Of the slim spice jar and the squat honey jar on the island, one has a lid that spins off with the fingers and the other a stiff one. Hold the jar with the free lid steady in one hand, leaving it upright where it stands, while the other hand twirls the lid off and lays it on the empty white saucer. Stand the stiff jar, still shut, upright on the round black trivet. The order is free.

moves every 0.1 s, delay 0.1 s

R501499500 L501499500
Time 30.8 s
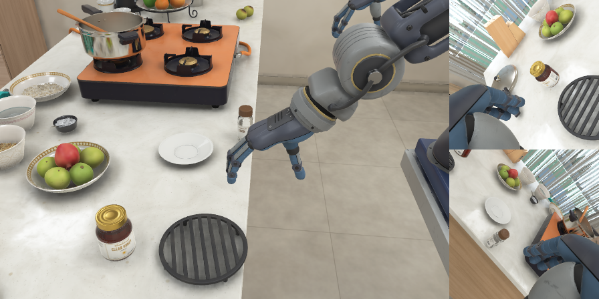C536 R580579475500600500401500511080t513490603i518589604m503590605r489590602e643500411 L516592360500600500599500489081t513510603i518411604m503411605r489410602e608500347

hold
Ri501500500r500491501
Rm501500500r500464495
Ri502500500m502500500r502447473
Rr502457456
Rr502481464
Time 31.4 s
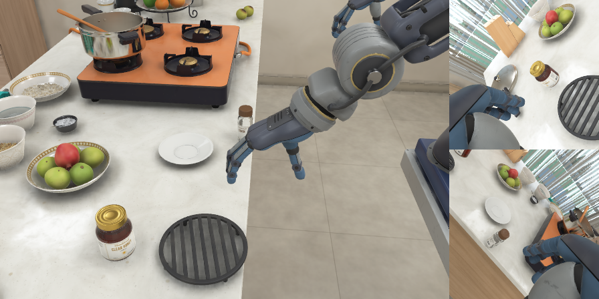C536 R580579475500600500401500511080t513490603i519589604m504590605r489553596e643500411 L516592360500600500599500489081t513510603i518411604m503411605r489410602e608500347

Rr501496482
Rr500499494
Rt500501500i500499500m500499500r500500495
R500501500t500504501i500496501m500498500r500501496 L501500503501501500500
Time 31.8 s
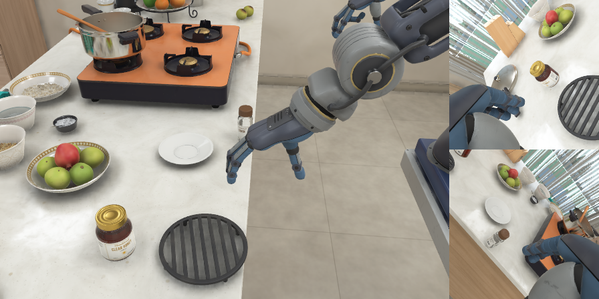C536 R580579475500600500401500511080t513489603i520589604m505590605r492533559e643500411 L516592360500600500599500489081t513510603i518411604m503411605r489410602e608500347

R496503500500501500500t500517504i500489503m500490501r500500497 L500503508503501499500t500499500i500501500m500501500r500501500
R490506500500503500500t500508502i500495501m500497500r500500499 L499507517506503497500t500496501i500502501
R484509500500504500500t500499500i500501500m500499500 L497511527510504495500t500492502i500504501m500503500r500501500
R479512501500505500500i500504499 L496514535512506494500r500501500
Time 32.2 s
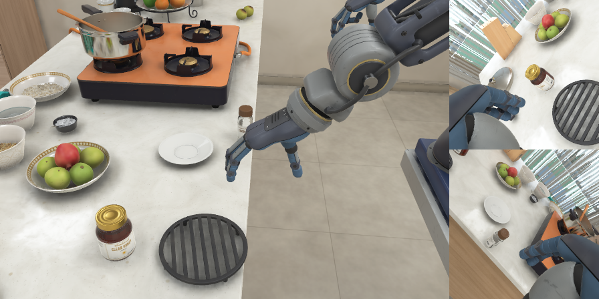C536 R578581475500600500401500513069t513500606i520581607m505583606r492533555e641499412 L515594364502600504599498487081t513509604i518412605m503411605r489411602e606501347

R475514501500506501500 L495516540514507494500t500498501r500502500
R474515501500506501500 L495517542515507493500t500503499i500499500r500502500
R474515501500506500500 L494517542515507493500t500503499i500499500m500502500r500503500
R474515501500506500500t500503501i500499500m500499500 L494517543515507493500r500502500
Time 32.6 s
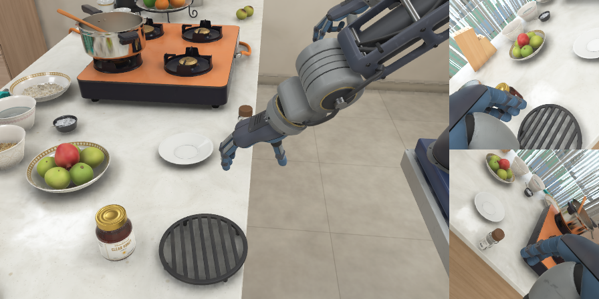C536 R568586475500600500402500520077t513494605i520585606m505585606r492533555e634499416 L513600379512597520597493478077t513504605i518415605m503413605r490412602e593505344

R474515501501506500500t500508502i500496501m500496500r500501499 L494518543516506493500t499500500
R474515502501507500500t500504501i500499500m500498500r500501500 L495518543516506493500t500496501r500501500
R474515501500507501500t500512501i500494501m500494500r500501499 L495518542515507493500t500492502i500503501m500502501r500502500
R474515501500506501500t500499500i500501500m500498500r500500501 L494518542515507493500t500498500i499500500m500501500
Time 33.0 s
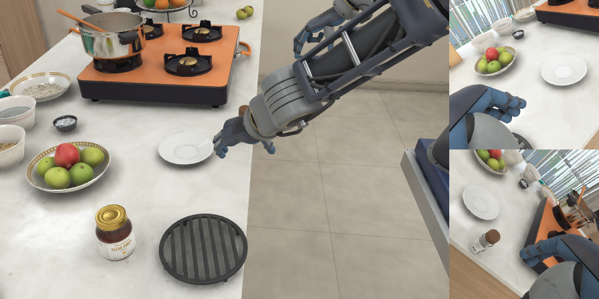C536 R555594476501600500405501530070t513499606i520582606m505582606r492534554e624500421 L511609400527587542593488465078t512505605i518414605m503415605r490415602e575514338

R475515501500506500500t500510501i500494501m500493500r500500499 L494518543515507493500t500493501i500503501m500503500r500502500
R474515501500506500500t500493499i500502500m500499500r500500501 L494518543515507493500t500502499i500502500r500502500
R474514501500506501500t500506500i500496500m500494499r500500499 L495519543515507493500t500501499i500502500m500503500r500502500
R474515501500506501500t500493498i500501499m500502500r500500501 L495519543516506493500t500503499i500500499
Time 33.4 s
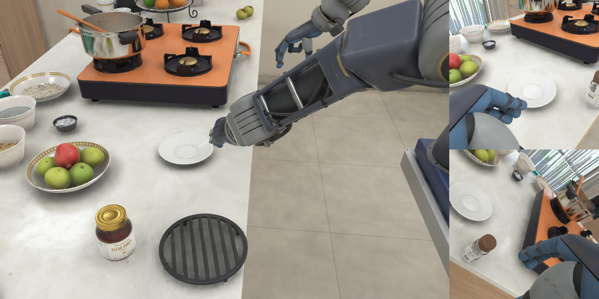C536 R544601477500600500408501539060t513505607i520579607m505577606r492534554e612502425 L508616419541572555587487453069t513499606i517418606m503418605r490417602e557531334

R474515501500506500500m500501500 L495519544516507493500t500500499i500497499m500502500r500502500
R474515501500506500500t500495498i500501499 L494519543515507493500
R474514501501506500500t500500499i500499499m500499500 L494519544515507494500t500498500m500502500r500502500
R474514502501507500500t500502500i500498500 L494519544515506493500t500494501i500495499
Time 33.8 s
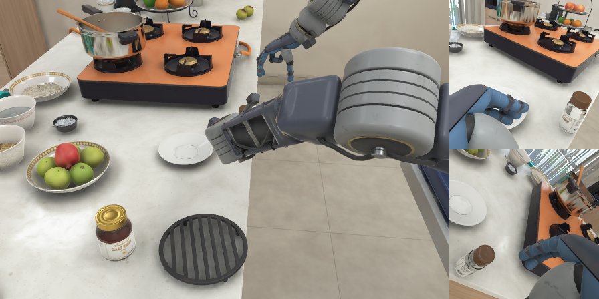C536 R532608477500600499412501547066t513500605i520579606m505577605r492534555e601506429 L506624439554553565580490441068t513501604i517421607m504420605r490419602e542554338

R474514501500506501500t500503500i500499500m500498500 L495519544515506493500t500485501i500501500m500504500r500502500
R475514501500506501500t500512500i500495500m500493499r500500499 L495518542514506493500t499500500i500502499m500501500
R478513502500506500500t500504500i500498500m500497500r500499500 L495516538513506494500t500494500i501500500m500503500
R482510500500504500500t501516499i500492500m500492499r500500498 L497513530510504496500t500507499i501499498m500499500
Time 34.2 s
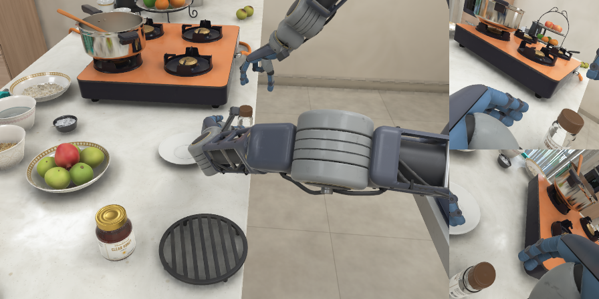C536 R520614478500600500417500555058t513504605i520576606m505574605r491534555e590511430 L504632458565532568573496432057t513492605i517422607m504423605r490421602e535578352

R488506500500502500500t500496500i500501500m500503501r500500501 L498508520507503497500i500500499
R495502501m500504500 L499503511504501498500
R499500499500501500500i500503500 L500501504502500499500i500501500
L501499500
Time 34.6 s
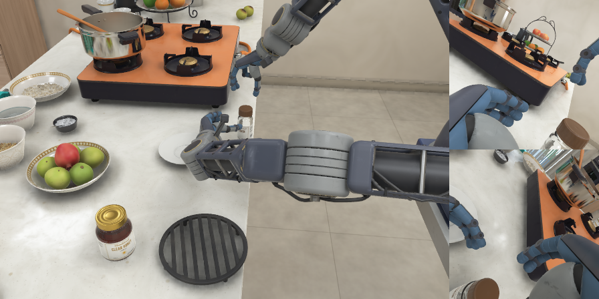C536 R514618479500600500419501558053t513508605i520574606m505573605r491534555e582515427 L502636467570521568569500428063t513498604i518421606m504422605r490422602e536591364

hold
R501499500
hold
hold
L502498499
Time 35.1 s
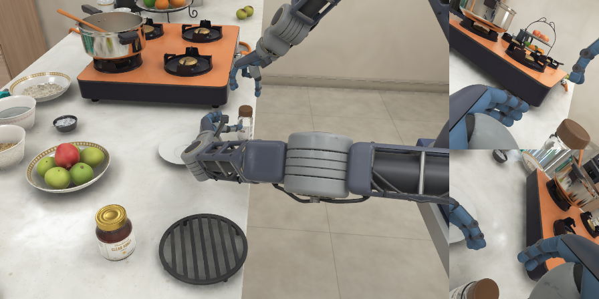C536 R514618479500600500419501559058t513504605i520575606m505575605r491534556e582515426 L502636467570521568570500428064t513499604i518422606m504422605r490422602e536592364

hold
L501498499
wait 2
R501501500t500499500i500501500m500499500 L505502503t500499500i500499500r500501500
R501503500t500504500i500499500m500497500r500500499 L510505508i500502500m500502500r500502500
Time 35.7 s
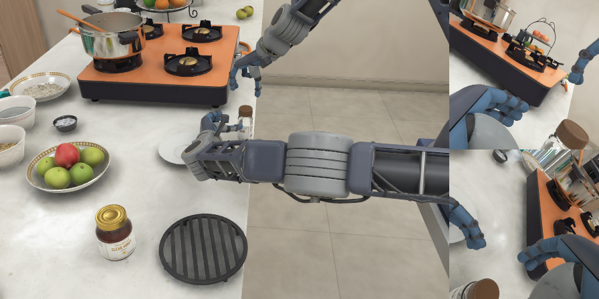C536 R514618479500600500419501559058t513504605i520575606m505575605r491534556e582515426 L503636467570521568570500428064t513499604i518422606m504422605r490422602e536591363

R501507500t500500499m500499500r500499500 L518510516t500494501i500501500m500501500
R502509499t500505500i500498500m500497500r500500499 L524514521t500498500i500503500m500502500r500502500
R502512499t500499500m501500500r500500501 L527516524t500494500i500501500
R502512499t499500500i500502500m501500500e512504538 L526514523t500498500i500503500m500504500r500504500
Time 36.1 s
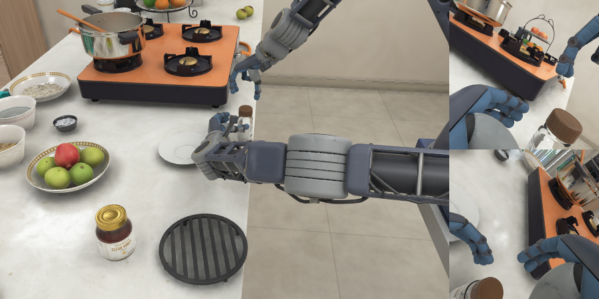C536 R514620479500600500419501559055t513506605i520574606m505573605r492534555e583516431 L508639472570521568570500428060t513496605i518423606m504423605r490423602e537594366

R501511500t500499500i500499500m500501500e510506534 L522511521t500499500i500503500
R501509500e505506523 L519507518t500497500i500503500m500505500r500505500
R500507498r500500499e501505513 L514504512i500503500m500505500r500504500
R501504499500500501500e500503508 L509501507i500504500
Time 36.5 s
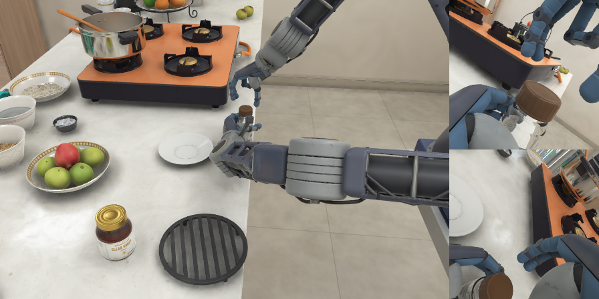C536 R514626479500600500419501559055t513506605i520573606m506573605r491534556e586518444 L518646482570521568570500428053t513493605i518427606m504428605r490428602e538599370

L505500503
Lt500498500i500500499
Lt500492499i500503499m500502499
Lt500497500i500502500m500502500r500506500
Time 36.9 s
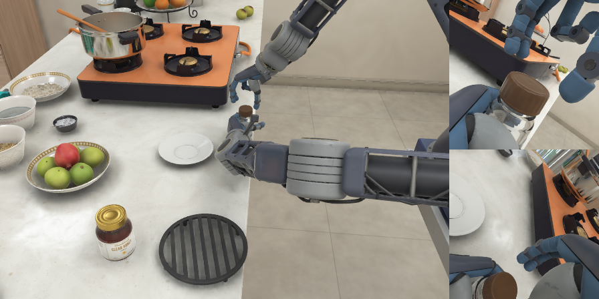C536 R514627479500600500419500559054t513506605i520573606m505573605r491534555e587519446 L521646485570521568570500428047t513490605i518430605m504431605r490430602e539599371

Lt501487498i500509500m500505499r500507500
Lt500496500i500505500m500505500r500505500
Li500505500m500505500r500505500
Lt499499501i500504501m500504501r500505500
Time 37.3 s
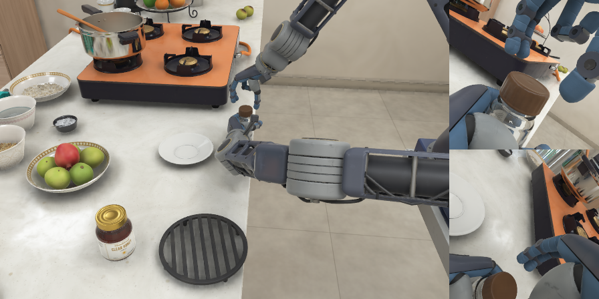C536 R514627479500600500419500559054t513506605i520573606m505573605r491534555e587519446 L521646485570521568570500428031t513480604i518437605m504436605r490436602e539599371

Li500504500m500504500r500505500
Lt500497500i500505500m500505500r500505500
Lt500496500i500506500m500505500r500505500
Lt500496500i500505500m500505500r500505500
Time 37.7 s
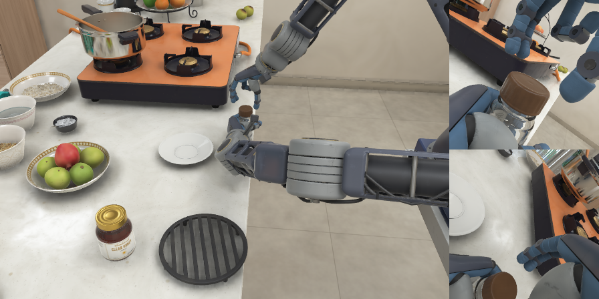C536 R514627479500600500419500559054t513506605i520573606m505573605r491534555e587519446 L521646485570521568570500428026t513479605i518441605m504441605r490442602e539599371

Lt500496500i500506500m500505500r500505500
Lt500501500i500501500m500505500r500505500
Lt500502500m500505500r500505500
Lm500505500r500505500
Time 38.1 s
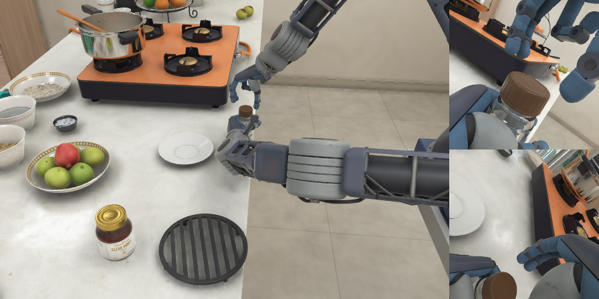C536 R514627479500600500419500559054t513506605i520573606m505573605r491534555e586519446 L521646485570521568570500428018t513477605i518446606m504447605r490448602e539599371

Lm500505500r500505500
Lm500505500r500505500
Lm500505500r500505500
Lt500495499i500503499m500501499r500501500
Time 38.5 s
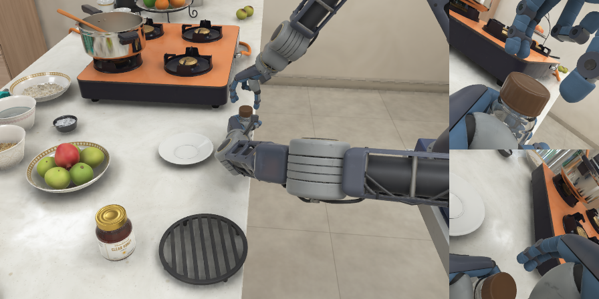C536 R514627479500600500419500559054t513506605i520573606m505573605r491534555e586519446 L521646485570521568570500428017t513479605i518446606m504453605r490454602e539599371

Lt501482495i500510497m500503498r500502499
Lt503471489i499516494m500506496r500502498
Lt503470486i499516493m500507496r501506497
Lt502476489i499513495r501507497
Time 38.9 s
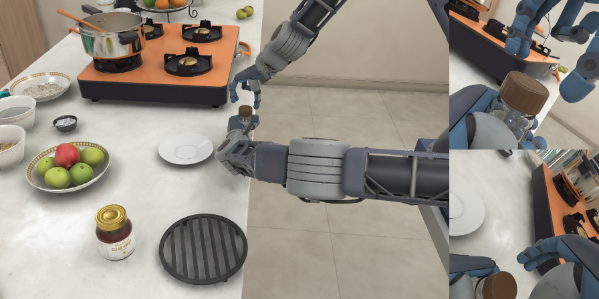C536 R514627479500600500419500559054t513506605i520573606m505573605r491534555e586519446 L521646485570521568570500428003t514470602i518452603m504458603r490455602e539599371

L501501499t502481492i500510496
L501503499i500509497
Lt501481492
L501503500
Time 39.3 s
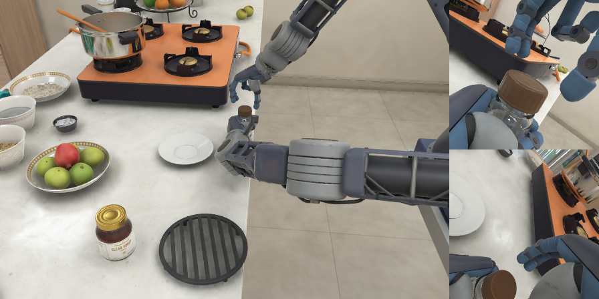C536 R514627479500600500419500559054t513506605i520573606m505573605r491534555e586519446 L521646484570521568570500428000t515467601i517455602m504462601r490458601e539600371

hold
L501503499
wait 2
R502499499
hold
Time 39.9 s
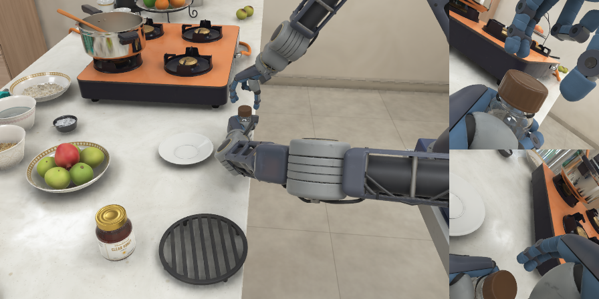C536 R514627479500600500419500559054t513506605i520573606m505573605r491534555e586519446 L521646485570521568570500428000t515468601i517455602m504462601r490458601e539600371

R502498500
hold
Lt499481492i500508497m500502498
hold
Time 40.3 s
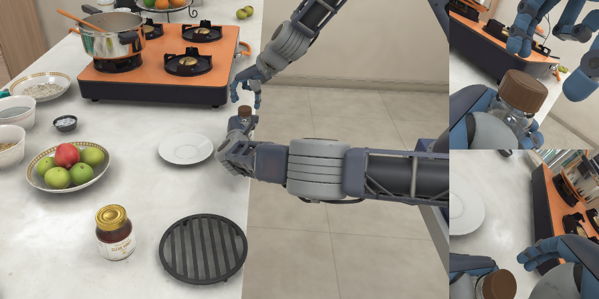C536 R515627479500600500419500559054t513506605i520573606m505573605r491534555e587518446 L521646485570521568570500428000t515468601i517455602m504462601r490458601e539600371

R501502499t500502500m500499500
R500506499t500508500i500497500m500496500r500500499 Li499507498m500499501
R499510499t500503500i500499500m500498500r500500501
R499511499t501514498i500493499m500492499r500500499
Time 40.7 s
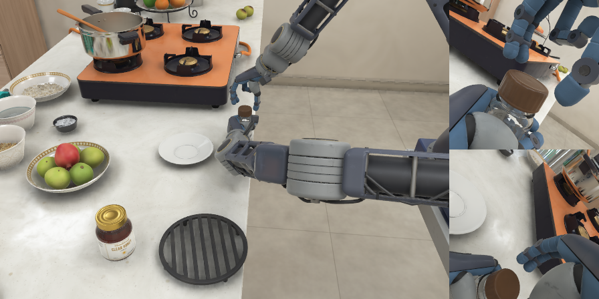C536 R515628478500600500419500559051t513508605i520572606m505572605r491534555e586519447 L521646485570521568570500428000t514468601i518455602m503463600r490458601e539600371

R499509499t500501500i500500499m500499500r500500501
R500506499t500508499i500495500m500495500r500500499
R501503499t499495500i500500501m500501500r500500501
R501501500t499495500
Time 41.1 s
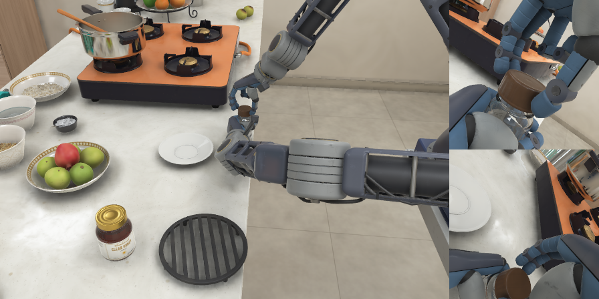C536 R514633478500600500419500559039t513515604i520568605m505567605r491534555e585522451 L521646485570521568570500428000t514468601i517454602m503462601r490458601e539600371

R501500500t499493500i500501500m500502500
Rt500497500
Rt500505500i500495499m500496500
Lt498481492i500509497r501505497
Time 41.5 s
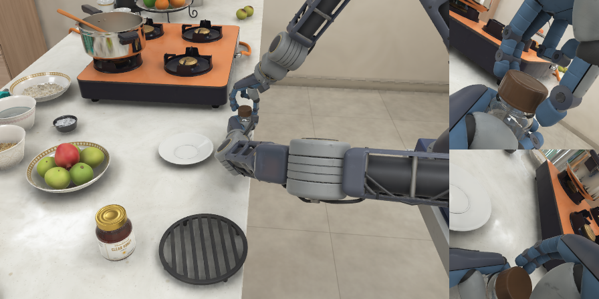C536 R514633478500600500419500559046t512510604i520568606m505568605r491534556e585522452 L521646485570521568570500428000t514468601i517454602m503462601r490458601e539600371

Ri500495500m500495500
Rt500504500i500496500m500496500
Rt500499500i500496500m500496500 Lr500503499
Ri500495500m500496500
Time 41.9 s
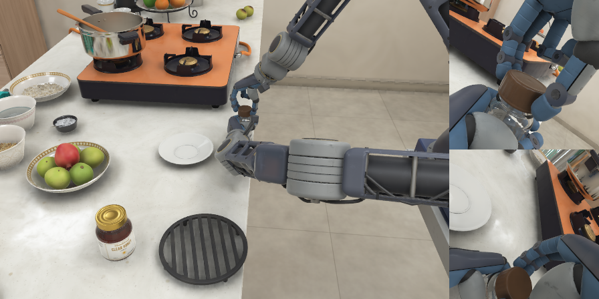C536 R514633478500600500419500559035t512514604i520562605m505563605r491534556e585522452 L521646485570521568570500428000t513468601i519454602m503462601r491459600e539600371

Rt501505500i500498500m500498500
Rt502520496i499493498m500494498r500500498
Rt503532490i499488496m499488495
Rt503534488i498485495m499485494r500500497
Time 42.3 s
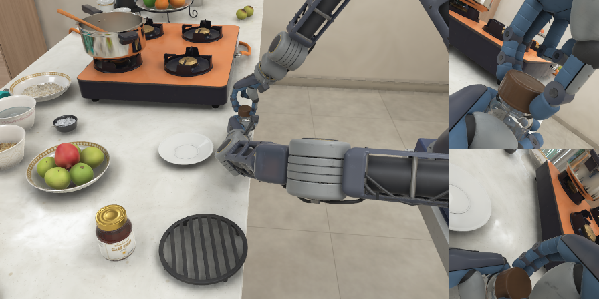C536 R514633478500600500419500559033t513515605i520560605m505561605r491534555e585522452 L521646485570521568570500428000t513468601i519455602m503462601r490458600e539600371

R501499500501492500500t503533488i498483495m500484494
R501499500501479500500r500500498
R501499500500466500500t502533488r500500498
R500499500500457500500t499533488r500500498
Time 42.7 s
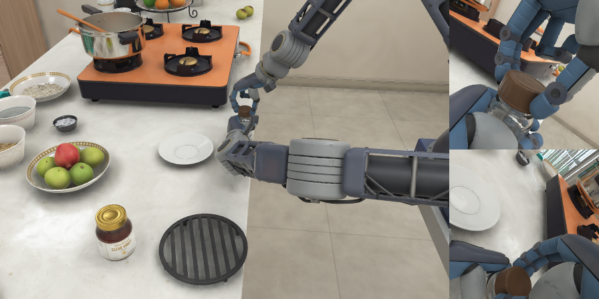C536 R514633478500600501409500541030t517517604i519560605m505560605r491534552e588523456 L521646485570521568570500428000t513468601i519455602m503462601r490458600e539600371

R501499499500454500500 L502503500500501500500t500481493r501505497
R501499499500456500500t490533487i499482495m500487495r500500498e514520532
R501499499499467500500 L502502499
R501499499499484500500t488532487r500501498 Li498508497r500503499
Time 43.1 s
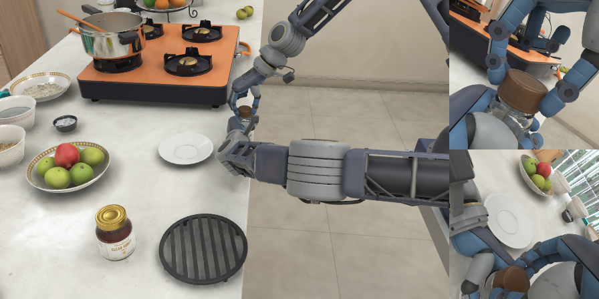C536 R514633478500600501402500480030t520517604i520560605m504559604r492534550e596530471 L520647485570521569570500429000t513468601i519455602m503462601r491459599e539600371

hold
Rt498533488i498485496r500501498
hold
R501499502501493500500t502529491i498489497m500487496r500501499 Lm501501500
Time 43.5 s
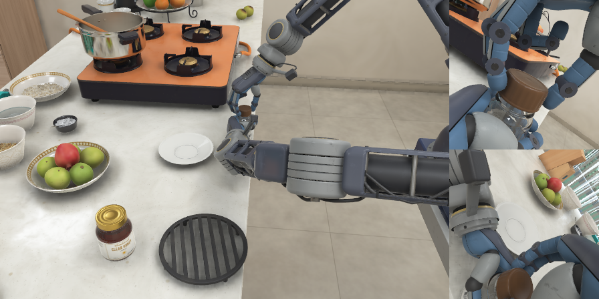C536 R514633478500600500404500472030t509516604i521558605m505561605r491535548e597532474 L521646485571521568569500428000t513467601i517454602m503462601r490458600e539599372

R501499502501480500500t502525493i498490498m500489497
R500499501500466500500t502522494i498492498m500490497 Lm500502499
R500499501500454500500t501520495r500501500 L502503499
R500499501500447500500t500519495i499492498m500491497
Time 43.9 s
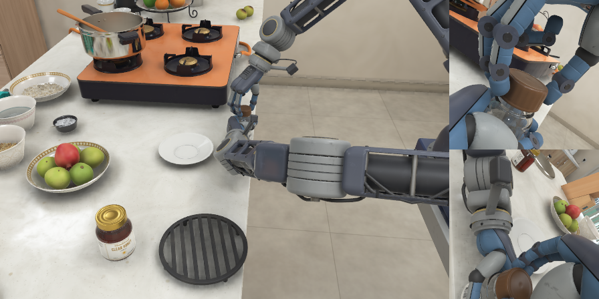C536 R514633478500600500421500439031t511516604i520559605m506561605r491536547e596537477 L520646485571521568569500428000t513468601i517454602m504462601r490458600e539599372

R500499501500445500500t500518496i499493498m500492498
R500499500501444500500t500517497 Lt499482493m501502498
R500499500501444500500
R499499499501449499500t500516497i499493499m499493498
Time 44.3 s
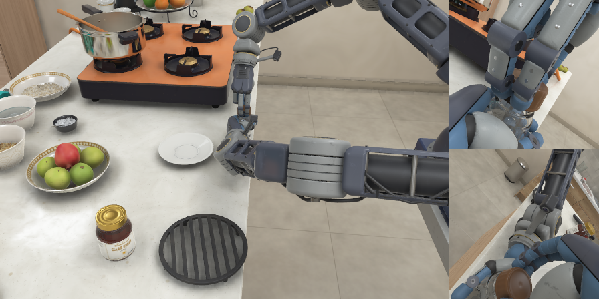C536 R514633478499600500491500400032t511516604i520559605m506561605r491537547e586552481 L520647485571521568569500428000t513468601i517454602m504463600r490458600e539599372

R499499499501458499500 Lm499499501
R499499499501471500500t500508498i499496499m500496499
R499499498500486500500t499500500i500499500m501500500
R499499498500505500500t499497500i500502500m501502500 Lm500502499
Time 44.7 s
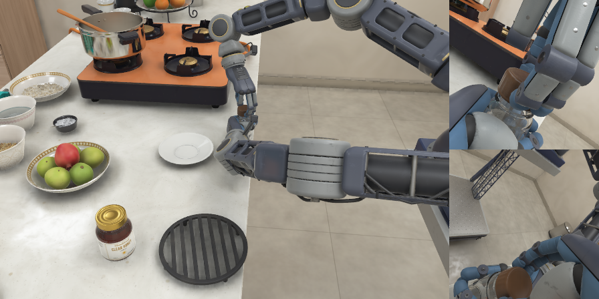C536 R514633479500600500543500410033t512516605i520560605m506562605r491537547e574562476 L520647485570521568569500428000t513468601i517454602m504462601r490458600e539599372

R499499498501525500500t499496500i500504500m500504500
R500499499501541500500t500491500i500509500m500509500r500499502
R501499499500550500500t500494500i499509500m499507500r500499504
R501499499500554501500t501497500i499505500m499504500r500499504 Lm500502498r500503499
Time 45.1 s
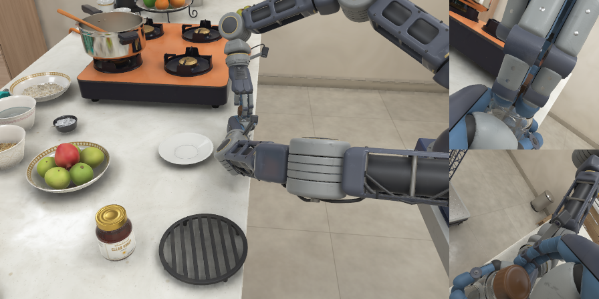C536 R514633478500600500503500400046t512509605i521567605m506569605r491536548e579558479 L521647485570521568569501428000t513468601i517454602m504463601r490458600e539599372

R501499499500556501500r500499505
R501499500500556500500r500499504
R500499500500556500500r500499504
R500499500500556501500m500499500
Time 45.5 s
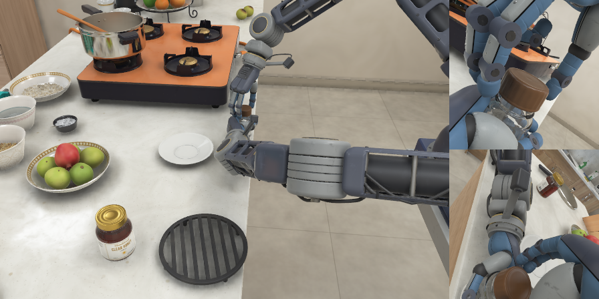C536 R514633478501600500429501430050t512508605i520570605m505571605r492534554e594543480 L521646485570521568569501428000t513468601i517454602m503463599r490458600e539600372

R501498500500556501500
R501499500501555500500t500503500i500499500 Lm501503498
R500499499501555500500t501508500i500496500m500497500r500500498
R500499500501553501500t500501500i500499500m500499500r500499500e472479450
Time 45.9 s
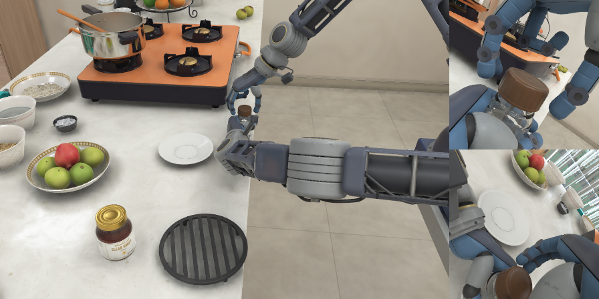C536 R514633478501600500400501505048t513509605i520570605m505570605r492534556e596529470 L521646485570521568569501428000t513468601i517454602m503463599r490458600e539600372

R501498500501547501500t500506499i500496499m500496499r500500499
R501498500501534500500t500504500i500495500m500495500r500500501
R499498500501517500500
R499499500500505500500t500503500i500495500m500496500
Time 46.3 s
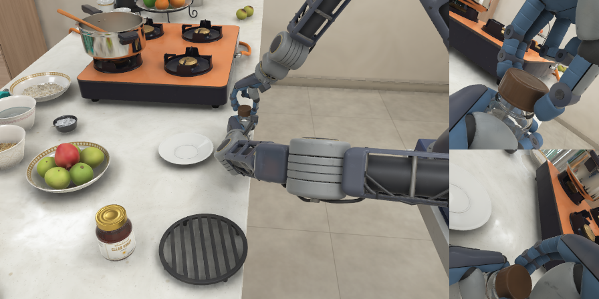C536 R514633478500600500421500561037t513515604i520565605m505565605r492534555e585522450 L521646485570521568569501428000t513468601i517454602m503464599r490458600e539600372

Rt500499500i500495500m500495500 Lt498483494m501503498
R500499499i500499500m500495500 L502503499
Rt500504500i500499500m500499500
Rt501512498i500497499m500498499r500500498
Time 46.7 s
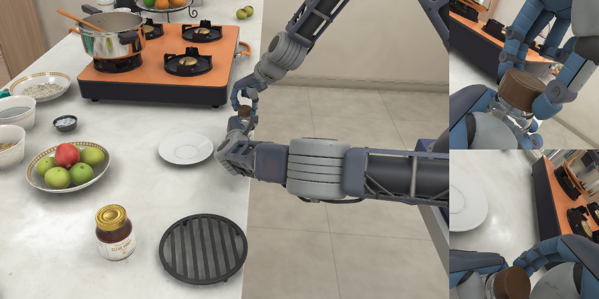C536 R514633478500600500422500562035t513514605i520562605m505562606r492534555e583522447 L521646485570521568569501428000t512468602i517454602m503464599r490458600e539600372

R501499499500491500500t501515497i500495499m500497498
R501499499500474500500m500496498r500500497 L502503499
R501499500500459500500t501514497i499493499m500493498 Lt499482493i500508498m501504497
R500498500500450500500t500515497i499492499r500500498
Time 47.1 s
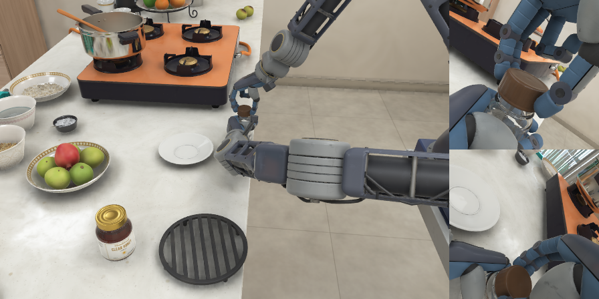C536 R514633478500600500409500541033t513517604i520562605m505562605r492534553e587523453 L521646484570521568569501428000t512468602i517454602m503464599r490458600e539600372

R500498500500445500500r500500498
R501498500500444501500r500500498e515530542
R501498500500444501500r500500498
R500498500499443501500
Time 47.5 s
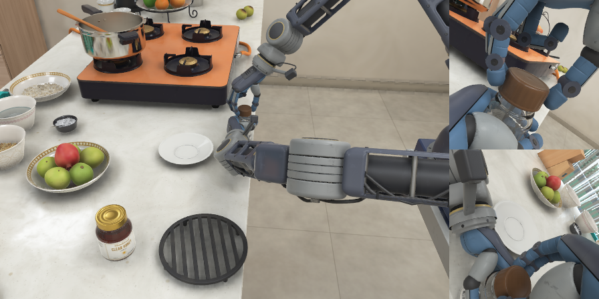C536 R514633478500600501407500464032t513516605i520561605m505561605r492534550e597532473 L521646484570521568569500428000t512468601i517453603m504464599r490458600e539600371

R500498500500443500500r500501498
R500498499500444500500
R500498499500444500500
R500498499500444500500r500501499
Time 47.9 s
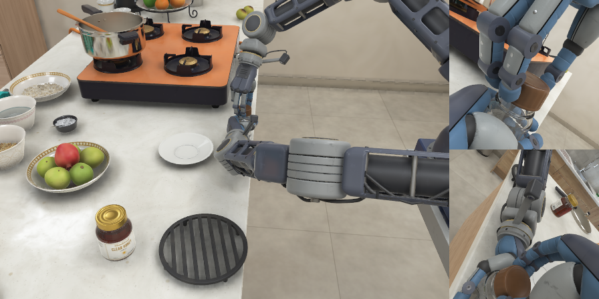C536 R514632478500600500464500407032t514516605i520561606m505562605r492535548e591547482 L521647485570521568569500428000t512468601i517453603m504464599r490458600e539599372

R500498499500446500500
R500498499500452499500
R500498498501465499500
R500496498501482500500
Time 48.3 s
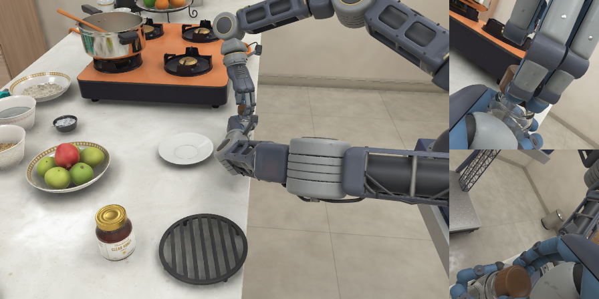C536 R514632479500600500536500407032t513517604i520561606m505562605r492536548e577561478 L521647485571521568569500428000t512468601i517453603m504464599r490458600e539599372

R500494498500494500500
R501493499 Lt499483494i500510496m500505496r500502499
R501494498
hold
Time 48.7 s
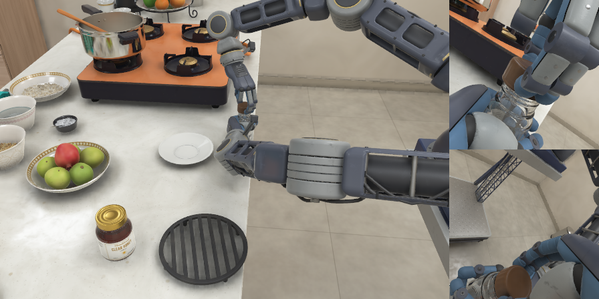C536 R514630478500600500545500411032t512517604i520561606m505562605r492536548e573562476 L521647484570521568569500428000t513468602i517454603m504464599r490457600e539599371

Li500507498
hold
hold
R500495499
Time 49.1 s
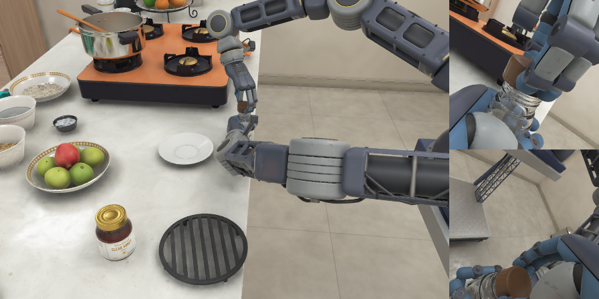C536 R514630478500600500545500411032t512517604i520561606m505562605r492536548e573561476 L521647484571521568569500428000t513468602i518454603m504464599r490457600e539600371

R500491499500501500500
R497489498500503500500
R492490496500507500500
R485495493500511501500
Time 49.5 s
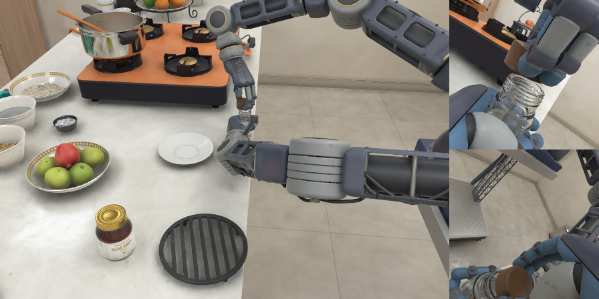C536 R513627478500600500542500409032t512517604i520561606m505562605r492536548e573560475 L521647484571521568569500428000t513468602i518454603m504464599r490457600e539599371

R481502491500515500500
R478507490500517500500
R476510489500518500500
R475510489500519501500
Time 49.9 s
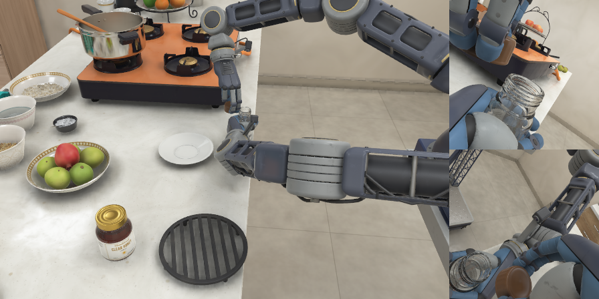C536 R504628474500600500521500402032t512517604i520561606m505562605r492536548e570563473 L521647484570521568569500428000t513468602i518454603m504464599r490457600e539599371

R475511489500519501500
R476510489500519500500
R476510489500519500500
R475510489500519501500
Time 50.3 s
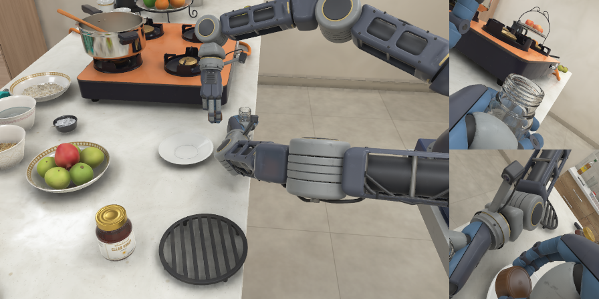C536 R493633470500600500492500400032t512517604i520561606m505562605r492536548e567567471 L521647484570521568569500428000t513468602i518454603m504464599r490457600e539599371

R475510489501519501500
R476510489500519500500
R476511489500518500500
R478513490500517501500t502514497r500501499
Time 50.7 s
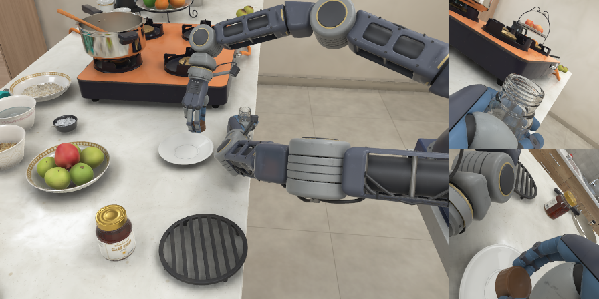C536 R482638465501600500465500406032t512517604i520561606m505562605r492536548e563570468 L521647484570521568569500428000t513468602i518454603m504464599r490457600e539599371

R480514490500515501500
R486519494500512500500
R490523495500508500500
R496523497 Lt499483494i499508497m500506495r500502500
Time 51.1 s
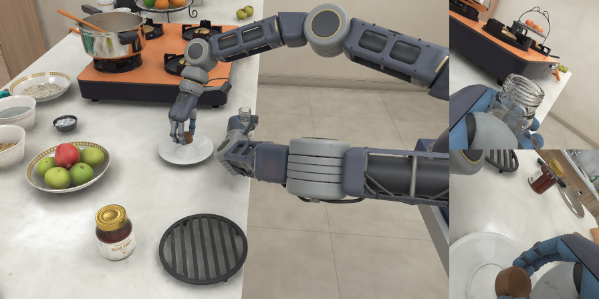C536 R474646462500600500447500415032t513517605i520561606m505562605r491537547e560574465 L521647484570521568569500428000t513468602i518454603m504464599r490457600e539599371

R500519499501501501500
R501511500
R501505500 Lr501504499
R501502499
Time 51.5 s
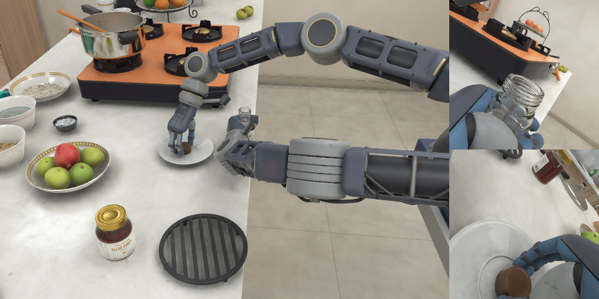C536 R473653462500600500445500417032t513517605i520561606m505562605r492537547e559579465 L521647484570521568569500428000t513468602i518454603m504465598r489457601e539599371

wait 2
Rt500511498i499494499m500495499 Lt499487496i499505499m500504497
Rt500504500i500498500m500498500 Lt500495499i500502500m500501499r500501500
Rt500499500i500501500m500501500 L502502500t500501500i500499500m500499500r500499500
Rt500499500i500502500m500502500 Lt500502500i500499500m500497501r500498500
Lr500498500
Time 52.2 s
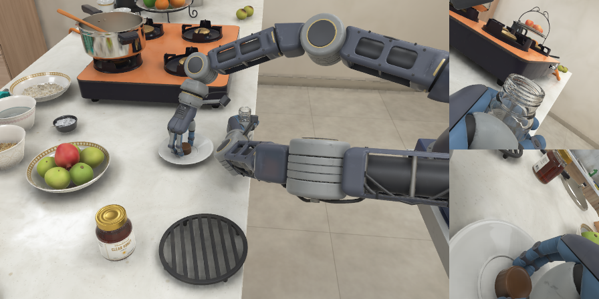C536 R473653461499600500445500417035t513515605i520562606m505563605r491537547e559579465 L521647485570521568569500428001t514472602i518452603m504465597r490456601e539600372

R501499500 L502501499
Rt500495500i500506500m500505500r500500501 Lt499504500i500495500m500493501r500492500
R501497499m500505500r500499504 L501499499t499510501i500488501m500483504r500488500
R501495499t500495500m500505500r500497505 L501498500t498510502i500488501m499484505r500492500
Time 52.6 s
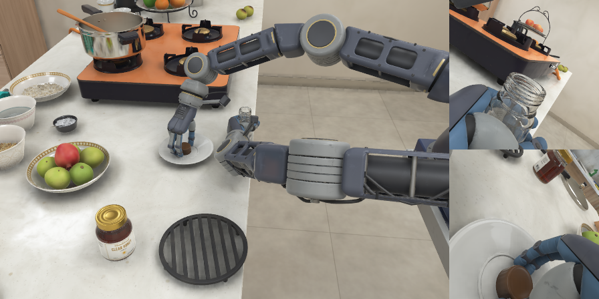C536 R473653462500600501445500417041t513513605i520566606m505567605r491537547e559580465 L521647484571521568569500428009t514475602i518448604m504459599r490450601e539600371

R501489499t500495500i500504500m500504500r500498506 L501497500t499514502i499483501m499483505r500485501
R502482499t500495500i500505500m500505500 L500496499t500504501i499494501m499489503r500492501
R504472499t500494500i500506500m500506500r500500503 L497495495t500512501i500487501m500484502r500484500
R507463499t500495500i500506500m500505500 L494495492t500502500i500499500m500492500r500495500
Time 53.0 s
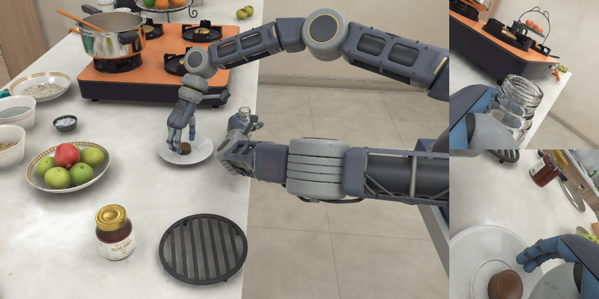C536 R473648461500600501445500416053t513507605i520572606m505572605r492534554e559577465 L520646484571521568569500428038t512487604i518433605m503439605r490436602e539599371

R513457499t500490500i500510500m500510500 L488493486t500510500i500491500m500486500r500488500
R518454498t500494500i500506500m500506500r500500501 L482491481
R520454497t500493499i500506499m500507500 L476488475
R520459497t500496500 L472487471500499500500t500505500i500497500m500496500r500497499
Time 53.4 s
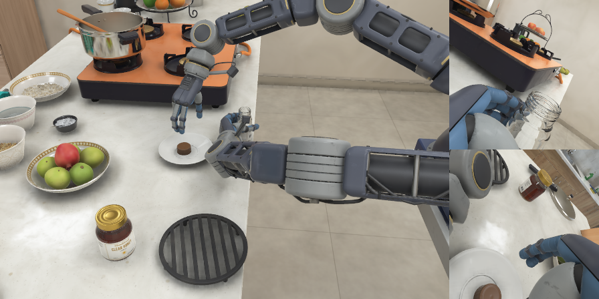C536 R479630461499600501445500417071t513498605i520581606m505581605r492534555e565561467 L514643478571521568569500428060t512496605i518424606m503424605r490424603e538597368

R516470498i500503500 L469485467500497500500m500498500
R510480498 L468485464500495500500t500503500i500498500m500498500r500497500
R505490498 L468485463500493500500
L467484462500491500500t500502500i500497500m500497500r500497500
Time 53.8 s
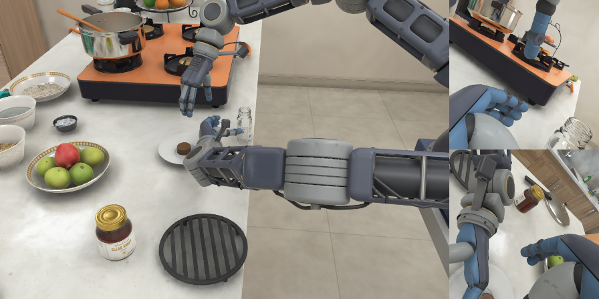C536 R484619460499600501445500417078t513494605i520585605m505584605r492534555e572549467 L500638464567521572573500432067t512501605i518421606m503421605r490420602e536593360

L467484461500490500500
R501499500 L467484460500490500500t500503500i500497500m500497500r500498500
L467484460500490500500r500498500
L466484460500490501500t501503500i500498500m500497500r500497500
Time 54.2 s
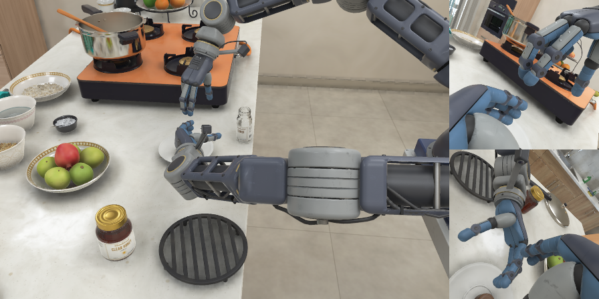C536 R484618460500600501445500417078t513494605i520585606m505584605r492534555e572549467 L485631447556521580582500443073t512503605i518418606m503418605r490418602e535588348

L467484461500490501500
L467484461500490500500t500502500i500498500m500497500r500497500
L467484461500490500500
L467484461500490500500t500502499i500498499m500498500r500498500
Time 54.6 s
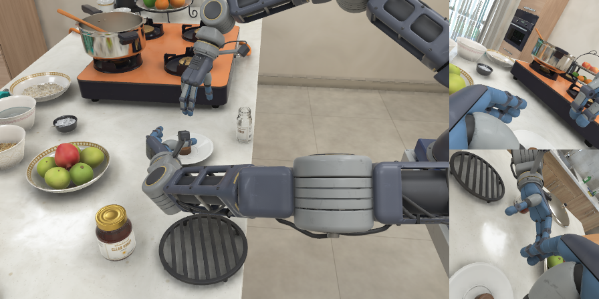C536 R484618460500600501445500417078t513494605i520585606m505584605r492534555e572549467 L469625431543521588590500456079t513506605i518415606m503415605r490415602e535584339

L467485461500490500500
L467484461500490500500t500502499i500498499m500498500r500498500
L467484461499490500500
L467485461499490500500t500501500
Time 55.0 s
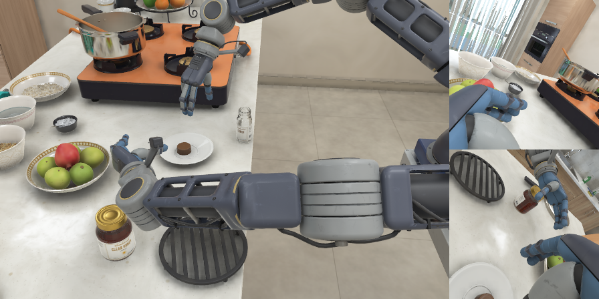C536 R484618460500600501445500417078t513494605i520585606m505584605r492534555e572549467 L454618414529522593595500470081t513508604i518416606m503413605r490413602e536582334

L471487461500490501500
L476492461500490501500
L485502458500491500500
L494511457500491500500
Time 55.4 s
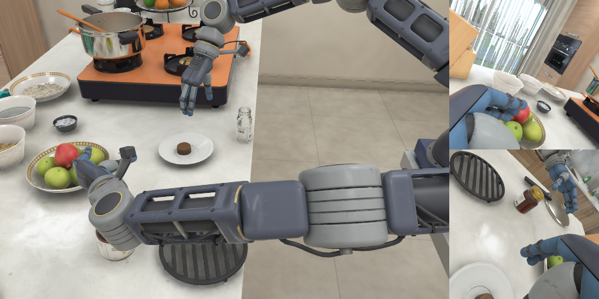C536 R484618460500600501445500417078t513494605i520585606m505584605r492534555e572549467 L442614398516523596599500484081t513509604i518416606m503412605r489412602e536583332

L503520455500492500500
L508525455500493500500
L510527454500493500500e512507465
L511526455500493500500e512509467
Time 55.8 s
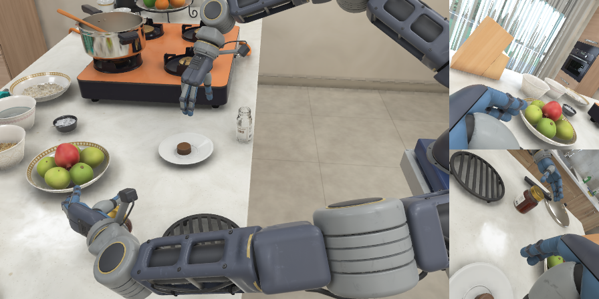C536 R484618460500600501445500417078t513494605i520585606m505584605r492534555e572549468 L442624378504522597600500496081t513509604i518416606m503412605r489412602e539584318

L510524458500493500500e511511471
L509522463500494500500e510511477
L507516473500496500500
L505510483500497500500
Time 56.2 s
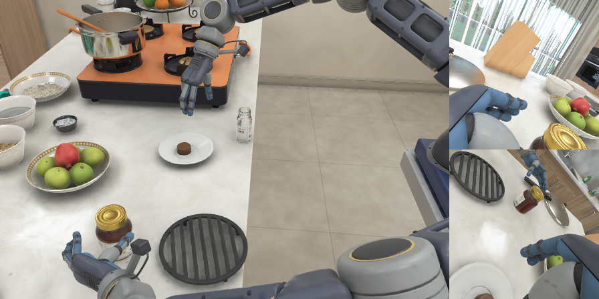C536 R484618460500600501445500417078t513494605i520585606m505584605r492534555e572549468 L445634361495522597600500505081t513509604i518416606m503412605r489412602e544588305

L503504492
hold
hold
L501498500
hold
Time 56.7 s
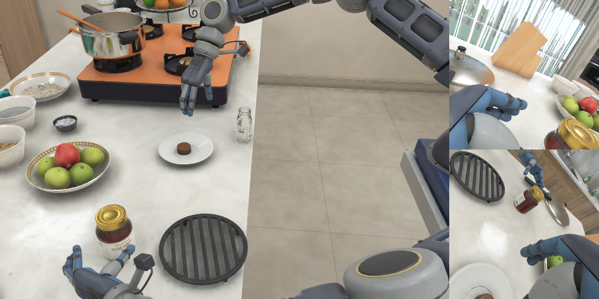C536 R484618460500600501445500417078t513494605i520585606m505584605r492534555e572549467 L446636358493522597600500507081t513509604i518416606m503412605r489412602e546590302

hold
hold
L501499501
hold
hold
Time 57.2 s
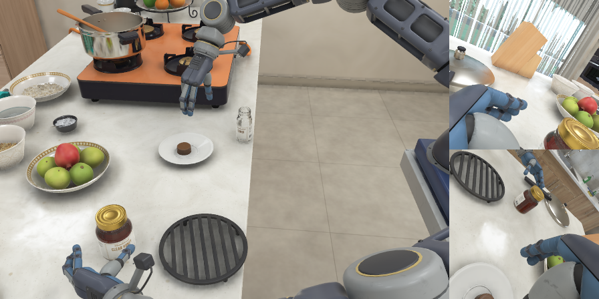C536 R484618460500600501445500417078t513494605i520585606m505584605r492534555e572549467 L446636358493522597600500507081t513509604i518416606m503412605r489412602e546590302

hold
L501501505t500502499i500495498m500498500r500498500
L501505512
L501511521
L500514528t500501500
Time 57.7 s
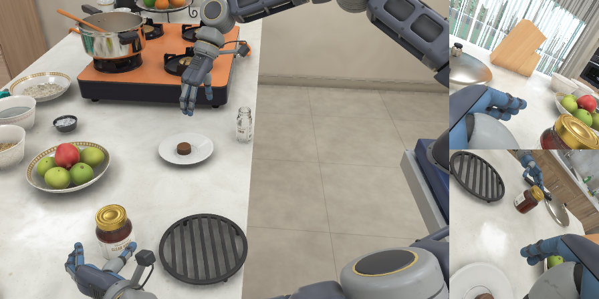C536 R484618460500600501445500417078t513494605i520585606m505584605r492534555e572549468 L446638362493522597600500507081t513510603i518415606m503411605r489410602e545591303

L500515532
L500513531
L500510528
L500507523
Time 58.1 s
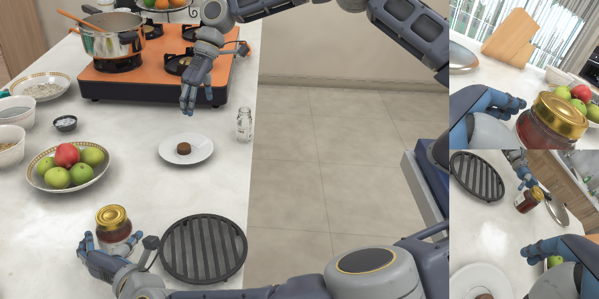C536 R484618460500600501445500417078t513494605i520585606m505584605r492534555e572549467 L445644375493522597600500507081t513511603i518415606m503411605r489410602e543597309

L500503517
L500501510i500496499
L501500506i500496499
Li500496499
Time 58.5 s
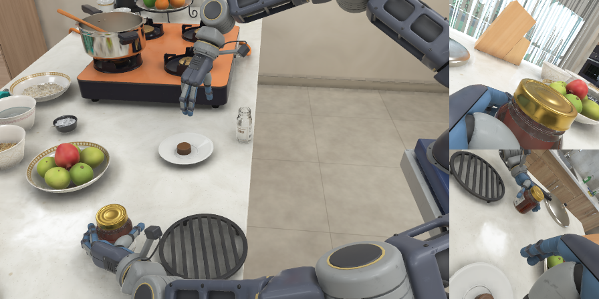C536 R484618460500600501445500417078t513494605i520585606m505584605r492534555e572549467 L445646381493522597600500507081t513511603i518413605m503411605r489410602e541599313

Li500497499
Li500499500m500505500r500505500
Li500501500
Lm500505500r500505500
Lm500505500r500505500
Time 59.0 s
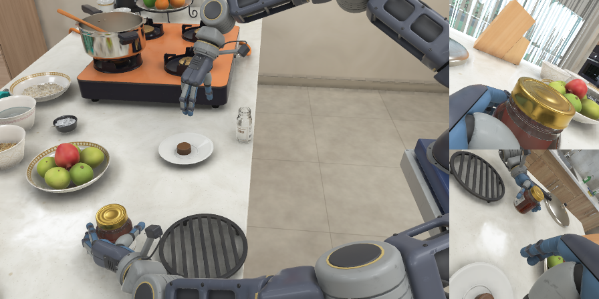C536 R484618460500600501445500417078t513494605i520585606m505584605r492534555e572549468 L445646382493522597600500507081t513511603i518410604m503414605r489414602e541600313

Lm500505500r500505500
Lm500505500r500505500
Lm500505500r500505500
Lm500505500r500505500
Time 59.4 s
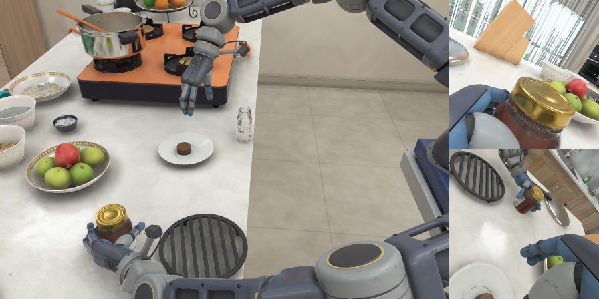C536 R484618460500600501445500417078t513494605i520585606m505584605r492534555e572549468 L445646381493522597600500507081t513511603i518411604m503419605r490419602e541600313

Lm500505500r500505500
Lm500505500r500505500
Lm500505500r500499500
Lt500499500i500501501m501500500r499500500
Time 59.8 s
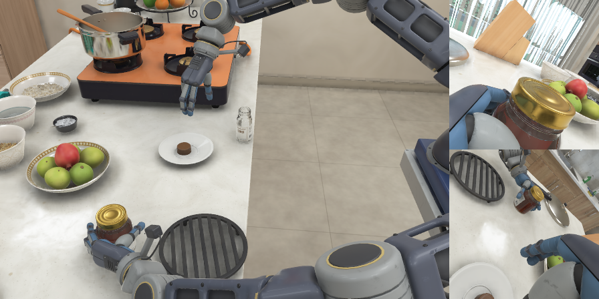C536 R484618460500600501445500417078t513494605i520585606m505584605r492534555e572549468 L445646381493522597600500507080t513511603i518411604m503426605r490425602e541600313

Lt500486504i500512503m500502500r500502500
Lt501472504i499519503m500506499r500503500
Lt501463502i499523502m500510498r501505500
Li500516501m500512498r501507500
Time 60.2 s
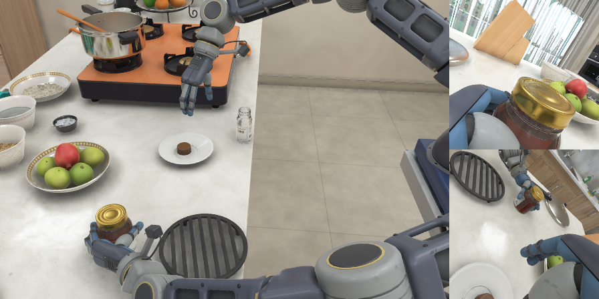C536 R484618460500600501445500417078t513494605i520585606m505584605r492534555e572549468 L445646381493522597600500507070t513506605i517420606m503426606r489425602e541600313

Lt500470500m500513497r501508500
Lt499472500m501514497
Lr500508500
hold
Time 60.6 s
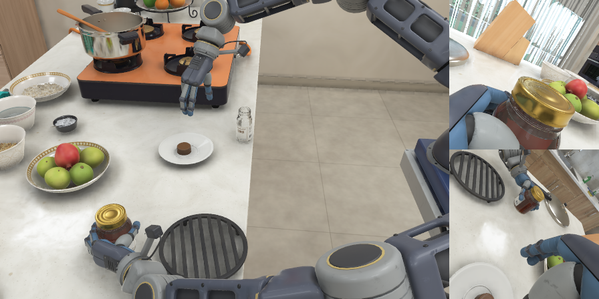C536 R484618460500600501445500417078t513494605i520585606m505584605r492534555e572549468 L445646381493522597600500507063t514500605i517423606m503427605r490425602e541600313

L501495500
L501490500
L503483500500501500500
L507478500
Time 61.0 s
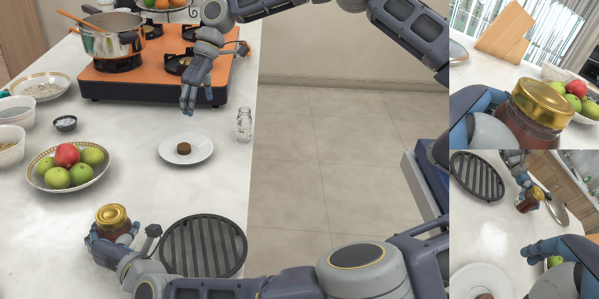C536 R484619460500600501445500417078t513494605i520585606m505584605r492534555e572549467 L445645381493522597600500507063t512500605i517423606m504427605r489425602e541599312

L517478499500502501500
L529481498500503501500
L540486498499505500500
L548491499500506500500
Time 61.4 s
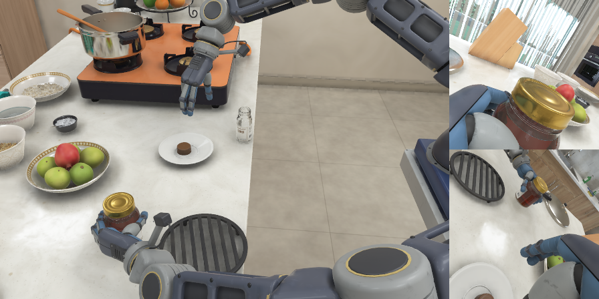C536 R484618460500600501445500417078t513494605i520585606m505584605r492534555e572549467 L452637381496522597600501504063t512500605i517423606m504427605r489425602e545592304

L552493499500506500500
L553494498500506500500
L551496498500506500500
L546500499500506500500t502474501m500513498
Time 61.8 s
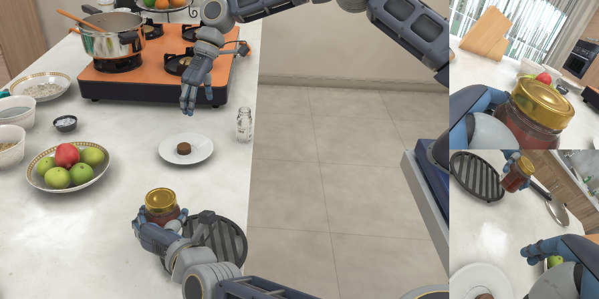C536 R484618460500600501445500417078t513494605i520585606m505584605r492534555e572549468 L473634381504523597600500496063t512500605i517423606m504427605r489425602e555591289

L535505500500505500500
L524511500500503500500
L513514499500502500500
L505513499
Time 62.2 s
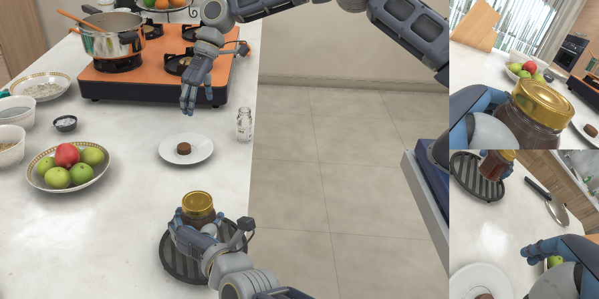C536 R484618460500600501445500417078t513494605i520585606m505584605r492534555e572549467 L488637380510523597600500490064t512501605i517423606m503427605r489425602e562594281

L501509500
L501505500
hold
hold
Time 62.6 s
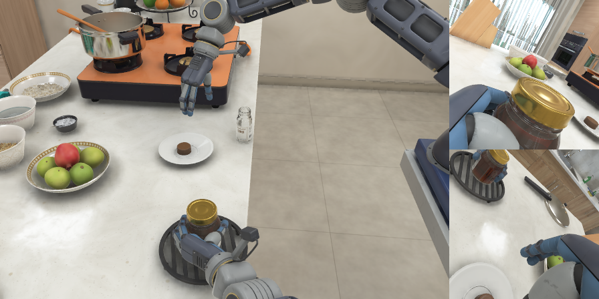C536 R484618460500600501445500417078t513494605i520585606m505584605r492534555e572549467 L489642380511522597599500489064t513501605i517423606m503427605r489425602e562597281

hold
Lt500486502i500506501m500506500r500504500
Lt499500500i499500500m499500500r499500500
Lt500501500i500498500m500498500r500498500
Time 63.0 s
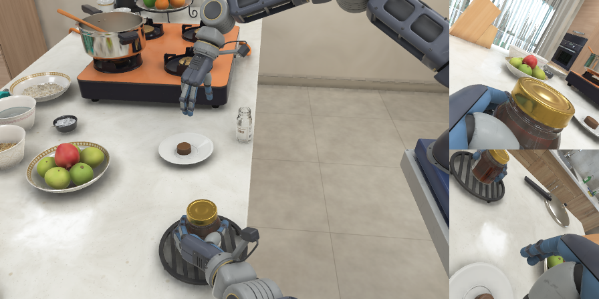C536 R484618460500600501445500417078t513494605i520585606m505584605r492534555e572549467 L489642380511522597599500489065t513502605i517423606m503427606r489425602e562597281

Lt500502500i500498501m500496500r500496500
L501498500t500499501m500499500r500498500
L501497498t501500500i500499500m500497500r500497500
L500496494t500501500i500497499m500489500r500490500
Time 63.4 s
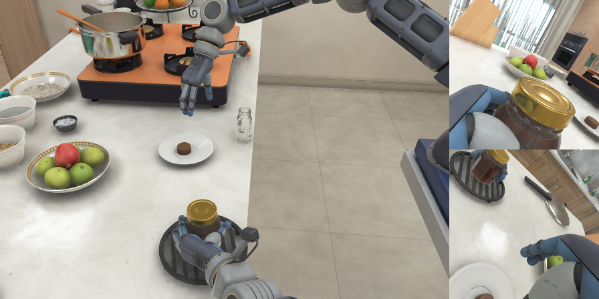C536 R484618460500600501445500417078t513494605i520585606m505584605r492534555e572549467 L489642380511523597599500489075t512508604i517417606m503424606r489422603e562596281

L500495488t501502499i500495498
L499494481t500503499m500492499
L498491473t500501500i500498500r501498499
L498487468t500499500
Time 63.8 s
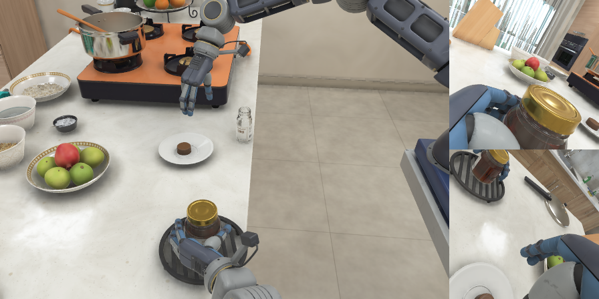C536 R484618460500600501445500417078t513494605i520585606m505584605r492534555e572549467 L489640375511523597599500489081t513509604i517413604m503413606r489412603e563592280

L498483466
L497477466
L497471467
L498468471
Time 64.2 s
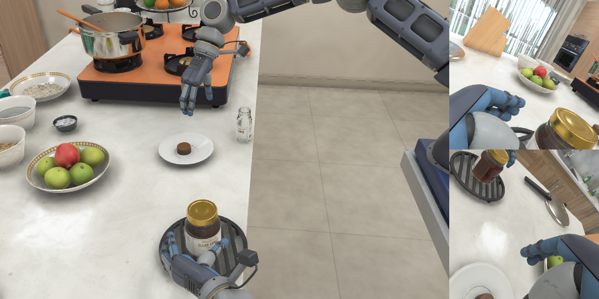C536 R484618460500600501445500417078t513494605i520585606m505584605r492534555e572549467 L487635363511523597599500489081t513509603i517412605m503412605r490412602e566580278

L499467475
L499471480
L500480487
L501489493
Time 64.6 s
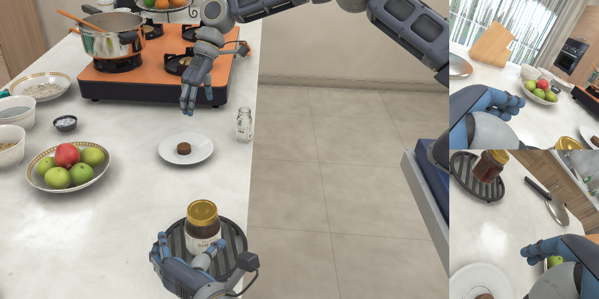C536 R484618460500600501445500417078t513494605i520585606m505584605r492534555e572549467 L486621351511523597599500489081t513508603i517413605m503412605r490412602e570567277

L501495497
hold
hold
hold
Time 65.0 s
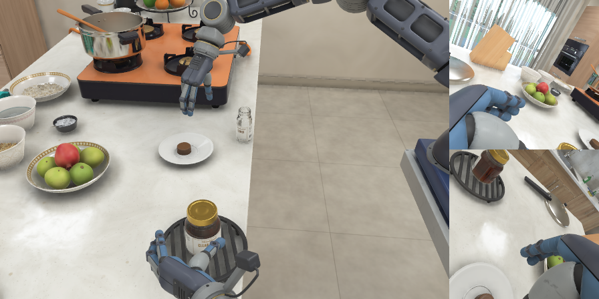C536 R484618460500600501445500417078t513494605i520585606m505584605r492534555e572549467 L486617348511523597599500489081t513508603i517413605m503412605r490412602e571565277

hold
hold
hold
hold
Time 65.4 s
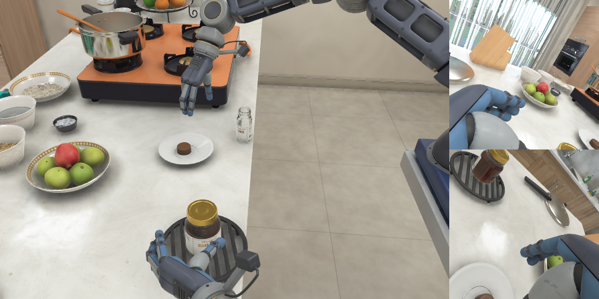C536 R484618460500600501445500417078t513494605i520585606m505584605r492534555e572549467 L486617348511523597599500489081t513508603i517413605m503412605r490412602e571565277

hold
hold
hold
hold
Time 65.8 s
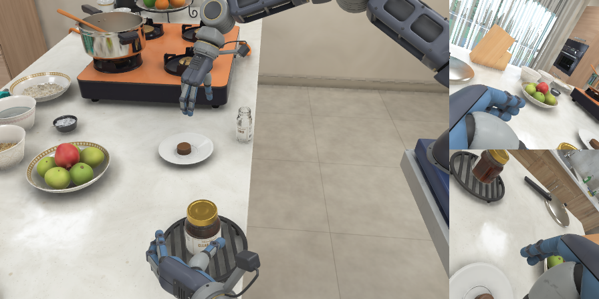C536 R484618460500600501445500417078t513494605i520585606m505584605r492534555e572549467 L486617348511523597599500489081t513508603i517413605m503412605r490412602e571565277

done
